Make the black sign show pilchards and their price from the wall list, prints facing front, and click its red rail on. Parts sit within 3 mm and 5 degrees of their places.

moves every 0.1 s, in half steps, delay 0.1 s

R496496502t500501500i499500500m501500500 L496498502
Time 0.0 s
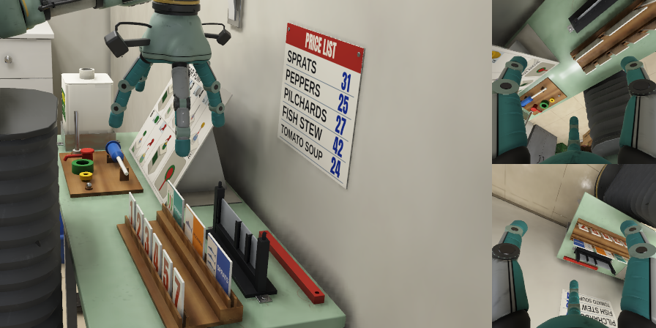C520 R480560452500600500474500597142t500418647i571541647m429541647e426485410 L471572560500600500526500403142t500582647i571459647m429459647e437526621

R496496502500496500500t500509500i492496500m508496500
R496496502500488500500t500512500i490494500m510494500
R498498500500480500500t500511500i491494500m509494500
R498498500500472500500t500508499i491495499m509495499
R498498500500470500500t500506500i491495500m509495500 L498498500
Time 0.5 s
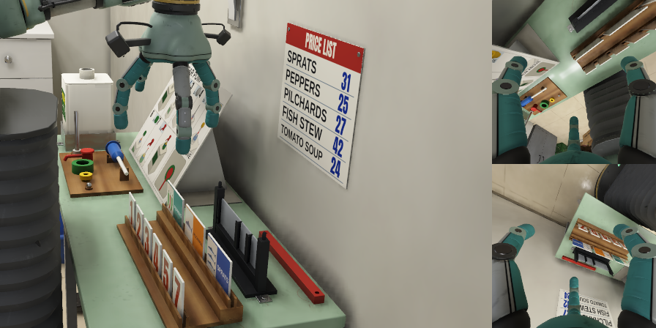C520 R480560452500600500468500595122t500431647i560535647m440535647e426485409 L471572561500600500526500403142t500582647i571459647m429459647e437526621

R496496502500472500500t500505500i491495500m509495500
R496496502500480500500t500506500i490494500m510494500
Rt500507500i490494500m510494500
Rt500508500i490494500m510494500
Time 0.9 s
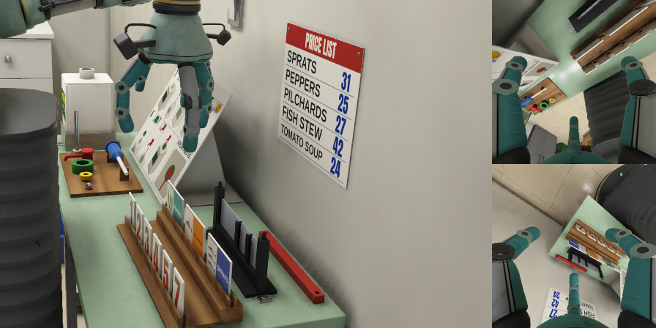C520 R480560453500600500455500589103t500437647i550529647m450529647e426486409 L471573560500600500526500403142t500582647i571459647m429459647e437526620

Rt500508500i490494500m510494500
Rt500508500i490494500m510494500
Rt500508500i490494500m510494500
Rt500508500i489494500m511494500
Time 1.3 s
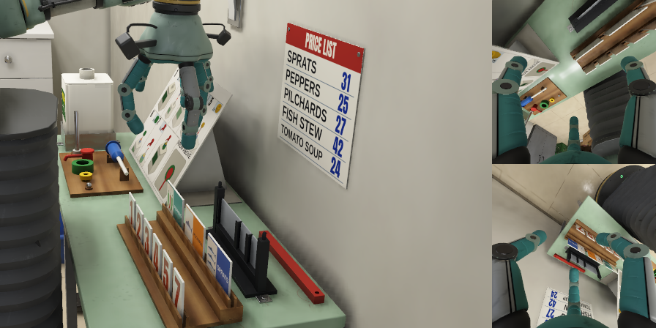C520 R480560453500600500454500589078t500447647i538522647m462522647e426486409 L471573560500600500526500403142t500582647i571459647m429459647e437526620

Rt500511500i489494500m511494500
R496496500t500512500i489494500m511494500
R494494503t500512500i495497500m505497500
Rt500512500i496497500m504497500
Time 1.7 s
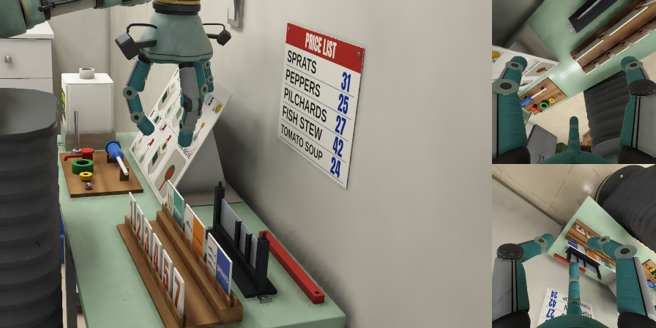C520 R480560453500600500454500589051t500459647i526515647m474515647e426486409 L471573560500600500526500403142t500582647i571459647m429459647e437526620

Rt500509500i499499500m501499500
Rt500508497i487492494m513492494
Rt500503500i499500500m501500500
Rt500506498i493496497m507496497
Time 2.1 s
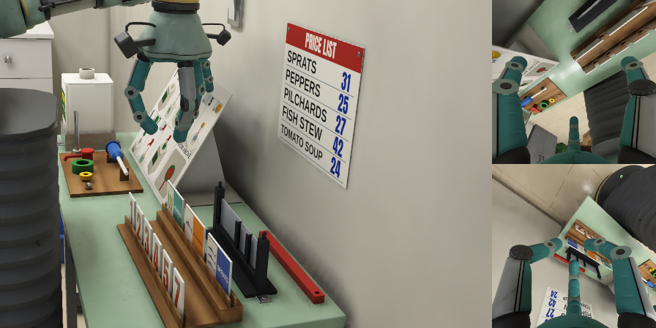C520 R480559453500600500454500589029t500473645i518510645m482510645e426486409 L471573560500600500526500403142t500582647i571459647m429459647e437526620

Rt500500501i505503502m495503502 B500500501
Rt500504499i496498499m504498499 B497499511
Rt500499501i505503502m495503502 B493497528
B488496545
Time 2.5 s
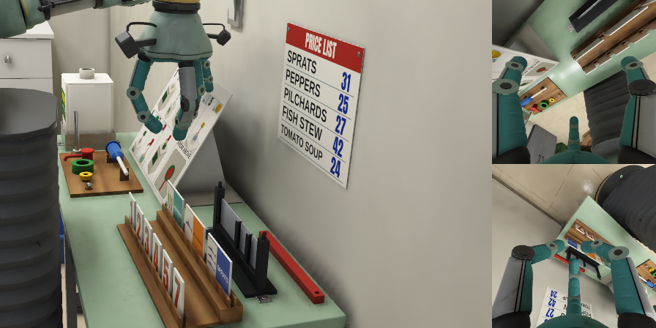C520 R481559455499600500452500588027t500476645i517510645m483510645e428486410 L470573562500600500528500404142t500582647i571459647m429459647e432526622

Rt500499501 B486495555
B485495556
B488495547
B492497530
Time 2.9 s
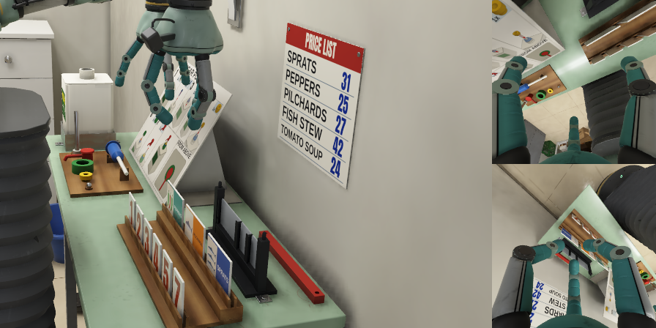C520 R483559467500600500440500580034t500475646i521512647m479512647e437485416 L458572573500600500541500409142t500582647i571459647m429459647e415526627

B496499514
B496500516
B492499532
R492496501500500498500 B487498549
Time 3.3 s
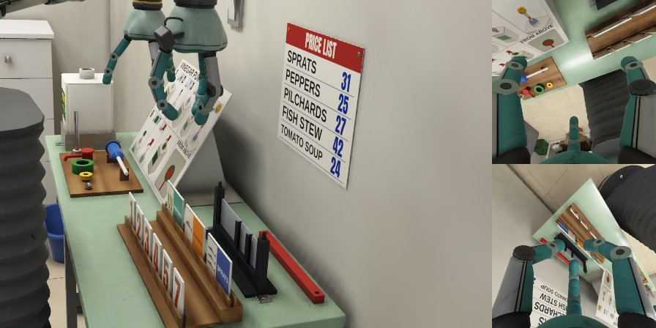C520 R485560474499600500435499576034t500475646i522512647m478512647e441486420 L452573577500600500547500412142t500582647i571459647m429459647e405526628

B484498556
B485498553
R496496499 B488498542
B494499524
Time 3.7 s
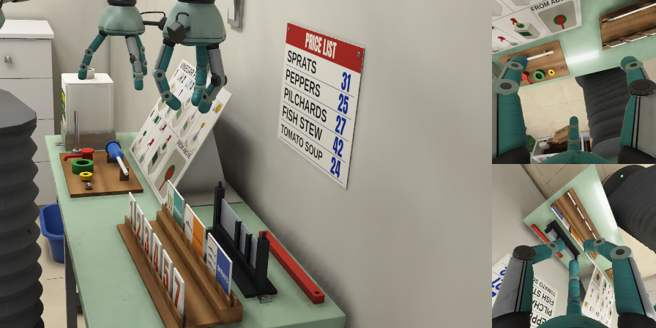C520 R483559489500600500424500566034t500475646i522512647m478512647e449485429 L435572587500600500559500420142t500582647i571459647m429459647e382526630

hold
hold
hold
hold
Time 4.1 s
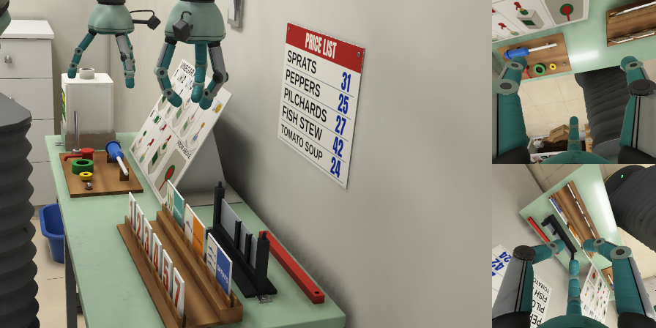C520 R484560494500600500422500562034t500475646i522512647m478513647e452485433 L432573589500600500563500422142t500582647i571459647m429459647e377526630

hold
hold
hold
hold
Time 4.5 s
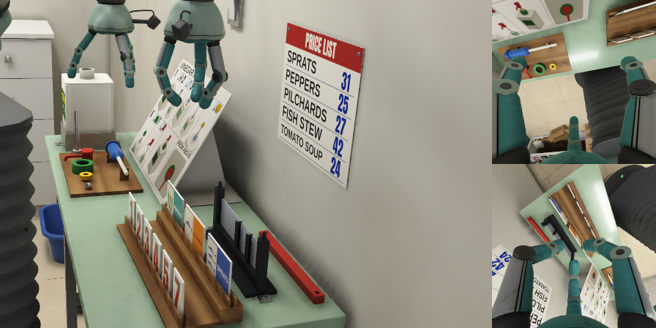C520 R483559494500600500422500562034t500475646i522512647m478513647e451485432 L432572589500600500563500422142t500582647i571459647m429459647e376526630

hold
hold
hold
hold
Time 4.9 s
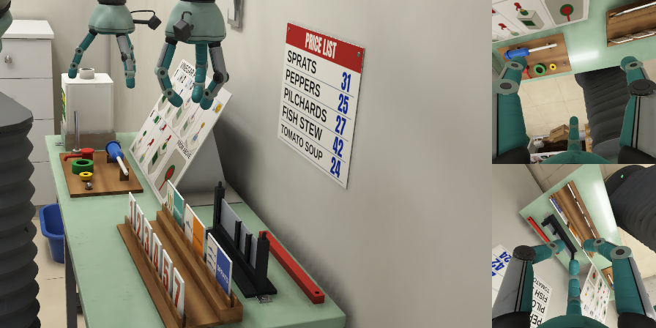C520 R483559494500600500422500562034t500475646i522512647m478513647e451486432 L432573589500600500563500422142t500582647i571459647m429459647e377526630

hold
R499498492500502500500
R502498482500504498500
R506498467500506498500
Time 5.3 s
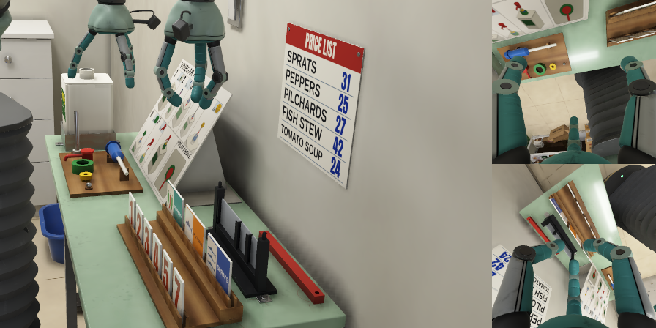C520 R483559494500600500422500562034t500475646i522512647m478513647e451486432 L432573589500600500563500422142t500582647i571459647m429459647e377526630

R508500451500510498500
R510502436500512498500
R509506424502514498500e485532443
R508512416502516498500e482540434
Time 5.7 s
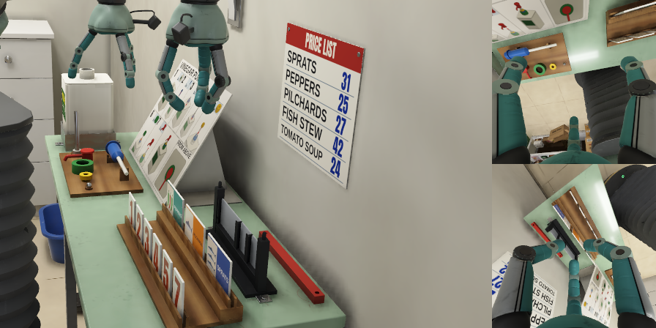C520 R485560487501600500425501566034t500475646i522512647m478513647e449487427 L432573589500600500563500422142t500582647i571459647m429459647e377526630

R507522410502516498500e481550428
R503532407502518500500e481558428
R499542409502516502500e483568428
R493550414502516504500e487580429
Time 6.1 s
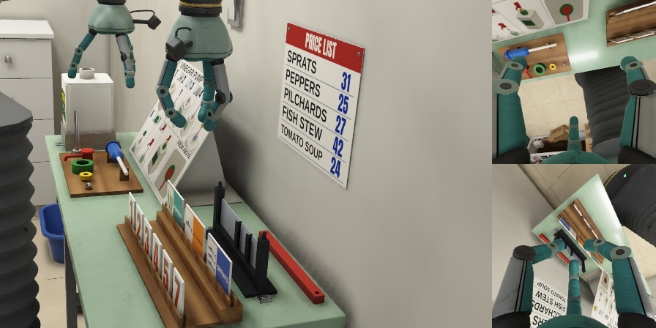C520 R487563473502600502431500572034t500475646i522512647m478513647e446495414 L432573589500600500563500422142t500582647i571459647m429459647e376526630

R491560425503512506500e492588435
R488570437501508508500e501596443
R486578453501504508500e508602453
R484582470501502508500e516606464
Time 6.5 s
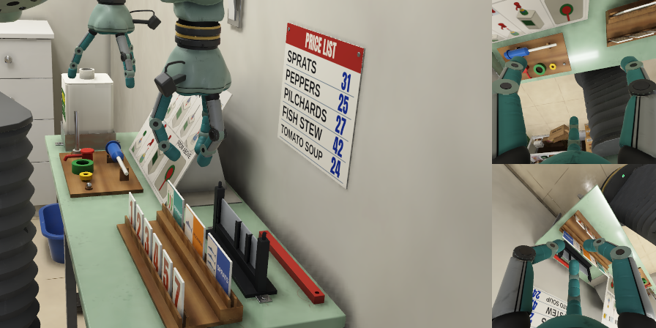C520 R486572460499600504437496577034t500475646i522512647m478513647e443509403 L432573589500600500563500422142t500582647i571459647m429459647e376526630

R484582488501498508500e523610473
R484578504501494508500e531606486
R486574518501490506500e538604499
R489568528499486506500e544592511
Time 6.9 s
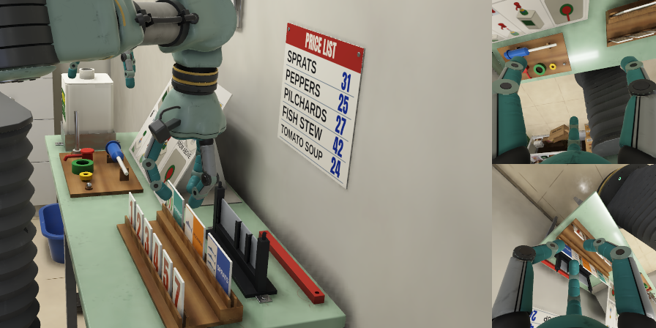C520 R484587457494600505437492577034t500475646i522512647m478513647e446529397 L432573589500600500563500422142t500582647i571459647m429459647e376526630

R491560537499484504500e547584518
R493552543496482502500e552576528
R496542547496482499500e550564532
R498532547496482497500
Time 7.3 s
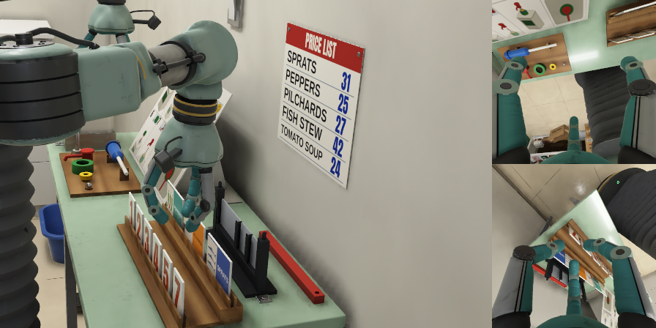C520 R483597462491600504430491571034t500475646i522512647m478513647e453541400 L432573589500600500563500422142t500582647i571459647m429459647e376526630

R499524544495482495500
R499518540495484495500
R500514534495486495500
R499508528496490497500e530518529 Le503500496
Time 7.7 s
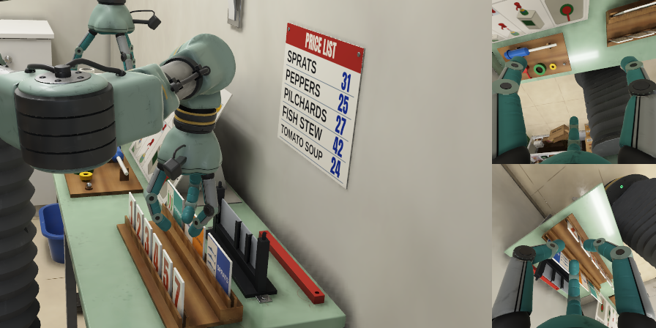C520 R483602469493600500424495564034t500475646i522512647m478513647e459547405 L432573589500600500563500422142t500582647i571459647m429459647e376526630

R499504522498492496500
R498500514
R499498508498496498500
hold
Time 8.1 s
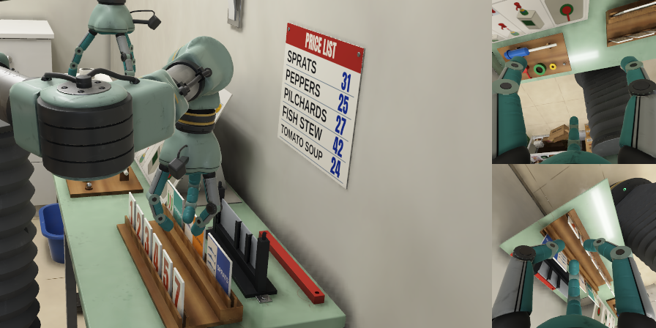C520 R484603472495600499421497561034t500475646i522512647m478513647e462548408 L432573589500600500563500422142t500582647i571459647m429459647e376526630

hold
hold
hold
R496518500
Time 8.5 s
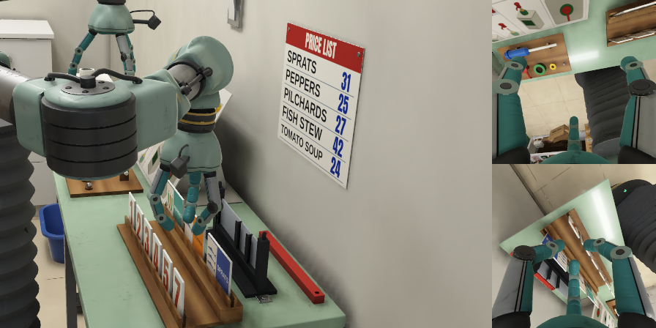C520 R484603473495600498420497561034t500475646i522512647m478513647e462548408 L432573589500600500563500422142t500582647i571459647m429459647e376526630

R496540500
R496568500
R496582500
R496578502
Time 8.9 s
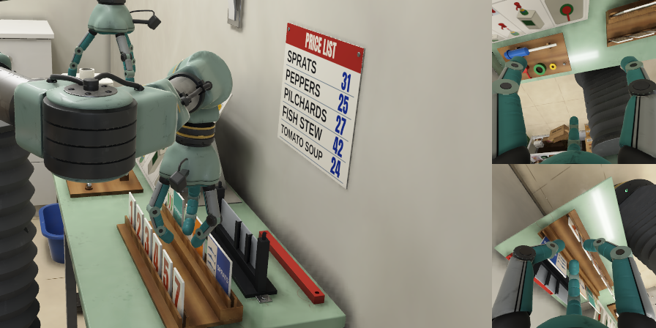C520 R484610473495600498420497560034t500475646i522512647m478513647e462549408 L432573589500600500563500422142t500582647i571459647m429459647e376526630

R496564500
R496538500
R498518500502502498500
hold
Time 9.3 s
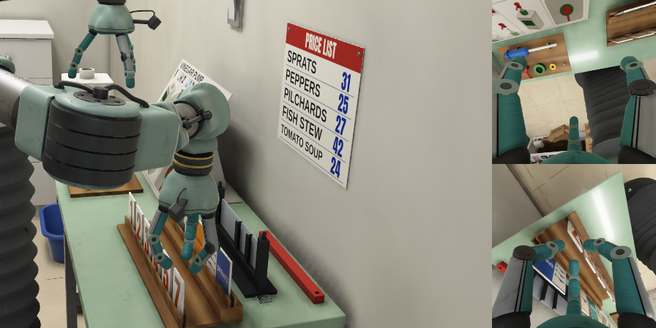C520 R484620473495600498420497561034t500475646i522513647m478513647e463552409 L432573589500600500563500422142t500582647i571459647m429459647e376526630

hold
R498496500500500500500
hold
R498496500
hold
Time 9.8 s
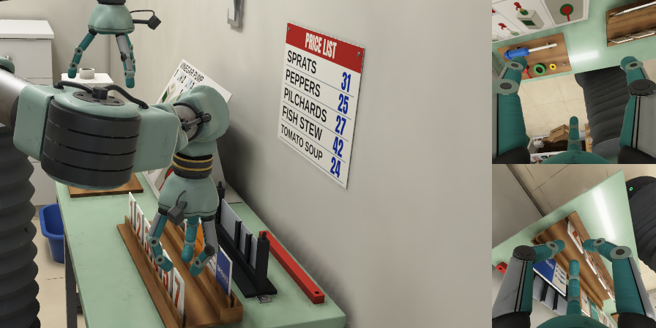C520 R484621473495600498421497561034t500475646i522513647m478513647e462552409 L432573589500600500563500422142t500582647i571459647m429459647e376526630

R494504501t500505500i496498500m504498500
R492518501
R490530499t500505500i496497500m504497500
R490536499t500505500i496497500m504497500
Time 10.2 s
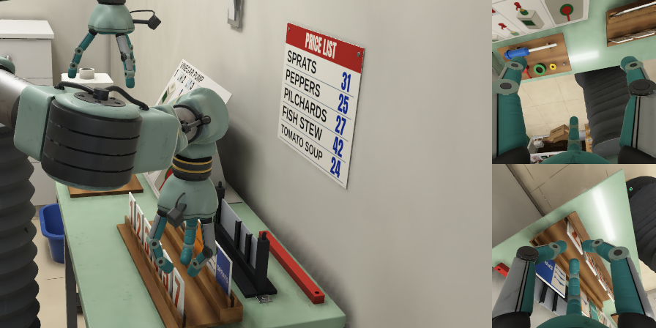C520 R483622473495600498421497561027t500479646i519511647m481511647e463552409 L432573589500600500563500422142t500582647i571459647m429459647e376526630

R490530499t500504500i496497500m504497500
R492518499t500505500i495498500m505498500
Rt500505500i495498500m505498500
Rt500505500i495498500m505498500
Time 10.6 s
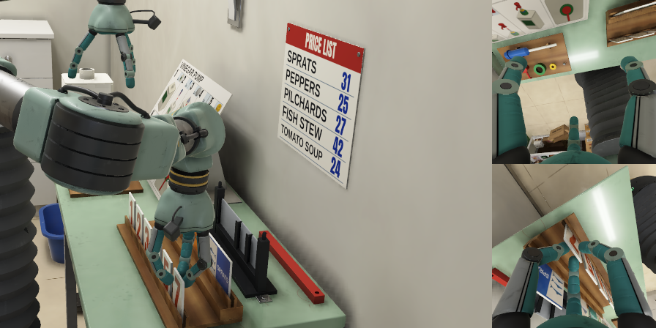C520 R482627473495600498421497561016t500485646i514508647m486508647e463553409 L432573589500600500563500422142t500582647i571459647m429459647e376526630

Rt500505500i495497500m505497500
Rt500505500i495497500m505497500
Rt500503500i499499499m505497499
Rt500499500m506497499
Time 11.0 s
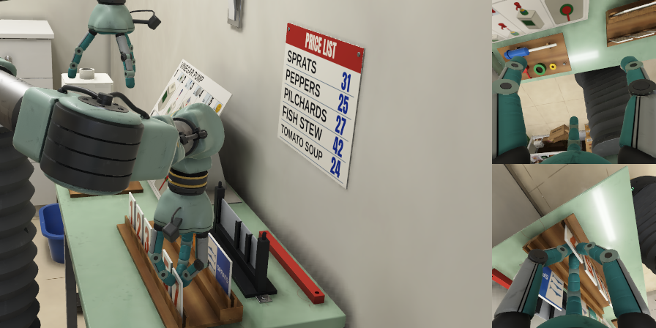C520 R482627473495600498421497561006t500490647i511506648m491505647e463553409 L432573589500600500563500422142t500582647i571459647m429459647e376526630

Rt500502499i496497498m502499499
Rt500507497i489493495m508495495
Rt500513494i482490490m515492490
Rt500516491i478488486m519490486
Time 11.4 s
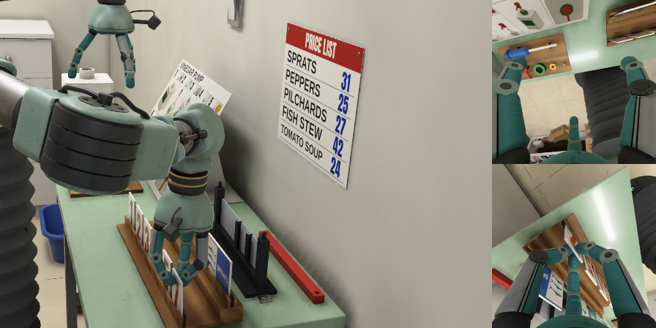C520 R482627473495600498421497561002t500492646i510505647m493503646e463553409 L432573589500600500563500422142t500582647i571459647m429459647e376526630

Rm518491487
hold
R498494500
R498480500
R498460500
R502432500
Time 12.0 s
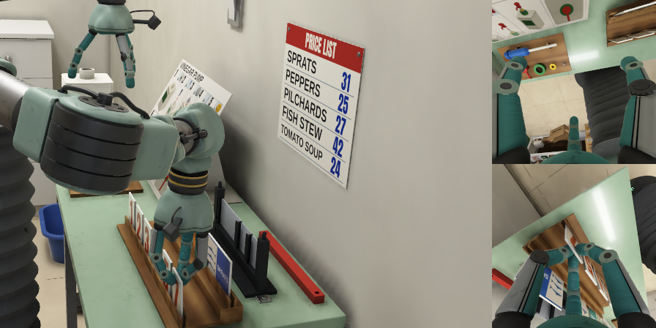C520 R482627473495600498421497561000t500493646i509506647m494502646e463553409 L432573589500600500563500422142t500582647i571459647m429459647e376526630

R510412501
R525402503502500500500
R539402507502500502500
R547410524504500503500
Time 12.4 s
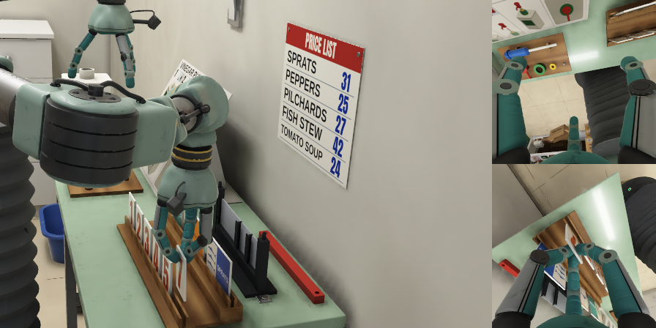C520 R484615473495600498421497561000t500493646i509506647m494502646e462550408 L432572589500600500563500422142t500582647i571459647m429459647e376526630

R550420544506500503500
R552428574511498505500
R555438600515498506500e565512589
R561452617517498506500t500513492i480487486
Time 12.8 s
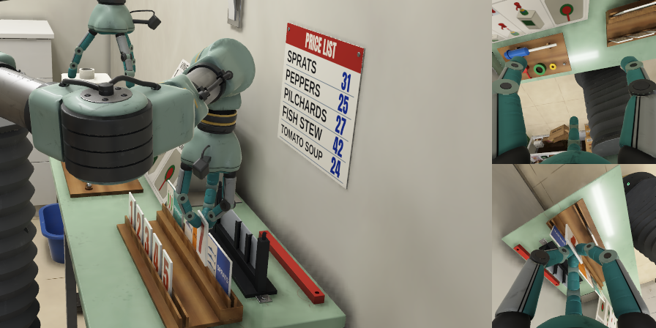C520 R493601481493600503421493560000t500493646i509506647m494502646e470552417 L432573589500600500563500422142t500582647i571459647m429459647e376526630

R563470621517498506500
R568490606515498504500
R567506582510498503500
R559522555508498501500
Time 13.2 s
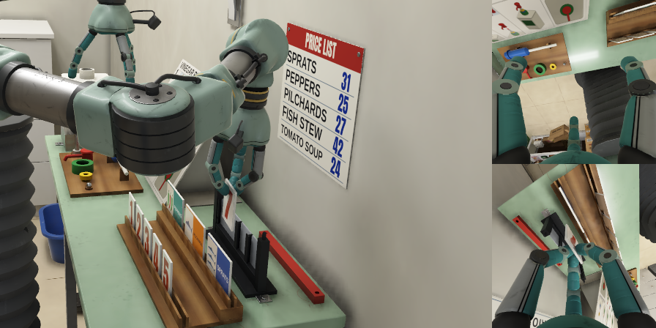C520 R502597497489599511420485559000t500493646i509505647m494502645e477553430 L432573589500600500563500422142t500582647i571459647m429459647e376526630

R549534534506498499500
R531542518
R515540508
R504526503
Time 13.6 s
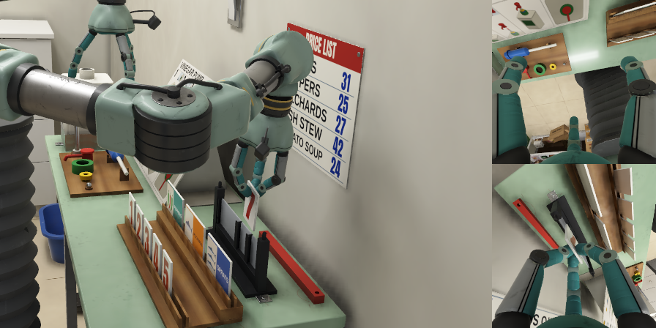C520 R511601505488598514420482557000t500493646i509505647m494502645e481556438 L432573589500600500563500422142t500582647i571459647m429459647e376526630

R500512502
hold
hold
hold
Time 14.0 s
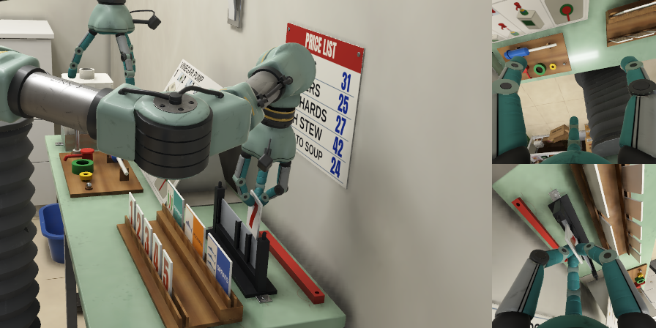C520 R512605505489598514420482557000t500493646i509505647m494502645e480558439 L432573589500600500563500422142t500582647i571459647m429459647e376526630

R498498498
R500498496
R501500494502500502500
R501502492
R501504492502498504500
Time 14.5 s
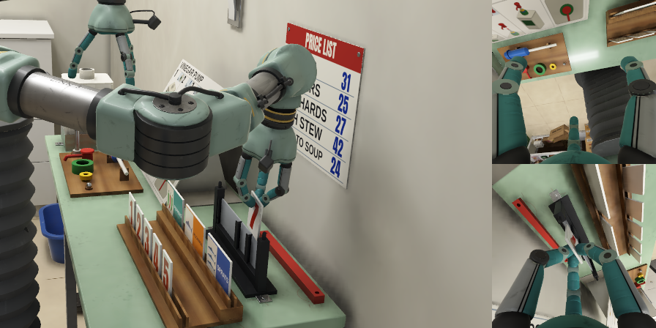C520 R513605505488598515420482557000t500493646i509505647m494502645e480558438 L432573589500600500563500422142t500582647i571459647m429459647e376526630

R499504494500498502500
R500504496
R498506498
R498508500
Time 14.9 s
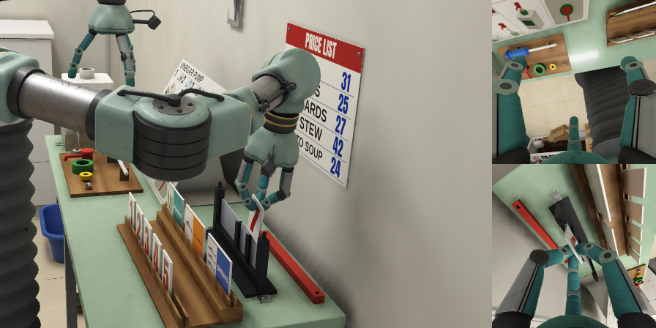C520 R513607504487598515420480556000t500493646i509505647m494502645e480558438 L432573589500600500563500422142t500582647i571459647m429459647e376526630

R500508502
R502504502
R504502501
R504498500t500513493i480486486
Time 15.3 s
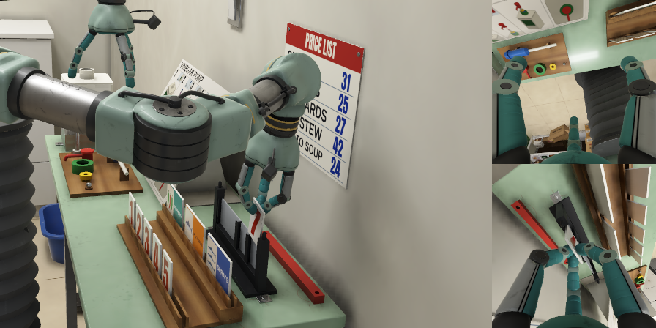C520 R514608504487598515420480556000t500493646i509505647m494502645e480559438 L432573589500600500563500422142t500582647i571459647m429459647e376526630

hold
R500496498498502498500
R498498498496504499500
R496498502494506497500
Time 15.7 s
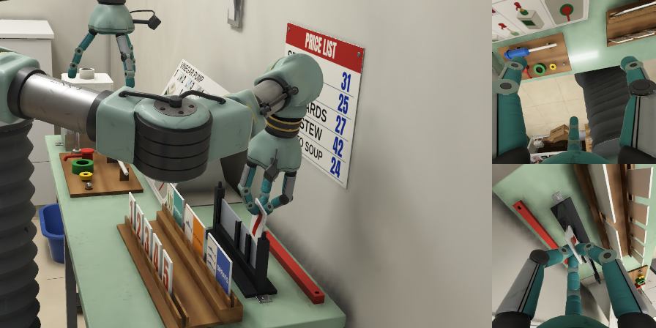C520 R514608504487598514420481557000t500492646i509505647m494502645e480559439 L432573589500600500563500422142t500582647i571459647m429459647e376526630

R497498504489506495500
R495498509485504494500
R493500509481502492500
R493502511481502492500
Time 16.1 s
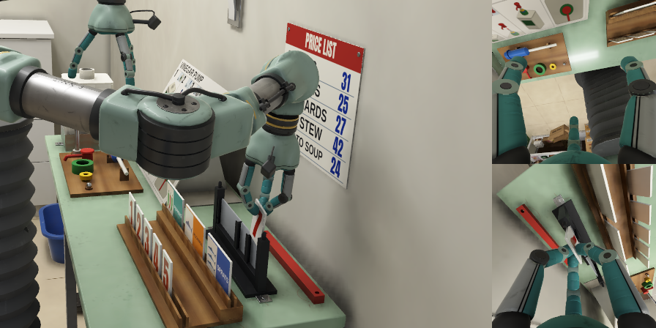C520 R514609504490599509421486560000t500492646i509505647m494502645e481559440 L432573589500600500563500422142t500582647i571459647m429459647e376526630

R493504509483500494500
R493506509486500498500
R498496498502500500500
Rt500514492
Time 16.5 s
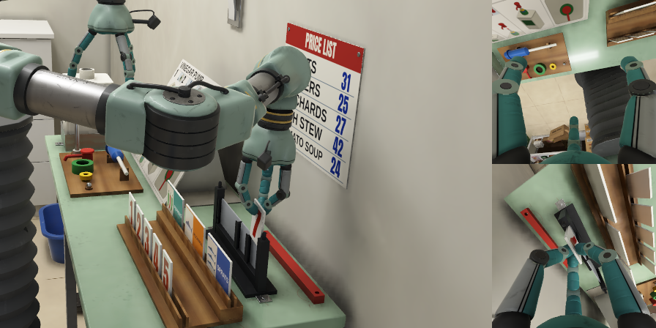C520 R514609505493600500421494561000t500492646i509504647m494501645e482557444 L432572589500600500563500422142t500582647i571459647m429459647e376526630

R500498496
hold
hold
hold
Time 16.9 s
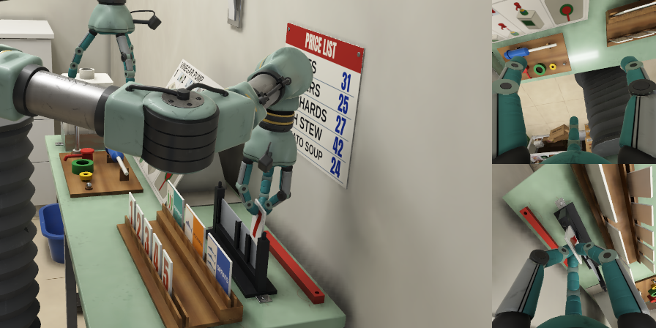C520 R514609505492600504421492561000t500492646i509505647m494501645e482558443 L432573589500600500563500422142t500582647i571459647m429459647e376526630

R498488500
R498480500
R496476500502500500500
R494478501504498500500
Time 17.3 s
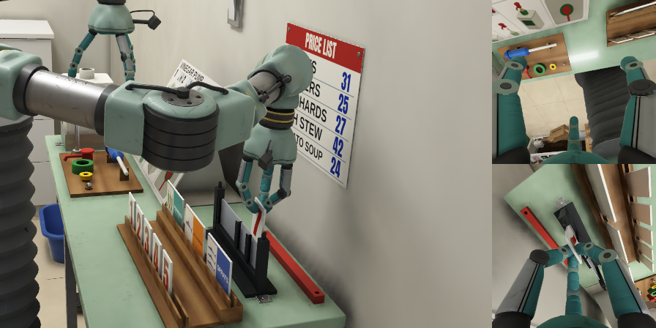C520 R514608505492600504421492561000t500492646i509505647m494501645e482557443 L432573589500600500563500422142t500582647i571459647m429459647e376526630

R490486501508496501500
R488492503512494500500
R489498505514494500500
R489498505514494500500
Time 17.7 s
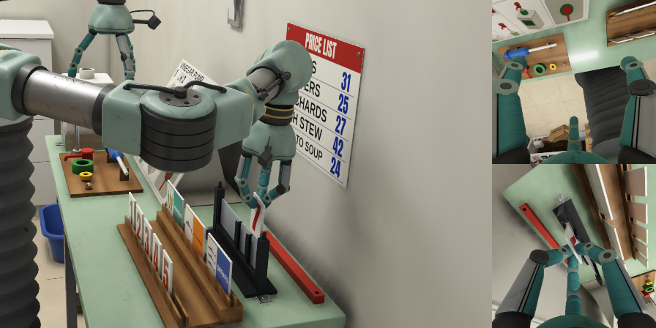C520 R513606506492599509420488558000t500492646i509505647m494501645e481557441 L432573589500600500563500422142t500582647i571459647m429459647e376526630

hold
R494498501506498499500
hold
hold
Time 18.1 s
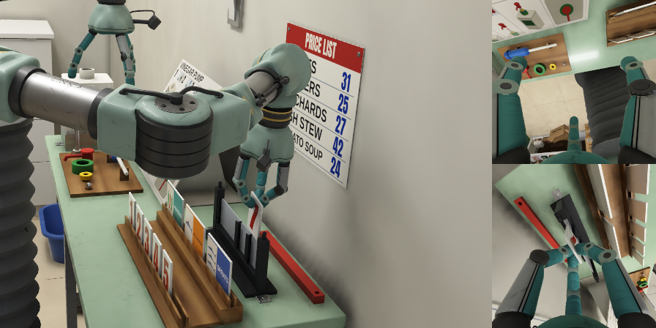C520 R512606506491599513419486556000t500492646i509505647m494501645e481558439 L432573589500600500563500422142t500582647i571459647m429459647e376526630

R496496500
hold
R496496499500500502500
R497498494
R499498490500500504500
R500500488
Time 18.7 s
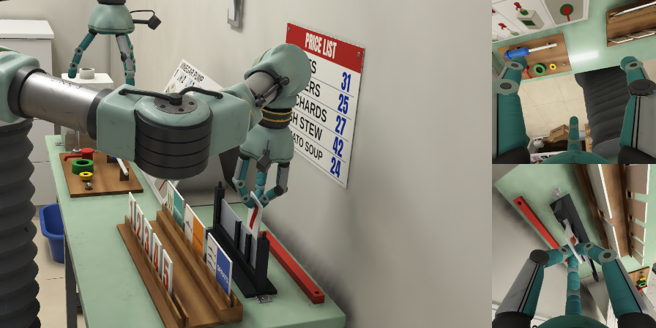C520 R512606506491599513419485556000t500492646i509505647m494501645e480558439 L432573589500600500563500422142t500582647i571459647m429459647e376526630

R501500490
R499500494500500502500
R500502496
R498506498
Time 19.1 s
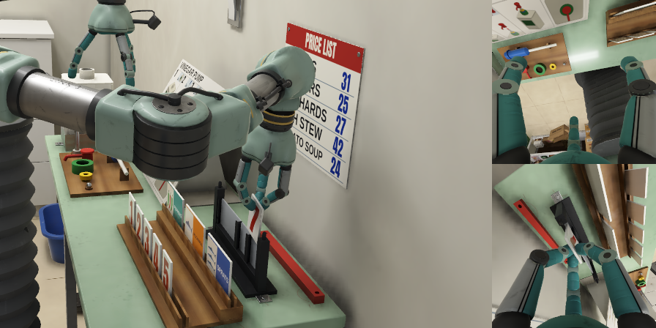C520 R513607504489598514419484556000t500492646i509505647m494501645e480558438 L432573589500600500563500422142t500582647i571459647m429459647e376526630

R500508500
R500506502
R502502504
R504500501
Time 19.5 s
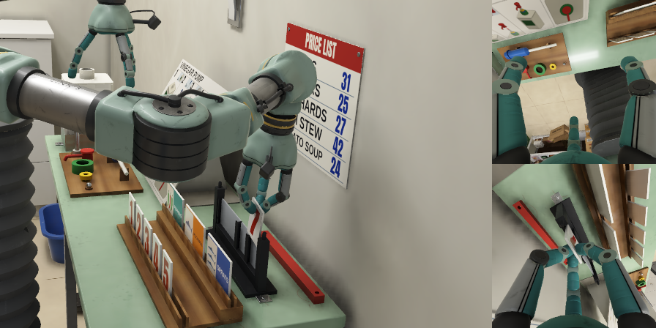C520 R513608504489598514419483556000t500492646i509505647m494501645e480559438 L432573589500600500563500422142t500582647i571459647m429459647e376526630

R504498500
R502496498
R500496498498502498500
R498496500494504497500
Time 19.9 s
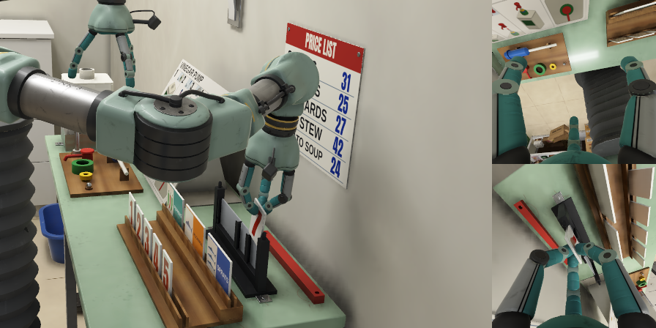C520 R514608504489598514419483556000t500492646i509505647m494501645e480559438 L432573589500600500563500422142t500582647i571459647m429459647e376526630

R497498504489506495500
R495500507485504494500
R493500509483504494500
R493502509481502492500
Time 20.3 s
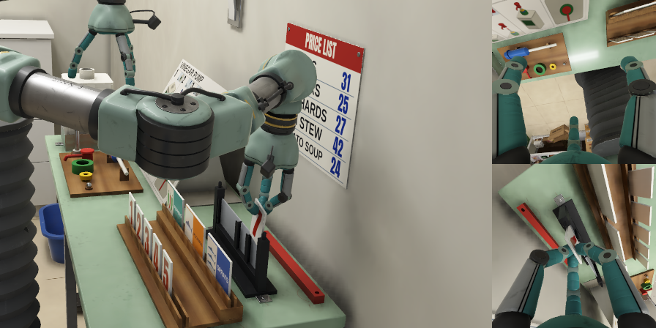C520 R514609504491599509420487559000t500492646i509505647m494501645e481558440 L432573589500600500563500422142t500582647i571459647m429459647e376526630

R493502509481502494500
R493504509483500496500
R495506507488498498500
R497510504
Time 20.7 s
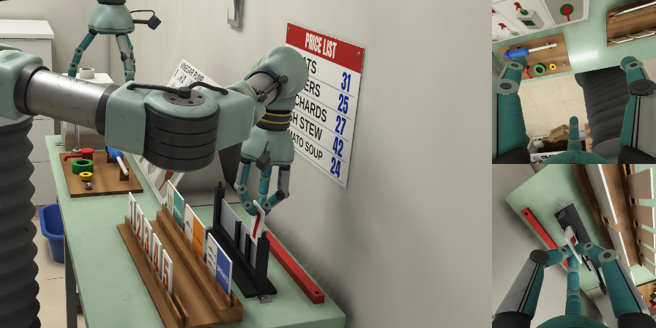C520 R513609505494600499420496560000t500492646i509505647m494501645e483557444 L432573589500600500563500422142t500582647i571459647m429459647e376526630

R496512502496498500500
hold
R496504500
hold
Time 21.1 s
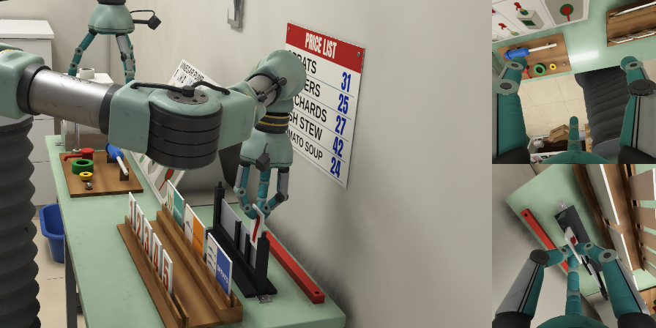C520 R513611506494600496420498560000t500492646i509505647m494501645e483558446 L432573589500600500563500422142t500582647i571459647m429459647e376526630

hold
hold
R498510500
R498524500
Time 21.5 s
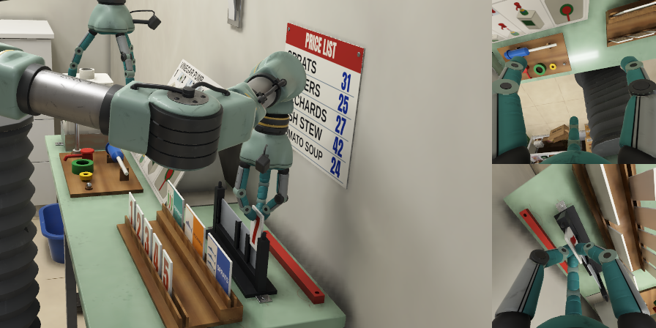C520 R513612506494600496420498560000t500492646i509505647m494501645e483558446 L432573589500600500563500422142t500582647i571459647m429459647e376526630

R498536500
R496540500
R496542500
R496538500
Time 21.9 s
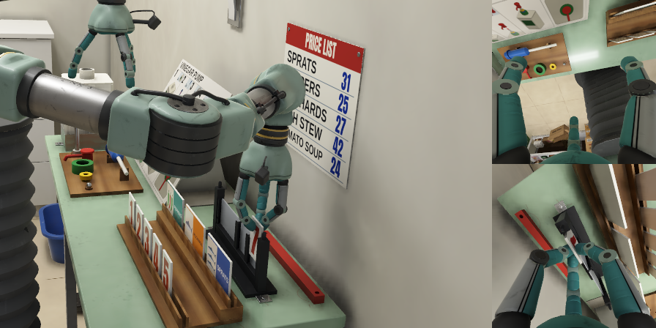C520 R513618506494600496420498560000t500492646i509505647m494501645e483561446 L432573589500600500563500422142t500582647i571459647m429459647e376526630

R496526500
hold
hold
hold
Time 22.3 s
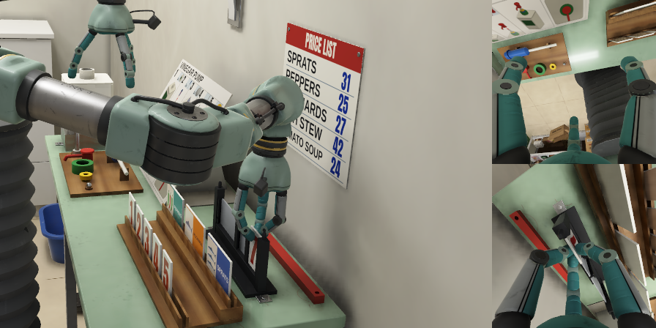C520 R513622506494600496420498560000t500492646i509505647m494501645e482563447 L432572589500600500563500422142t500582647i571459647m429459647e376526630

hold
Rt500511494i485490490m513494492
R498498500t500504498i495496497m505498497
Rt500499500i501500500m499500500
R498496500t500498500i502501500m498501500
Rt500496500i502501500m497501500
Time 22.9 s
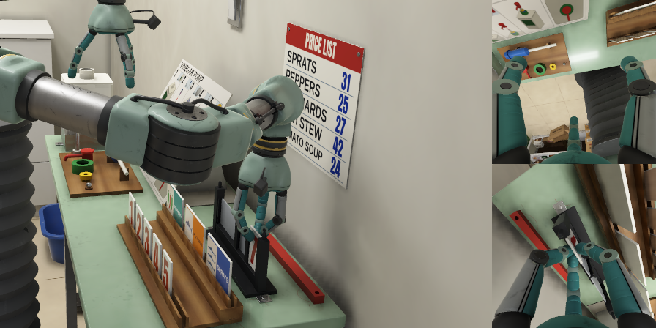C520 R513622506494600496420498560003t500491646i511506647m493502646e482563447 L432573589500600500563500422142t500582647i571459647m429459647e376526630

R496492500t500495500i503501500m497502500
R496476500t500487500i510506499m490507500
R496454500t500487500m488509501
R492432501
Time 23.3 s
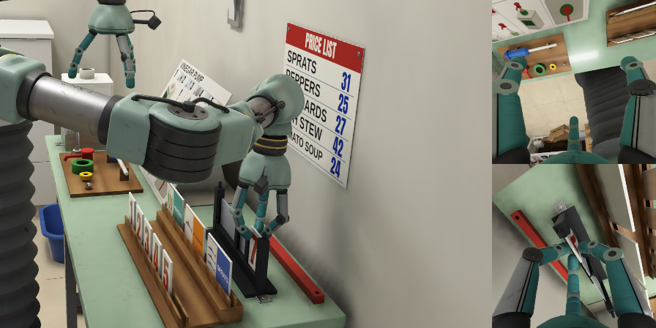C520 R513620506494600496420498560018t500482646i517509647m487506645e482563447 L432573589500600500563500422142t500582647i571459647m429459647e376526630

R486420504
R471426512
R454440520502502500500
R424460534m499501500
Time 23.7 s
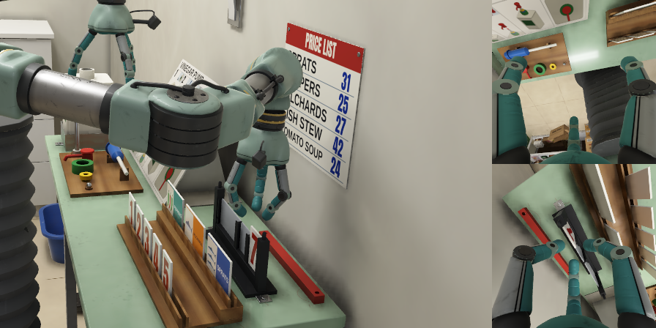C520 R511609507494600496420498560033t500475646i522512646m479512647e483557446 L432572589500600500563500422142t500582647i571459647m429459647e376526630

R401476545
R387492548502500500500
R393506546
R414522537502502500500
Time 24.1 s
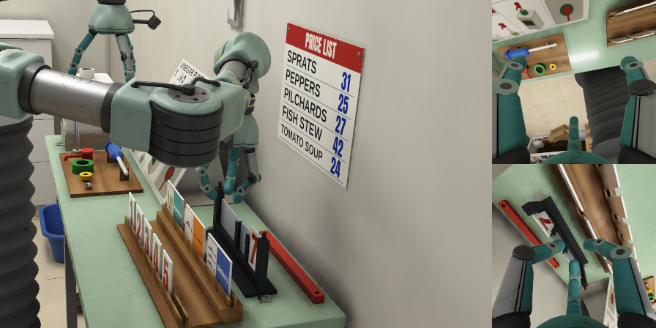C520 R494606515495600497420498560034t500475646i522512646m478513647e483558448 L432573589500600500563500422142t500582647i571459647m429459647e376526630

R439534526
R462542515
R479540509
R488530503
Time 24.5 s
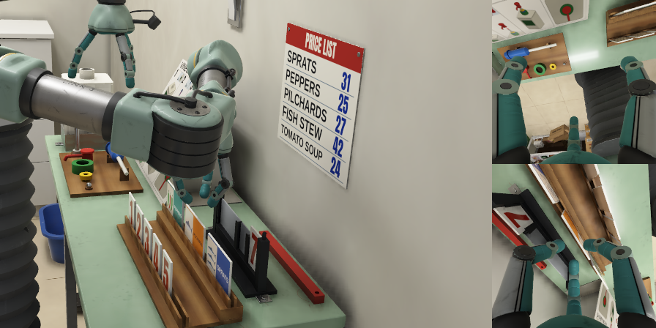C520 R487613518495600498421497561034t500475646i522512646m478513647e483563450 L432573589500600500563500422142t500582647i571459647m429459647e377526630

hold
hold
hold
hold
R498510498t500504500i496498500m504498500
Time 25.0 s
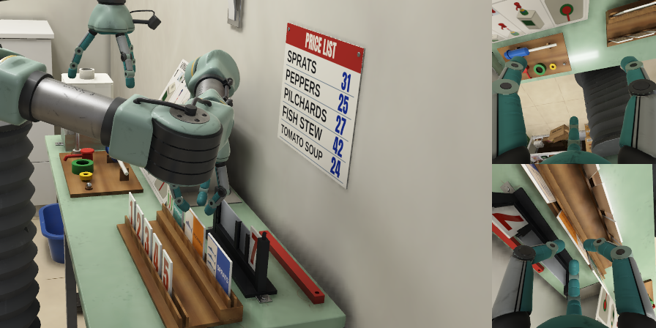C520 R486615518495600498421497561034t500475646i522512646m478513647e483564450 L432573589500600500563500422142t500582647i571459647m429459647e376526630

R496524497
R494536497i496498500m504498500
R492538497t500504500i496498500m504497500
R492526497i496498500m504497500
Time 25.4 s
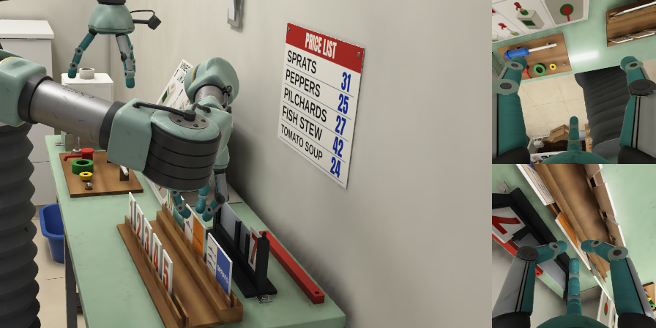C520 R486619518495600498421497561026t500479646i518510646m482511647e482566449 L432573589500600500563500422142t500582647i571459647m429459647e376526630

R494514499t500504500i496498500m504497500
Rt500504500i496498500m505498500
Rt500504501i496498500m505498500
Rt500504501i496497500m505498500
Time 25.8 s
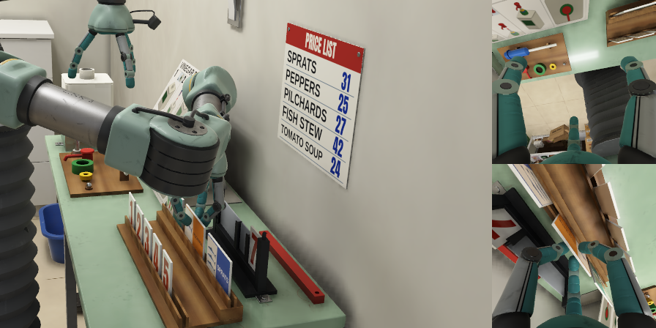C520 R485622517495600498421497561015t500484646i514508647m487508647e482568449 L432573589500600500563500422142t500582647i571459647m429459647e376526630

Rt500504500i496497500m505497500
Rt500506500i496497500m505497500
Rt500506500i499500500m501499500
Rm500500499
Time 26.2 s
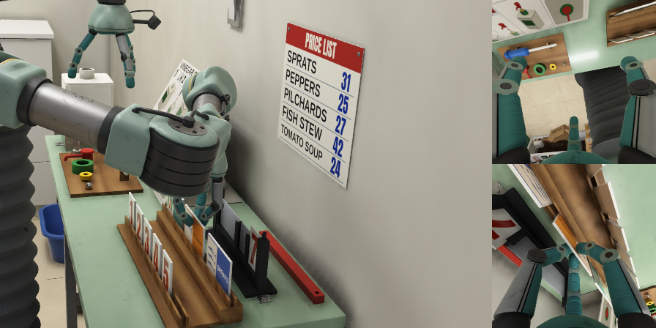C520 R485622517495600498421497561006t500490647i511506647m491505648e482568449 L432573589500600500563500422142t500582647i571459647m429459647e376526630

Rt500503499i497499499m503499499
Rt500506496i490494495m510495495
Rt500511493i483490490m516491490
Rt500515491i479487486m520489487
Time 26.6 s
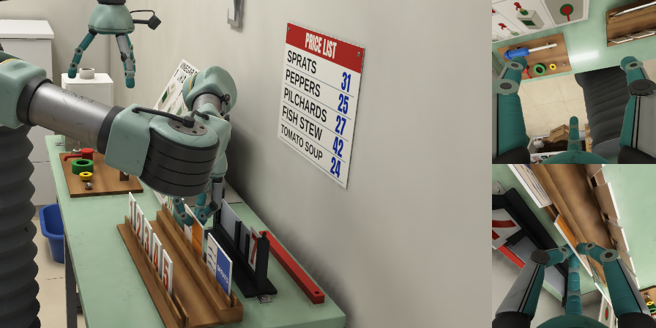C520 R486622517495600498421497561002t500492646i510506647m494503646e482568449 L432573589500600500563500422142t500582647i571459647m429459647e376526630

Rm518490487
R496488500
R496470500
R500446502500500498500
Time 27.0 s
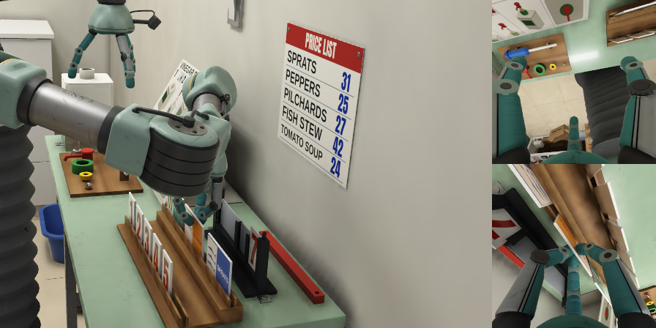C520 R485621517495600498421497561000t500493646i509506647m494502646e482568449 L432573589500600500563500422142t500582647i571459647m429459647e376526630

R504422503
R513412510
R527414521498502498500
R541424539496502497500
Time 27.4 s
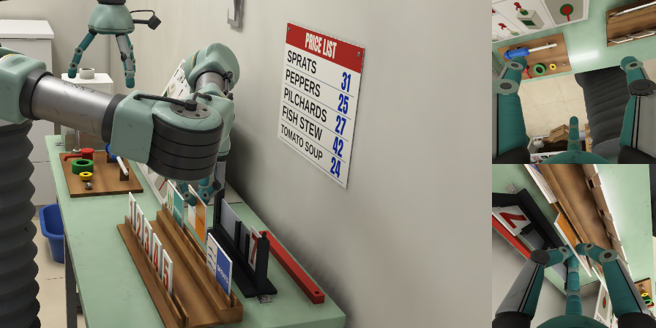C520 R487610518495600498421498561000t500493646i509506647m494502646e483563450 L432573589500600500563500422142t500582647i571459647m429459647e376526630

R556434562491502495500
R560446577489502495500
R553460582489502495500
R537482574492500497500e508464598
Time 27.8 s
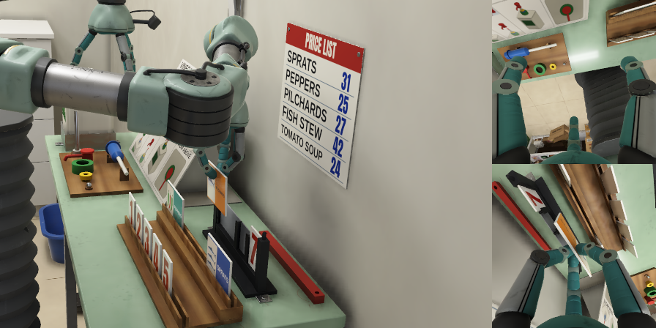C520 R496601528497600494421502562000t500493646i509506647m494502646e486555460 L432573589500600500563500422142t500582647i571459647m429459647e376526630

R523506556
R513524537
R504534520
R501532510500500498500
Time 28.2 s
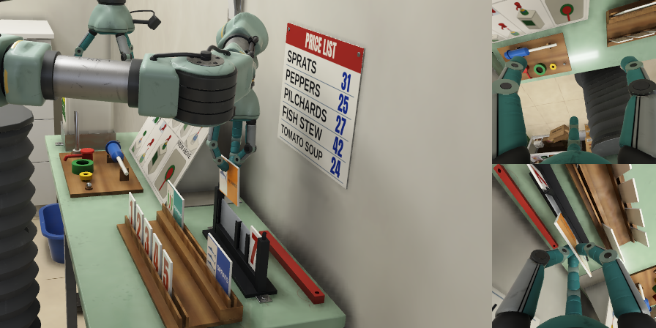C520 R500602537498600491421504562000t500493646i509506647m494502646e487552473 L432573589500600500563500422142t500582647i571459647m429459647e376526630

hold
hold
R496500500
hold
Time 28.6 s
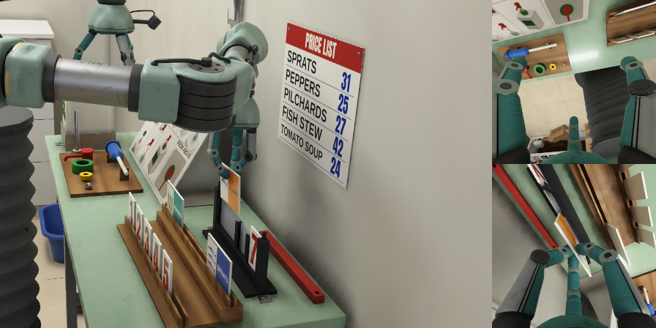C520 R500605537498600490421505562000t500493646i509506647m494502646e487553474 L432573589500600500563500422142t500582647i571459647m429459647e376526630

hold
hold
R498502500500502502500
R498506502500502504500
R498510502
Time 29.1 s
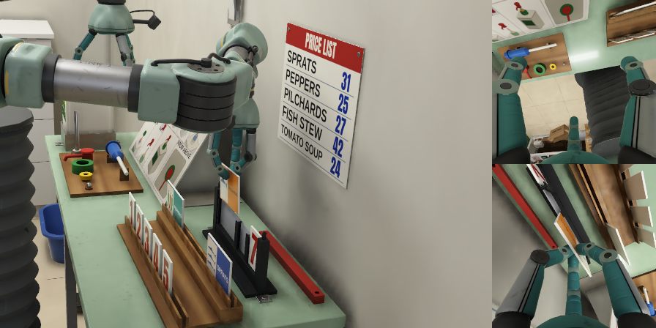C520 R500606537498600490422504562000t500493646i509506647m494502646e487553474 L432573589500600500563500422142t500582647i571459647m429459647e376526630

R498510502
R500510502
R500506502
R502504504
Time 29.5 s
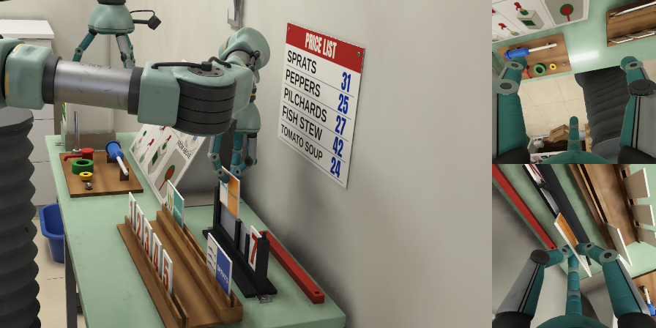C520 R501608538496599491422503562000t500493646i509506647m494502646e487555474 L432573589500600500563500422142t500582647i571459647m429459647e376526630

R502500504
R501498506
R499496506
R497496506502498500500
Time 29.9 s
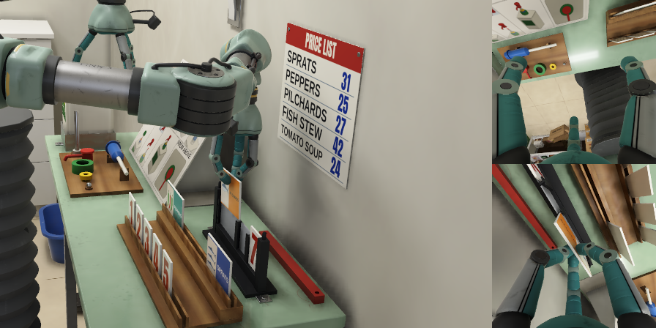C520 R501608539496599491422503562000t500493646i509506647m494502646e487555476 L432573589500600500563500422142t500582647i571459647m429459647e376526630

R497498504504498501500
R496500500506498501500
R498500498508498503500
R498500496508498503500
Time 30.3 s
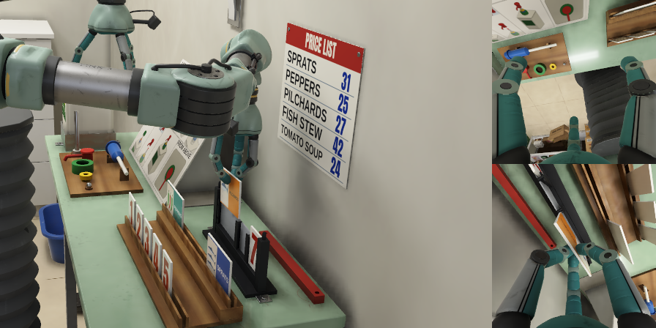C520 R501609539496600493421501561000t500493646i509506647m494502646e487556475 L432573589500600500563500422142t500582647i571459647m429459647e376526630

R499502494508498503500
R497504494506500503500
R498506496506500503500
R498508496502502504500
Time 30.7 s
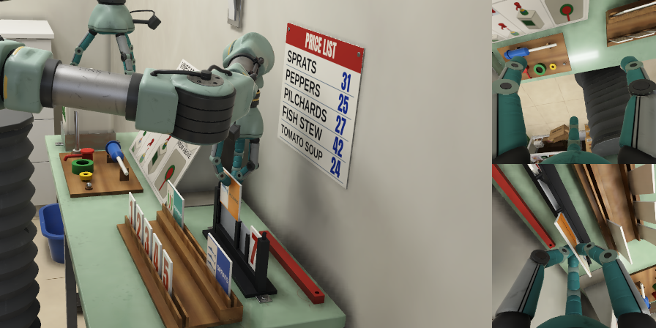C520 R501610538494600497421497561000t500493646i509506647m494502646e486557473 L432573589500600500563500422142t500582647i571459647m429459647e376526630

R498510498
R498508498
R498504500500500502500
hold
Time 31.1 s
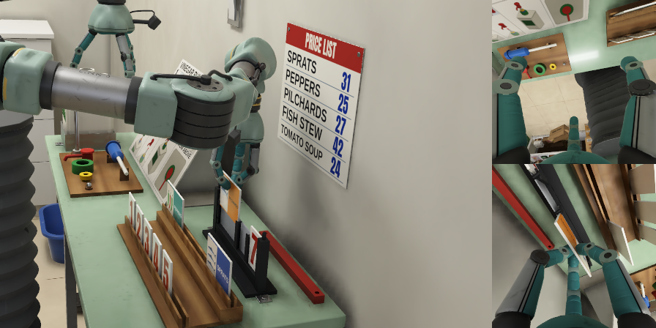C520 R501612538492600498421495561000t500493646i509506647m494502646e486559472 L432573589500600500563500422142t500582647i571459647m429459647e376526630

hold
hold
R496510500
R496526500
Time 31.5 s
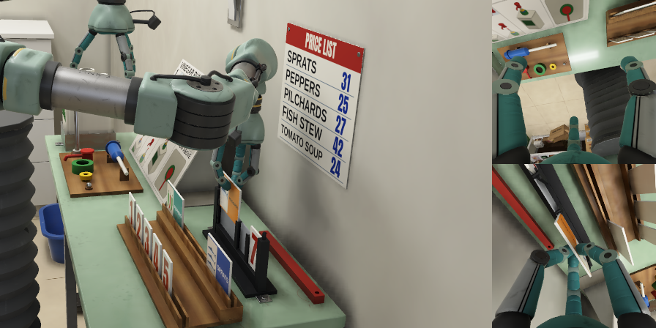C520 R501612538492600498421495561000t500493646i509506647m494502646e486559472 L432573589500600500563500422142t500582647i571459647m429459647e376526630

R496538499
R498544498
R498544498
R498540500
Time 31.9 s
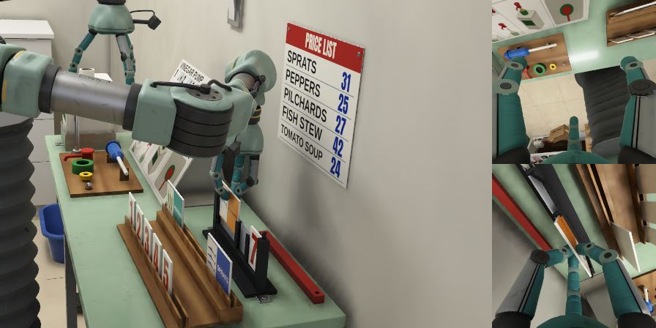C520 R501618538492600498421495561000t500493646i509506647m494502646e486562472 L432573589500600500563500422142t500582647i571459647m429459647e376526630

R496528500
hold
hold
hold
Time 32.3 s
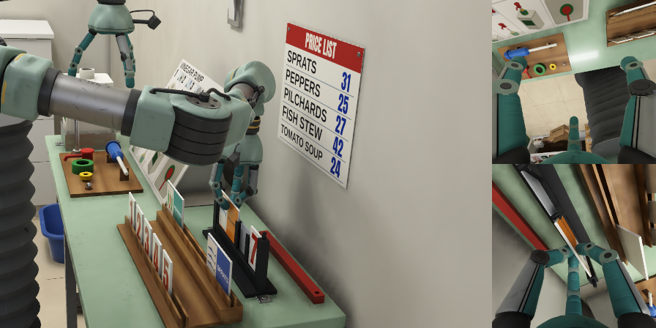C520 R501622538492600498421495561000t500493646i509506647m494502646e485565472 L432572589500600500563500422142t500582647i571459647m429459647e376526630

hold
Rt500510494i485491490m514493491
R496500500t500503498i495497497m505497497
Rt500499500i501500500m499500500
R498498500t500498500i502501500m498501500
R498496498t500497500i502501500m497502500
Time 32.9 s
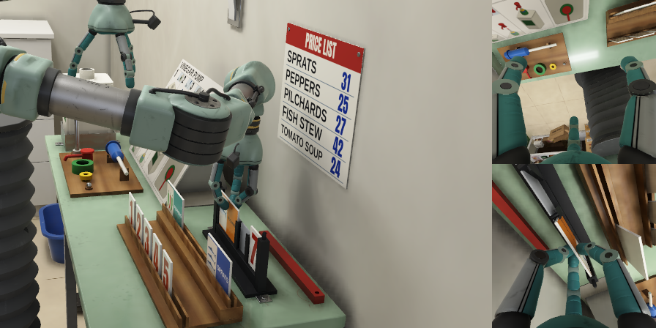C520 R501622538492600498421495561003t500492646i511507647m493503646e485565472 L432573589500600500563500422142t500582647i571459647m429459647e376526630

R498492498t500495500i503502499m496502500
R496478499t500486500i510506499m489507500
R496458499t500484501i510506500m488508501
R492438499t500489501i507504500m490507501
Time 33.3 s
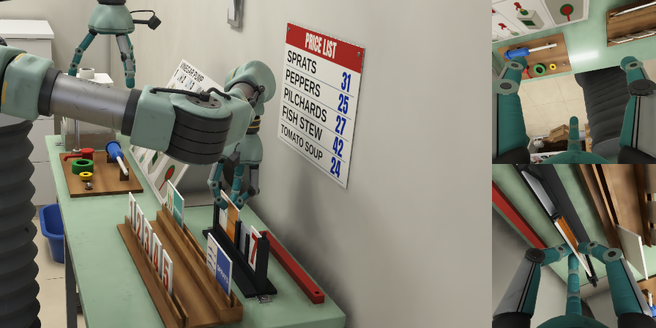C520 R501621538492600498421495561013t500486646i514509646m489505646e485565472 L432573589500600500563500422142t500582647i571459647m429459647e376526630

R484424498
R468432498
R449448494
R418470492500500498500
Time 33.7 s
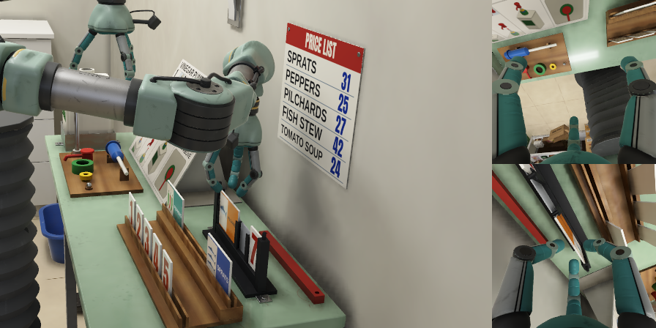C520 R499610538492600498421495561034t500475647i521513646m479512647e486558471 L432572589500600500563500422142t500582647i571459647m429459647e376526630

R392486487
R365502485500500496500
R353510482
R355520484
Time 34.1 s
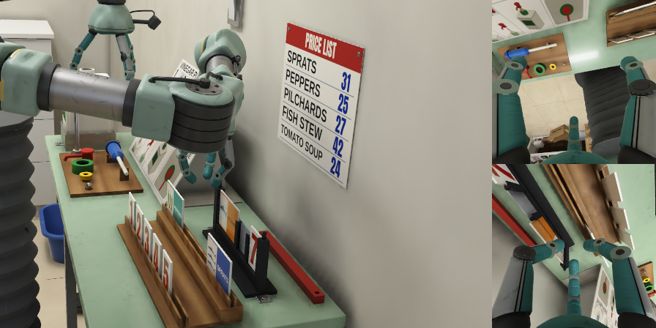C520 R485608536493600498421496561034t500475647i521513646m479512647e486560468 L432573589500600500563500422142t500582647i571459647m429459647e376526630

R369526484500498498500e490550513
R398536489
R426544491
R455548494
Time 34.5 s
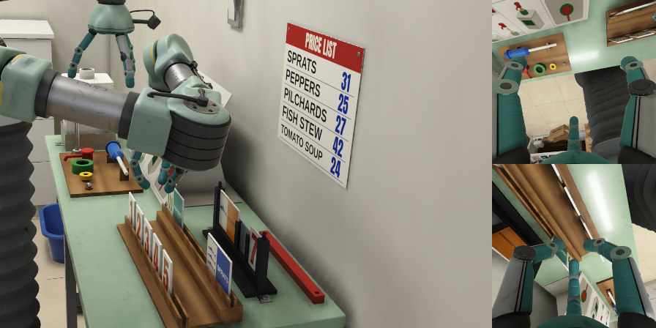C520 R464612534495600498421497561034t500475647i521513646m479512647e485567469 L432572589500600500563500422142t500582647i571459647m429459647e376526630

R473544497
R488530498
hold
hold
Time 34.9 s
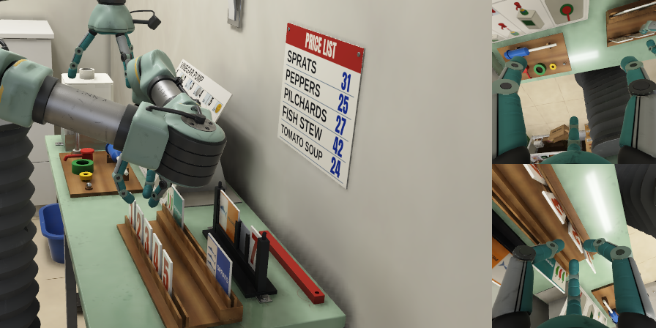C520 R458620533495600498421497561034t500475647i521513646m479512647e483573469 L432573589500600500563500422142t500582647i571459647m429459647e377526630

hold
hold
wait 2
R498510500t500505500i496497500m505497500
R496524500
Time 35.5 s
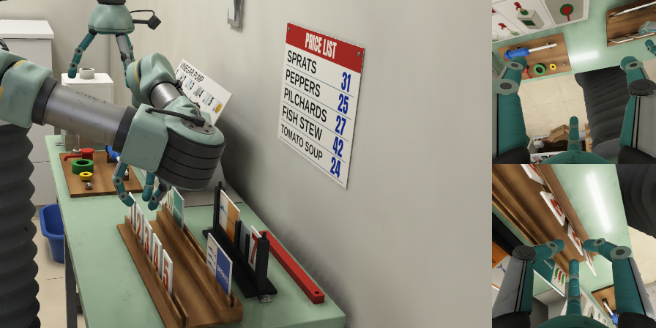C520 R458621533495600498421497561034t500475647i521513646m479512647e483573469 L432573589500600500563500422142t500582647i571459647m429459647e376526630

R494536499t500505500
R492536497t500505500i496498500m505497500
R494526497t500505500i496498500m505497500
Rt500505500i496498500m505497500
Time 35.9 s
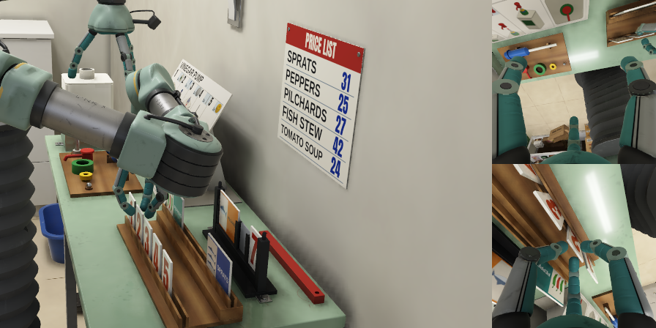C520 R458626533495600498421497561021t500482647i517510647m485509647e482576468 L432573589500600500563500422142t500582647i571459647m429459647e376526630

Rt500505500i496497500m505497500
Rt500505500i496497500m505497500
Rt500505500i496497500m505497500
Rt500505500i495498500m505497500
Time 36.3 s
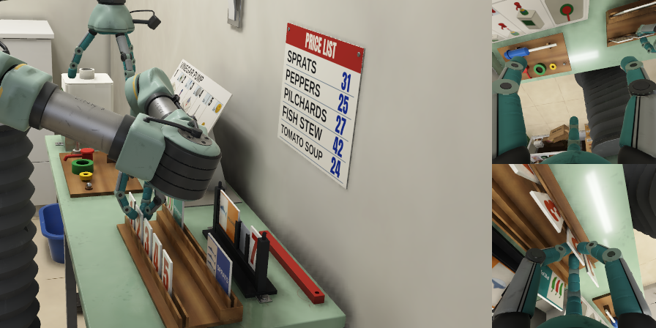C520 R458627533495600498421497561009t500488647i512507647m490505647e482577468 L432573589500600500563500422142t500582647i571459647m429459647e376526630

Rt500505500i499500500m506497500
Rt500506499m501500499
Rt500504498i494497497m506497496
Rt500508494i486492492m513493491
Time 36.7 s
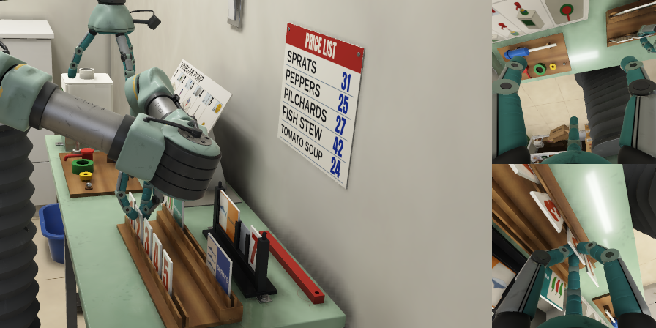C520 R458627533495600498421497561004t500492647i512507648m493504648e482577468 L432573589500600500563500422142t500582647i571459647m429459647e377526630

Rt500513491i480488487m519489486
Rt500514491i480488487m520489486
hold
hold
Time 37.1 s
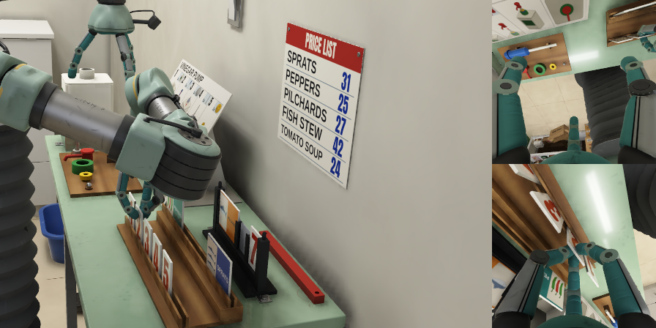C520 R458627533495600498421497561000t500493646i510505646m494503646e482577468 L432573589500600500563500422142t500582647i571459647m429459647e377526630

R496480500
R498460500
R502432504
R513412506500500498500
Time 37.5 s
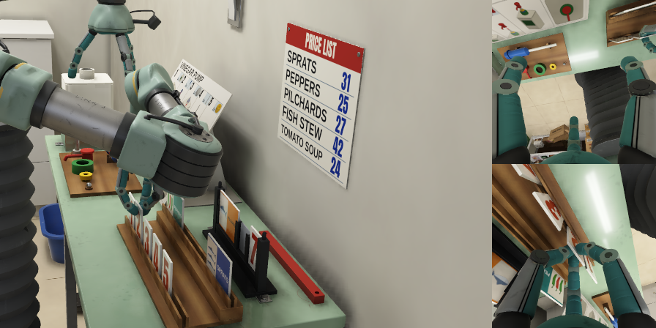C520 R458623533495600498421497561000t500493646i510505646m494503646e483575468 L432573589500600500563500422142t500582647i571459647m429459647e377526630

R536398512
R558392515498500496500
R576394511496500497500
R587404499494500497500
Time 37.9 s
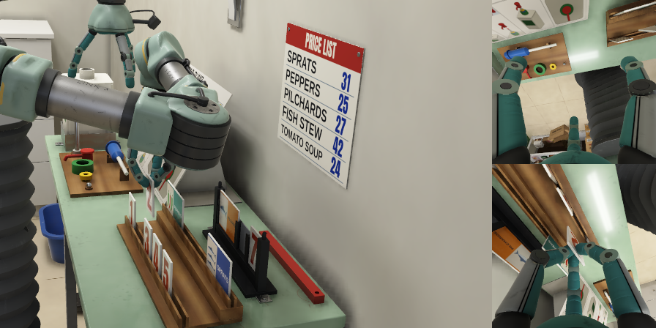C520 R464609535496600497421499561000t500493646i510505646m494503646e485566470 L432573589500600500563500422142t500582647i571459647m429459647e377526630

R598422482492500497500
R608440464489502495500
R618462447485504496500
R628480440483504494500
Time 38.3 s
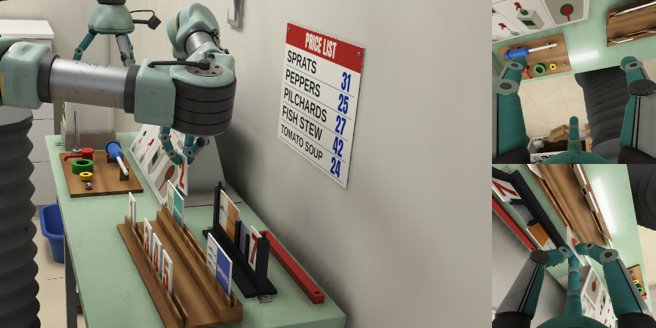C520 R480597532498600493421503561000t500493646i510505646m494503646e487553468 L432573589500600500563500422142t500582647i571459647m429459647e377526630

R624500440483504494500
R612514448485502494500
R588530459489502495500
R563540472493502495500
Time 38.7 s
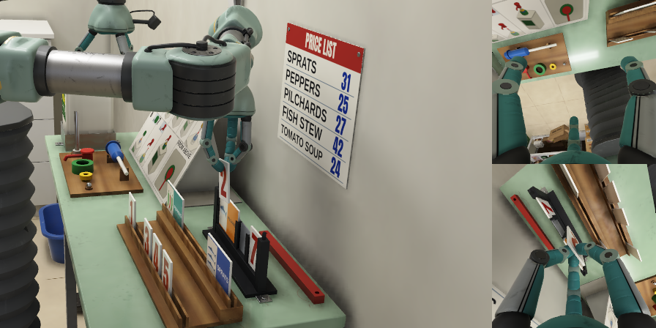C520 R500597523500599484422510562000t500493646i510505646m494503646e487546463 L432573589500600500563500422142t500582647i571459647m429459647e376526630

R536544483496502497500
R517540492
R506526497
R500514500
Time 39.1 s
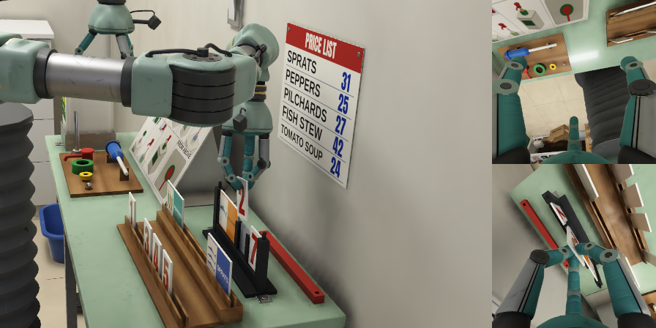C520 R507605520501598481423513562000t500493646i510505646m494503646e487549463 L432573589500600500563500422142t500582647i571459647m429459647e376526630

hold
hold
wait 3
R498498496502502500500
R499500494504504501500
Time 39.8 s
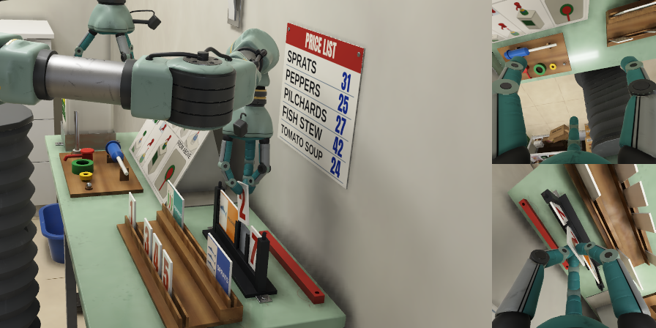C520 R507606520501598481423513562000t500493646i510505646m494503646e487550463 L432573589500600500563500422142t500582647i571459647m429459647e376526630

R501502494504506501500
R501502494
R500502498
R498502498502502500500
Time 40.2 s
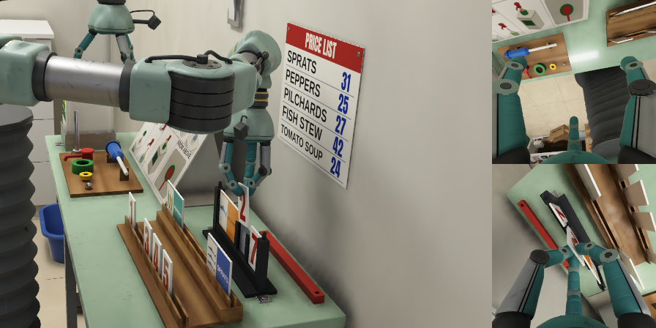C520 R507607519500599483424511565000t500493646i510505646m494503646e486551461 L432573589500600500563500422142t500582647i571459647m429459647e376526630

R498506500
R498508500
R500508502
R502504502
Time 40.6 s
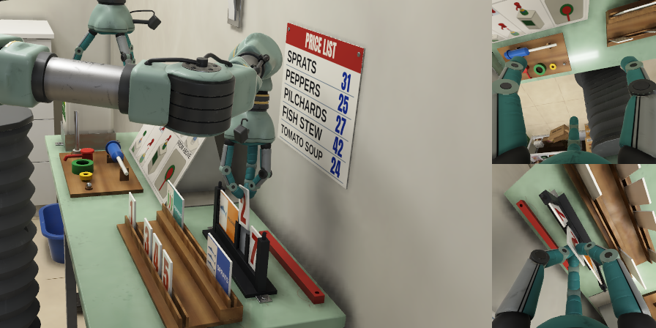C520 R508608519500599484425510565000t500493646i510505646m494503646e486552461 L432573589500600500563500422142t500582647i571459647m429459647e376526630

R502500504
R501498506
R499498506
R497498504502498500500
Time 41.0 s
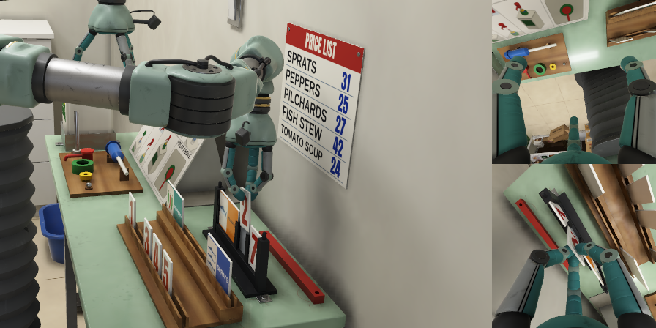C520 R508609519500599484425510565000t500493646i510505646m494503646e486552461 L432573589500600500563500422142t500582647i571459647m429459647e376526630

R498498502506496501500
R498498498510494503500
R499498494513494504500
R501498490517496506500
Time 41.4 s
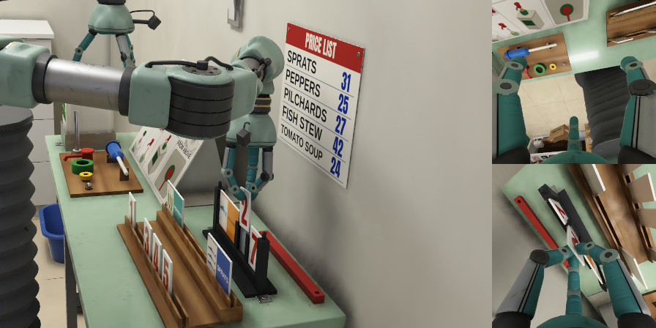C520 R508609520499599486424508564000t500493646i510505646m495503646e486553461 L432573589500600500563500422142t500582647i571459647m429459647e376526630

R501500490519498508500
R500502488519500508500
R501504490515500506500
R499506492511500505500
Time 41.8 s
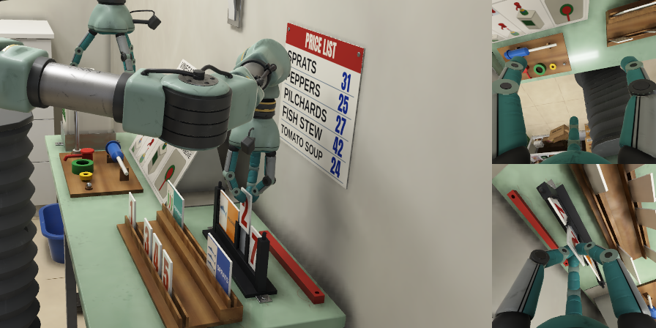C520 R509610518495600497422498563000t500493646i510505646m494503646e485555454 L432573589500600500563500422142t500582647i571459647m429459647e376526630

R500508496504500503500
R498510498502500504500
hold
hold
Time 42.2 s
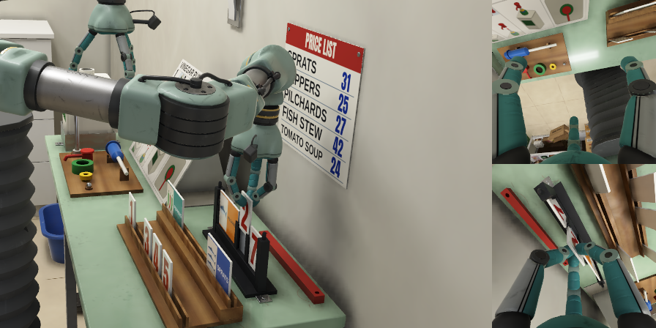C520 R509611518493600500423494563000t500493646i510505646m494503646e485557453 L432573589500600500563500422142t500582647i571459647m429459647e376526630

hold
hold
R498512498
R498526500
R498540500
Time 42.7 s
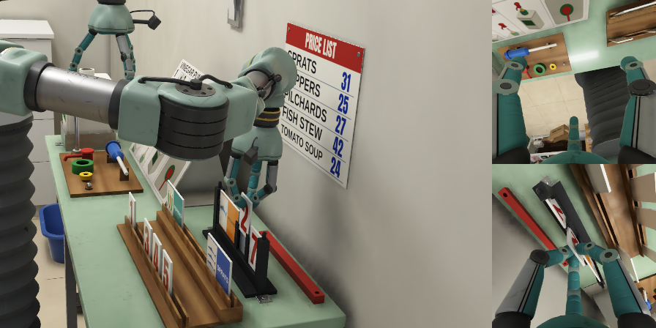C520 R509612518492600500423494563000t500493646i510505646m494503646e485557453 L432573589500600500563500422142t500582647i571459647m429459647e376526630

R496544500
R496544500
R496540500
R496526500
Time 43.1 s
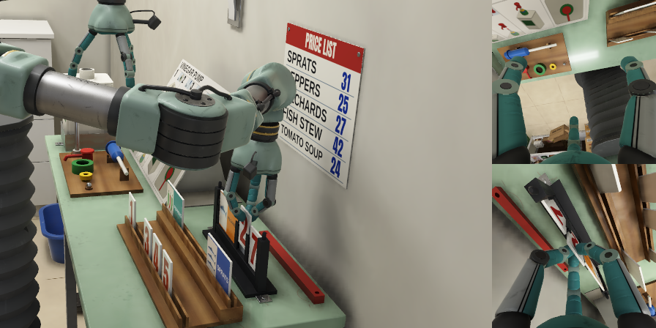C520 R509619518492600500423494563000t500493646i510505646m494503646e484561453 L432573589500600500563500422142t500582647i571459647m429459647e376526630

hold
hold
hold
hold
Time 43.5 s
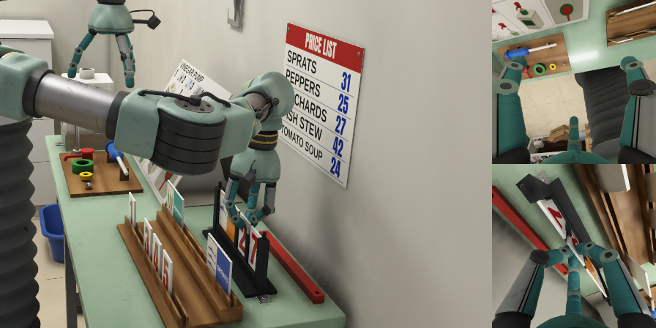C520 R509622518492600501423494563000t500493645i510505646m495503646e484562453 L432572589500600500563500422142t500582647i571459647m429459647e376526630

R498502498498500500500t500509495i484491490m514492490
Rt500491500i501501497m496503498
R498500498t500477501i520512500m476515501
R498498500t500465501i527516500m469519501
R496494500t500468501i526515501m469518501
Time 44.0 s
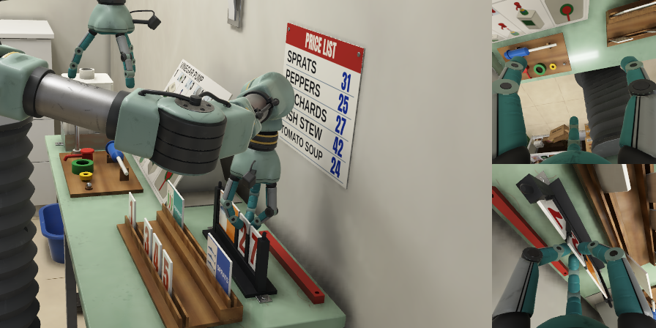C520 R509622518492600500423494563024t500479646i518510646m485509646e484562453 L432573589500600500563500422142t500582647i571459647m429459647e376526630

R496490500t500484500i514508500m483509500
R496474500i505503500m494503500
R496456499
R500432500m501500500
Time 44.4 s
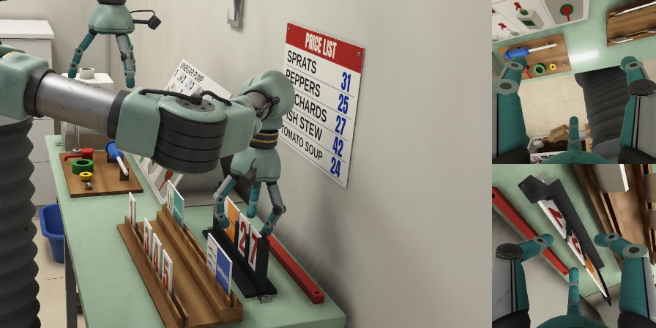C520 R509621518492600500423494563071t500456646i537521646m462522647e484562453 L432573589500600500563500422142t500582647i571459647m429459647e376526630

R506418497502500498500
R522420495501500494500
R537436491502502488500
R557462485504502481500
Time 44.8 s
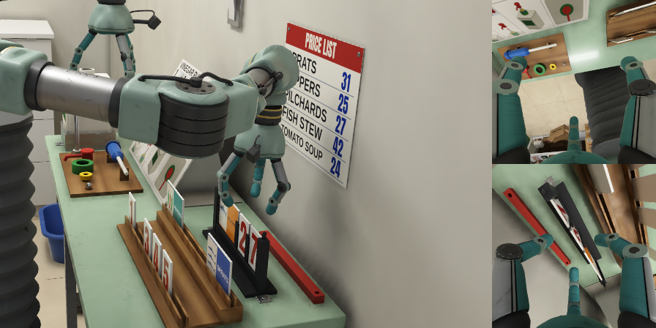C520 R511609517494600501423495563071t500457646i537521646m463522646e485556453 L432572589500600500563500422142t500582647i571459647m429459647e376526630

R570486481503502479500
R576516478503502479500
R572544479502500482500
R566578478502500486500
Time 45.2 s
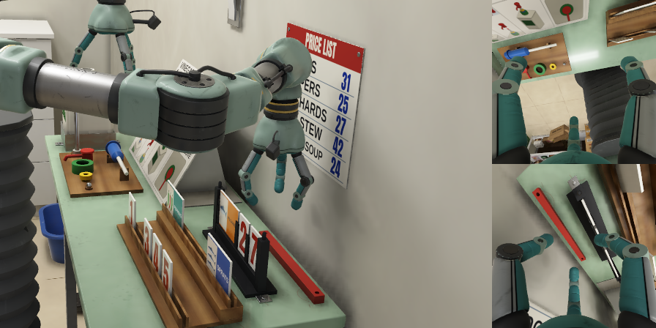C520 R523608515504600503423502564071t500457646i537521646m463522646e485554452 L432573589500600500563500422142t500582647i571459647m429459647e376526630

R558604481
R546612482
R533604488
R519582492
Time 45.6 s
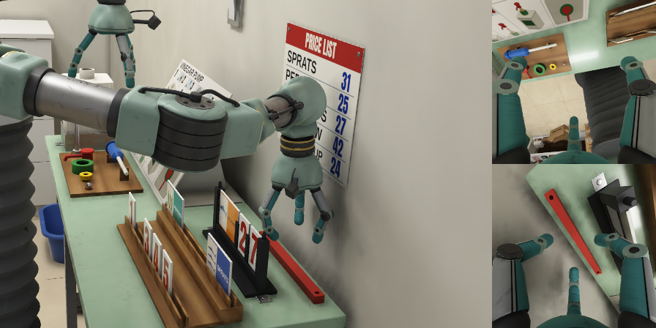C520 R532624512509600503423504564071t500457646i537521646m463522646e484561453 L432573589500600500563500422142t500582647i571459647m429459647e376526630

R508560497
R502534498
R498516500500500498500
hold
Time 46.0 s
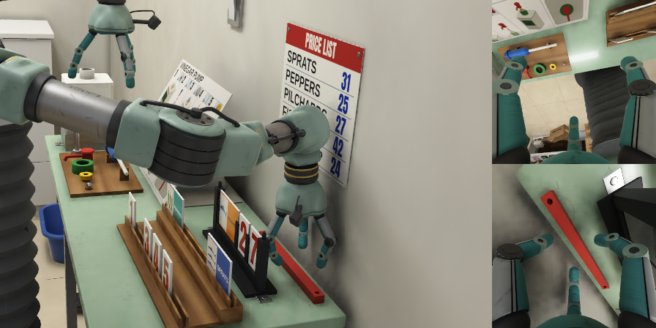C520 R534634511509600503423505564071t500457646i537521646m463522646e483567455 L432573589500600500563500422142t500582647i571459647m429459647e376526630

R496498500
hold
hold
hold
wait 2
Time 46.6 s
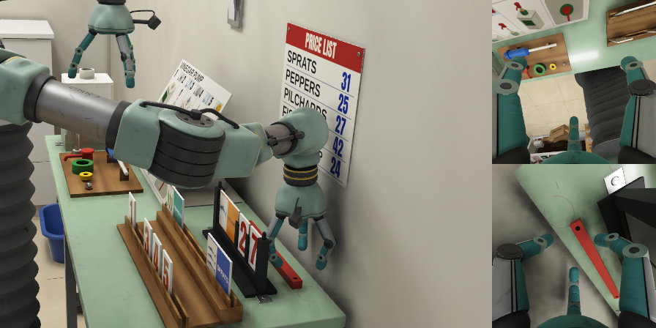C520 R534634511510599503423505564071t500457646i537521646m463522646e483567455 L432573589500600500563500422142t500582647i571459647m429459647e376526630

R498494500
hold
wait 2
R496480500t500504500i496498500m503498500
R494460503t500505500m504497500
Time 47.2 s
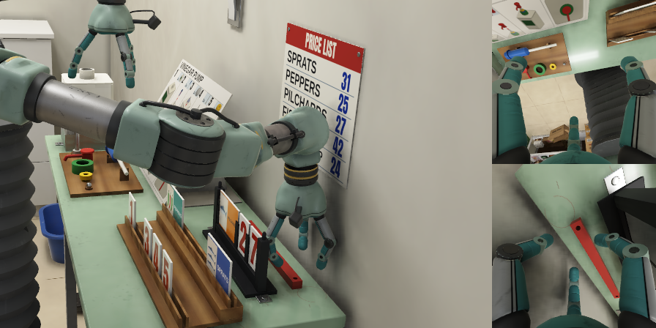C520 R534634511510599503423505564070t500457646i537521646m463522646e483567455 L432573589500600500563500422142t500582647i571459647m429459647e376526630

R487434510502500498500t500505500i496498500m504497500
R480416521501500496500t500505500i496498500m504498500
R478416531t500502500
R476430537t500507499i490494498m510495498
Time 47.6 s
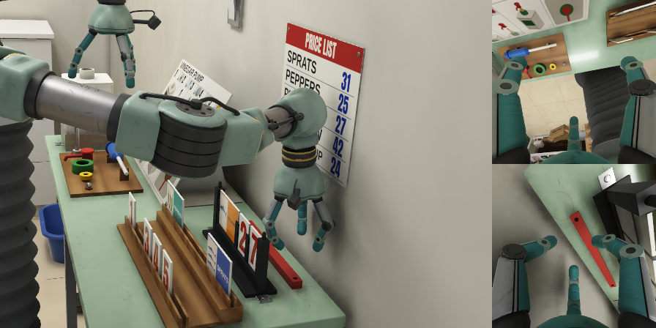C520 R533623514511599504423506564058t500463647i532519647m468519647e484562454 L432573589500600500563500422142t500582647i571459647m429459647e376526630

R475458541498500502500t500502499i497498499m503498499
R475484541499500504500t500508498i491495497m509494497
R478514537499500506500t500498501i504502501m497502501
R484540530499500506500
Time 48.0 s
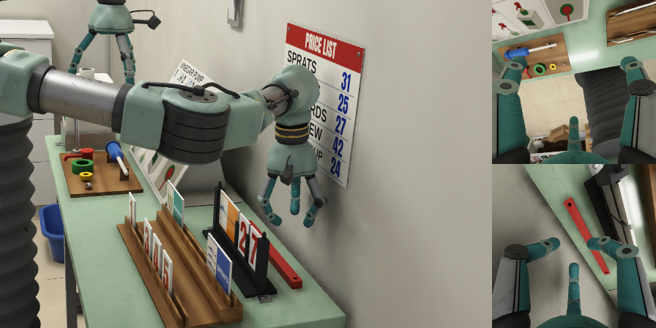C520 R530618519510599503423506564044t500469645i525515645m474515645e485560457 L432573589500600500563500422142t500582647i571459647m429459647e376526630

R493562521
R498572516499500504500
R501566510
R499552506
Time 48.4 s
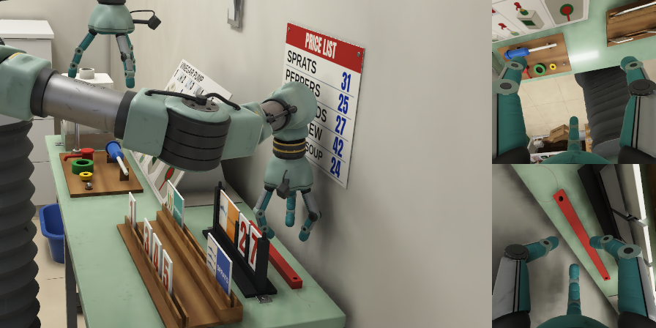C520 R529629523507600503423504564054t500465647i531518646m470518646e485566463 L432573589500600500563500422142t500582647i571459647m429459647e376526630

R498530500
R496514500
hold
hold
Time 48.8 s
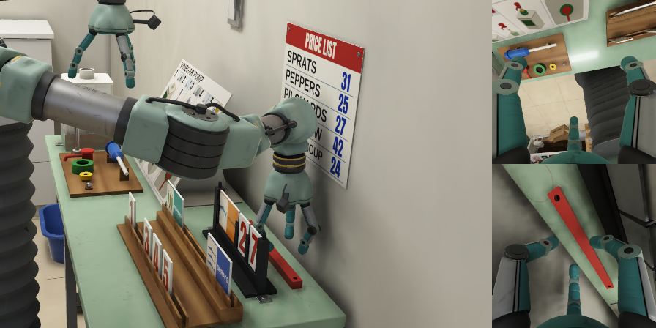C520 R529634523507600502423504564054t500465647i531518646m470518646e484568464 L432573589500600500563500422142t500582647i571459647m429459647e376526630

hold
R498506500
R498516502
R498526500
R498530500
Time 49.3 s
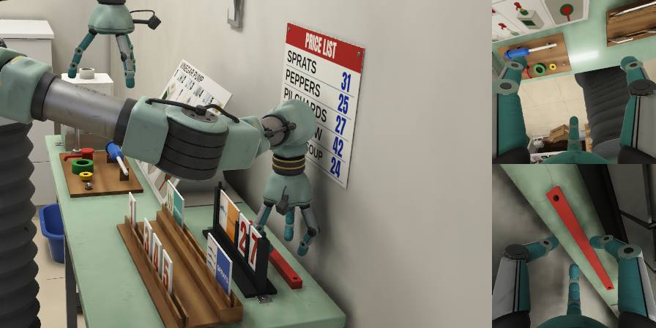C520 R529635523507600502423504564055t500465647i531518646m470518646e484569464 L432573589500600500563500422142t500582647i571459647m429459647e376526630

R496530499
R496528500
hold
hold
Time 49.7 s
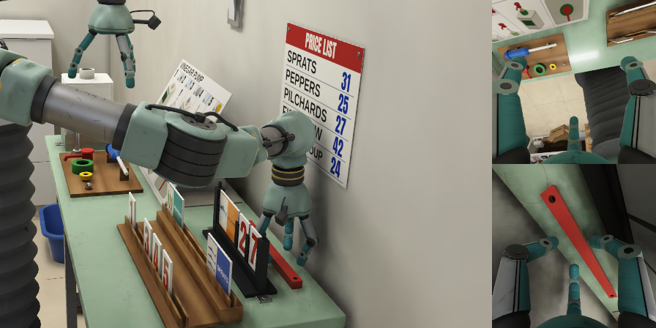C520 R529641523507600502423504564055t500465647i531518646m470518646e483572465 L432573589500600500563500422142t500582647i571459647m429459647e376526630

R498500500
hold
hold
hold
Rt500507500i489494502m506496500
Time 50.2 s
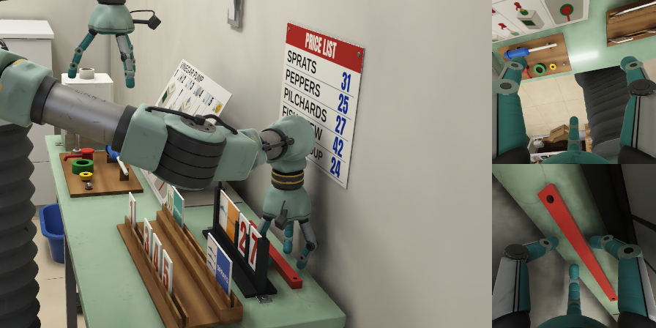C520 R529642523507600502423504564055t500465647i531518646m470518646e483572465 L432573589500600500563500422142t500582647i571459647m429459647e376526630

hold
Ri488493501m505497500
Ri487493498
Ri491495498
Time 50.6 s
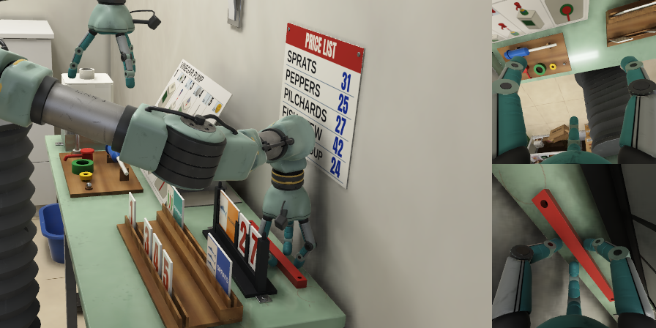C520 R529642523507600502423504564038t500472647i520512648m475514646e483572465 L432573589500600500563500422142t500582647i571459647m429459647e376526630

Ri493496498
Ri492495496
Rt500501499i489493495
Ri487492494m502501500
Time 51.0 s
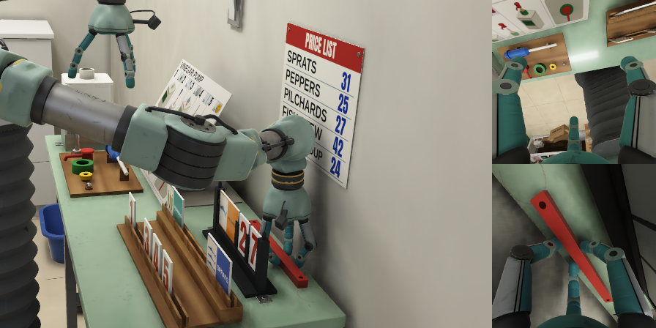C520 R529642523507600502423504564035t500471647i515509647m475514647e483572465 L432573589500600500563500422142t500582647i571459647m429459647e376526630

Ri486491493m503502500
Rt500503499i486491493m505503500
Rt500505499i486491492m507505500
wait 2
R496478500
R494458499e504488500
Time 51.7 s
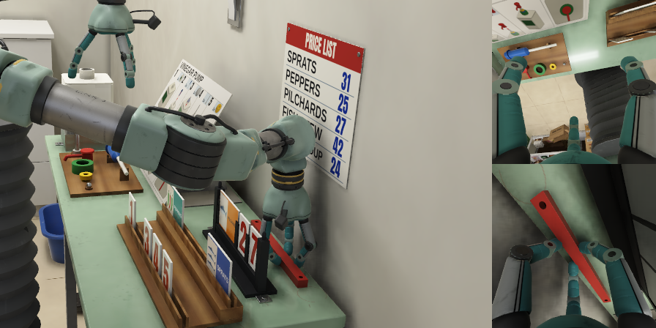C520 R529642523507600503423503564034t500471647i514508647m474514647e483572465 L432573589500600500563500422142t500582647i571459647m429459647e376526630

R492424497
R485396496500500498500
R477370491501500496500
R464358486501500494500
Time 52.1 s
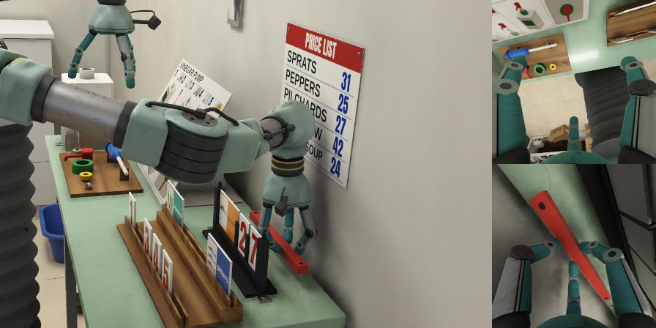C520 R528633523507600503423504564034t500471647i514509647m474514648e484568463 L432573589500600500563500422142t500582647i571459647m429459647e376526630

R455366481
R447384476
R438416471500500502500
R434446468499500504500
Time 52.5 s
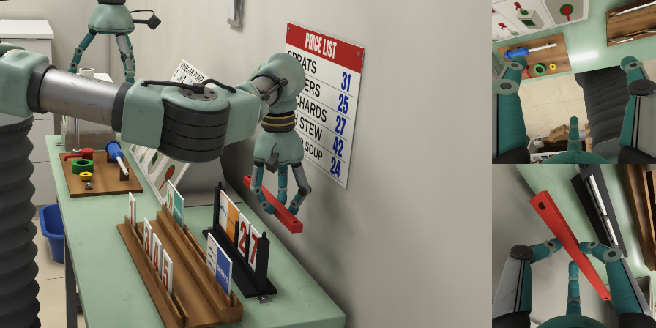C520 R522612521510599503423506564034t500471647i514509647m474514648e485558455 L432572589500600500563500422142t500582647i571459647m429459647e376526630

R436476470499500506500
R442498473499500506500
R457518481
R472528487
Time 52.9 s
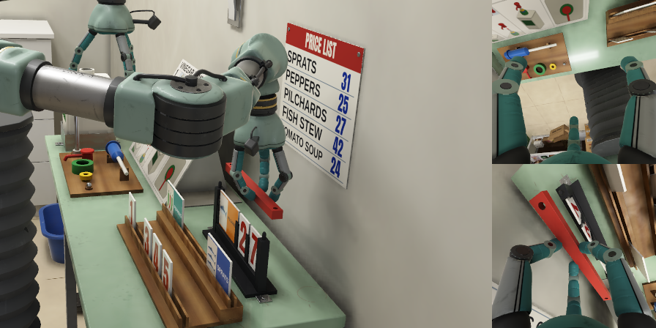C520 R513606516508600503423504564034t500471647i514509647m474514648e484555448 L432573589500600500563500422142t500582647i571459647m429459647e376526630

R485524494498500502500
hold
R496502500
hold
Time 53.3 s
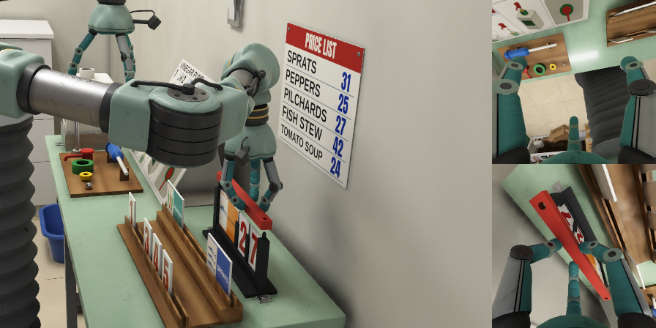C520 R510610514506600502423503564034t500471647i514509647m474514648e483557446 L432573589500600500563500422142t500582647i571459647m429459647e376526630

hold
hold
R498498498502498498500
R498500498506496497500
R498502496507496495500
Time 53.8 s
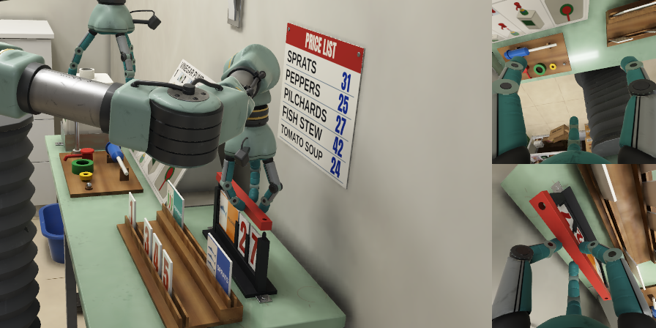C520 R510611514506600502423504564034t500471647i514509647m474514648e483557446 L432573589500600500563500422142t500582647i571459647m429459647e376526630

R496506499508496497500
R496510499506498497500
R496512500
R498512500
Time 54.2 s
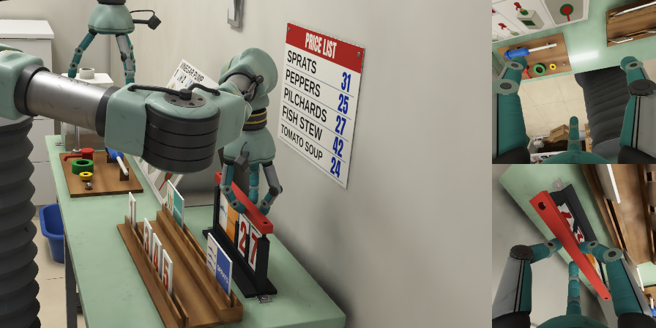C520 R510612514508600506422503562034t500471647i514509647m474514648e482558444 L432572589500600500563500422142t500582647i571459647m429459647e376526630

R498512500
R498512500
R498512500
hold
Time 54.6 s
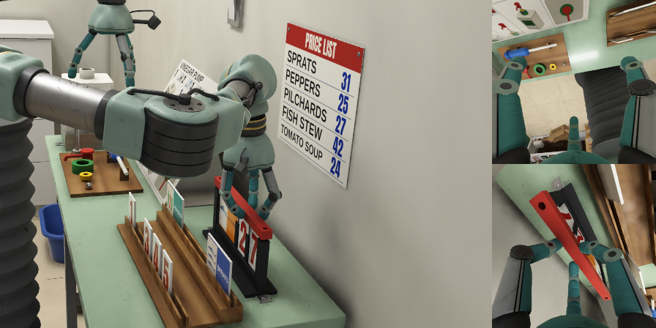C520 R510615514508599506422502562034t500472647i514509647m474514648e482560443 L432573589500600500563500422142t500582647i571459647m429459647e376526630

R498504500t500501500i498498499m502500498
R498496500t500499500i498497498m502500497
Ri497496497m503500496
Rt500501500i494495496m504500497
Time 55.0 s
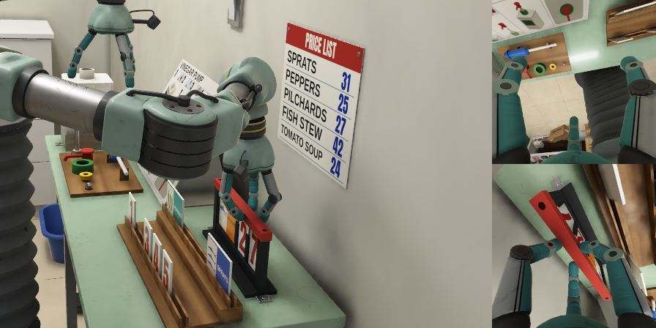C520 R510615514508599507422502562034t500471647i515509648m474514647e482560443 L432572589500600500563500422142t500582647i571459647m429459647e376526630

Ri492494495m505501498
Rt500503500i490493495m505502501
hold
Rt500490500i506504500m492504499
Rt500483499i510506500m490505497
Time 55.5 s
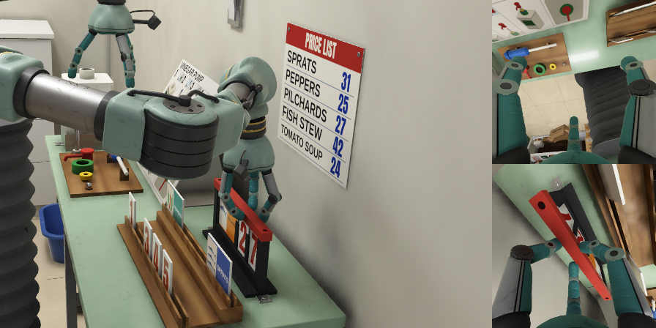C520 R510615514508599507422502562034t500471647i516509647m475514646e482560443 L432573589500600500563500422142t500582647i571459647m429459647e376526630

Rt500480497i511506498m491505496
Rt500495499i507504500m494504499
Rt500506500i500500501m500501502
Rt500510501i497498501m502499503
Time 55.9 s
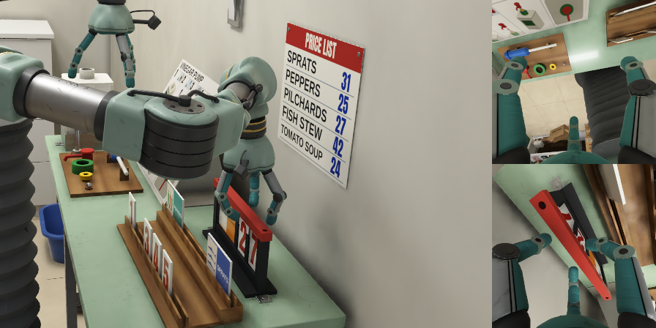C520 R510615514508599507422502562060t500455645i525515646m466519643e482560443 L432573589500600500563500422142t500582647i571459647m429459647e376526630

Rt500507501i496498500m503499503
Rm503499502
hold
hold
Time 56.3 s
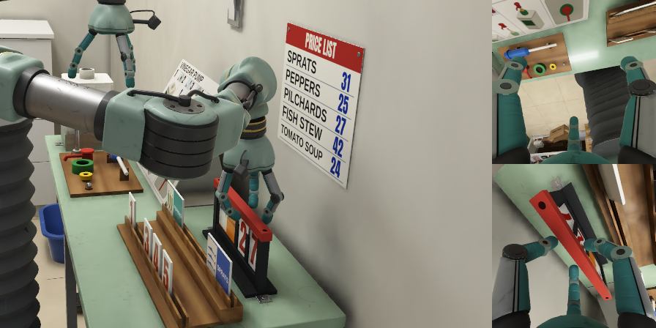C520 R510615514508599507422502562049t500464647i522513646m469518647e482560443 L432573589500600500563500422142t500582647i571459647m429459647e376526630

hold
R498484500
R498472502
R489468511498500502500
R478476521495500505500
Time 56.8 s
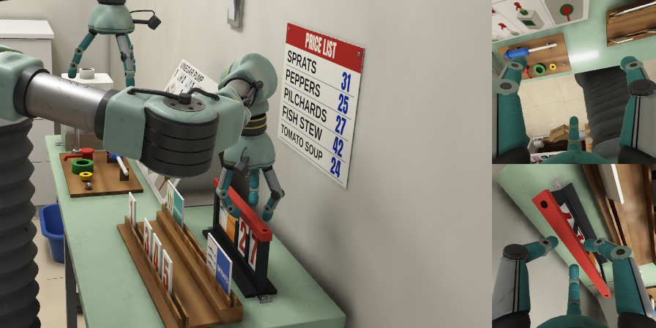C520 R510613514508599507422502562049t500464647i522513646m469518647e482559443 L432573589500600500563500422142t500582647i571459647m429459647e376526630

R464486533493502509500
R457494542491502511500
R455498542491502511500
R460502535493502509500
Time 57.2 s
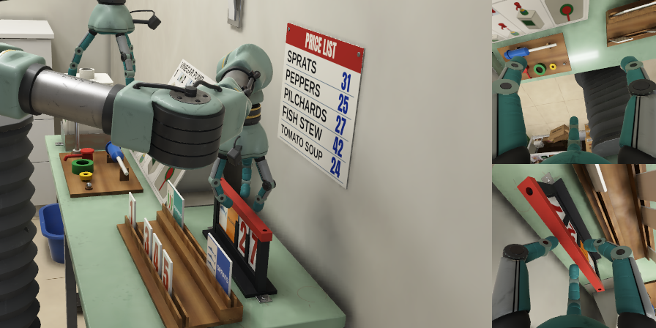C520 R505611519504600503422501563049t500464647i522513646m469518647e484558448 L432573589500600500563500422142t500582647i571459647m429459647e376526630

R473508524
R483514512
R492520503498500502500
R496522500
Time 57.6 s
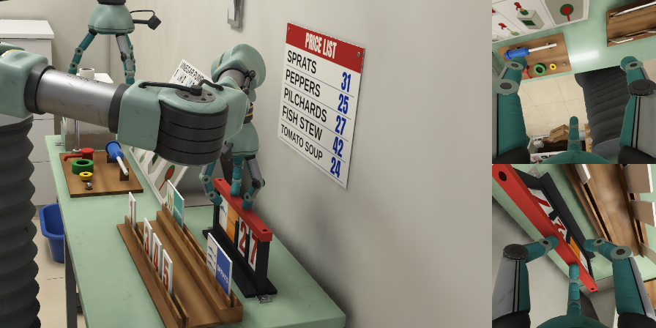C520 R501612523501600501423500564048t500464647i522513646m469517646e485559454 L432572589500600500563500422142t500582647i571459647m429459647e377526630

R496528499
R496534499t500501500m499502501
R496534499m498502502
Rt500502501m498503503
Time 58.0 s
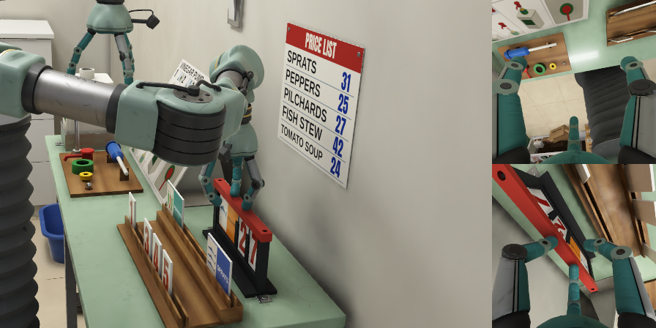C520 R501613523502600501423501564048t500464646i522513646m470517646e485560454 L431572589500600500563500422142t500582647i571459647m429459647e377526630

Rm497503504
Rt500503502
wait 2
R496516499t500500499m499500500
R496496499m500499500
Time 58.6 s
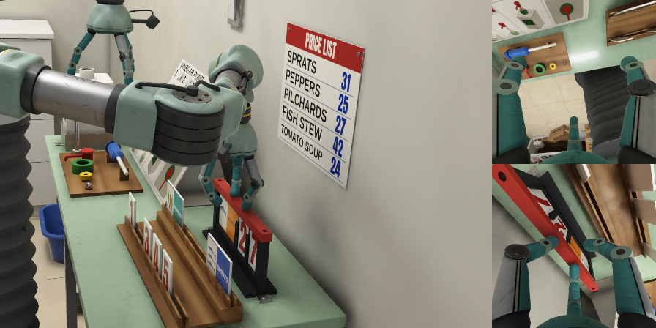C520 R501613523503600501423501564048t500464647i522513646m470518647e485560454 L431572589500600500563500422142t500582647i571459647m429459647e377526630

R494472497t500498500i501501500m499501500
R491444495t500497500i503502500m497502500
R479416491t500494500i508504500m495504500
R462404487t500490500i516509500m491505500
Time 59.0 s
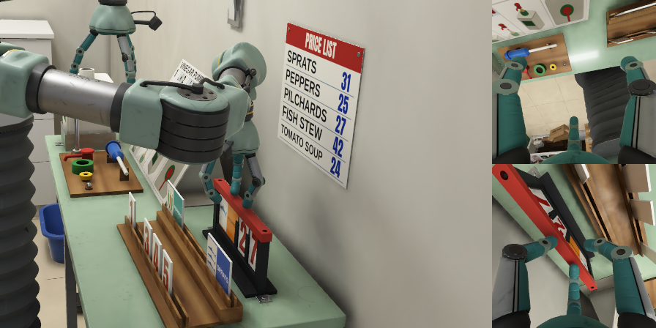C520 R501610523500600500423500564050t500463647i523513646m469518646e485558454 L432573589499600500563500422142t500582647i571459647m429459647e377526630

R447400482t500494500m493504500
R441404481
R447418482
R456436485500500500500
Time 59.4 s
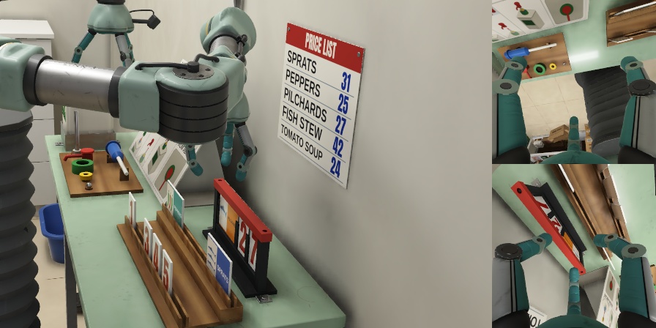C520 R494595520500600500423500563073t500455647i537521647m462522646e485550452 L432572589500600500563500422142t500582647i571459647m429459647e376526630

R470460490
hold
hold
hold
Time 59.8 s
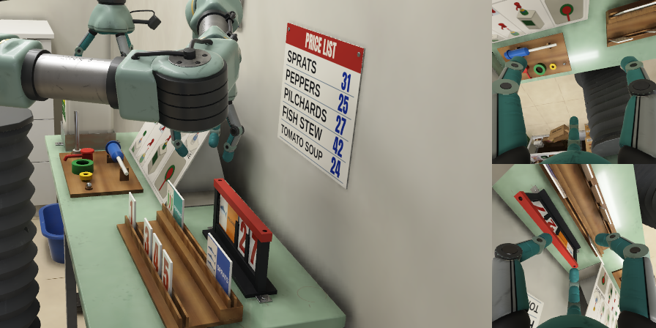C520 R489587518500600500423500563074t500455647i539522646m461523646e485546450 L432572589500600500563500422142t500582647i571459647m429459647e376526630

R498496500
hold
hold
hold
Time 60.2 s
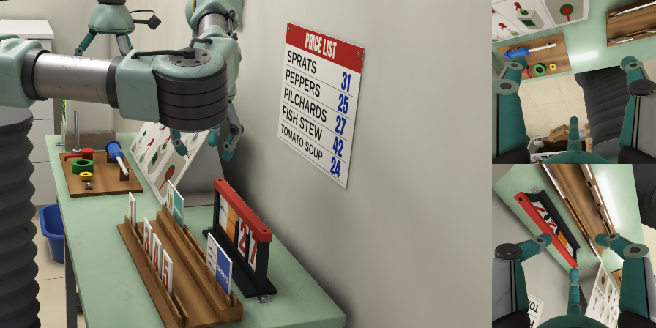C520 R489587518500600500423500563074t500455647i539522646m461523646e485546450 L432573589500600500563500422142t500582647i571459647m429459647e376526630

hold
hold
hold
hold
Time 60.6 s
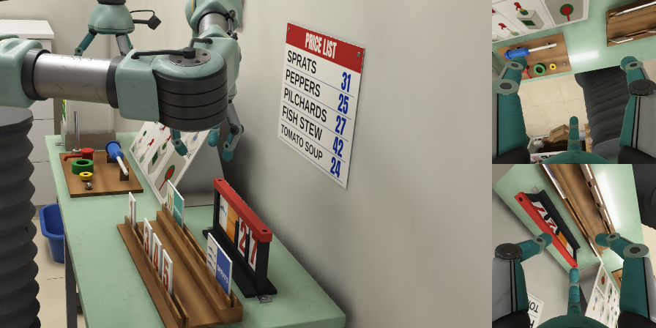C520 R489587518500600500423500563074t500455647i539522646m461523646e485546450 L432573589500600500563500422142t500582647i571459647m429459647e376526630

done
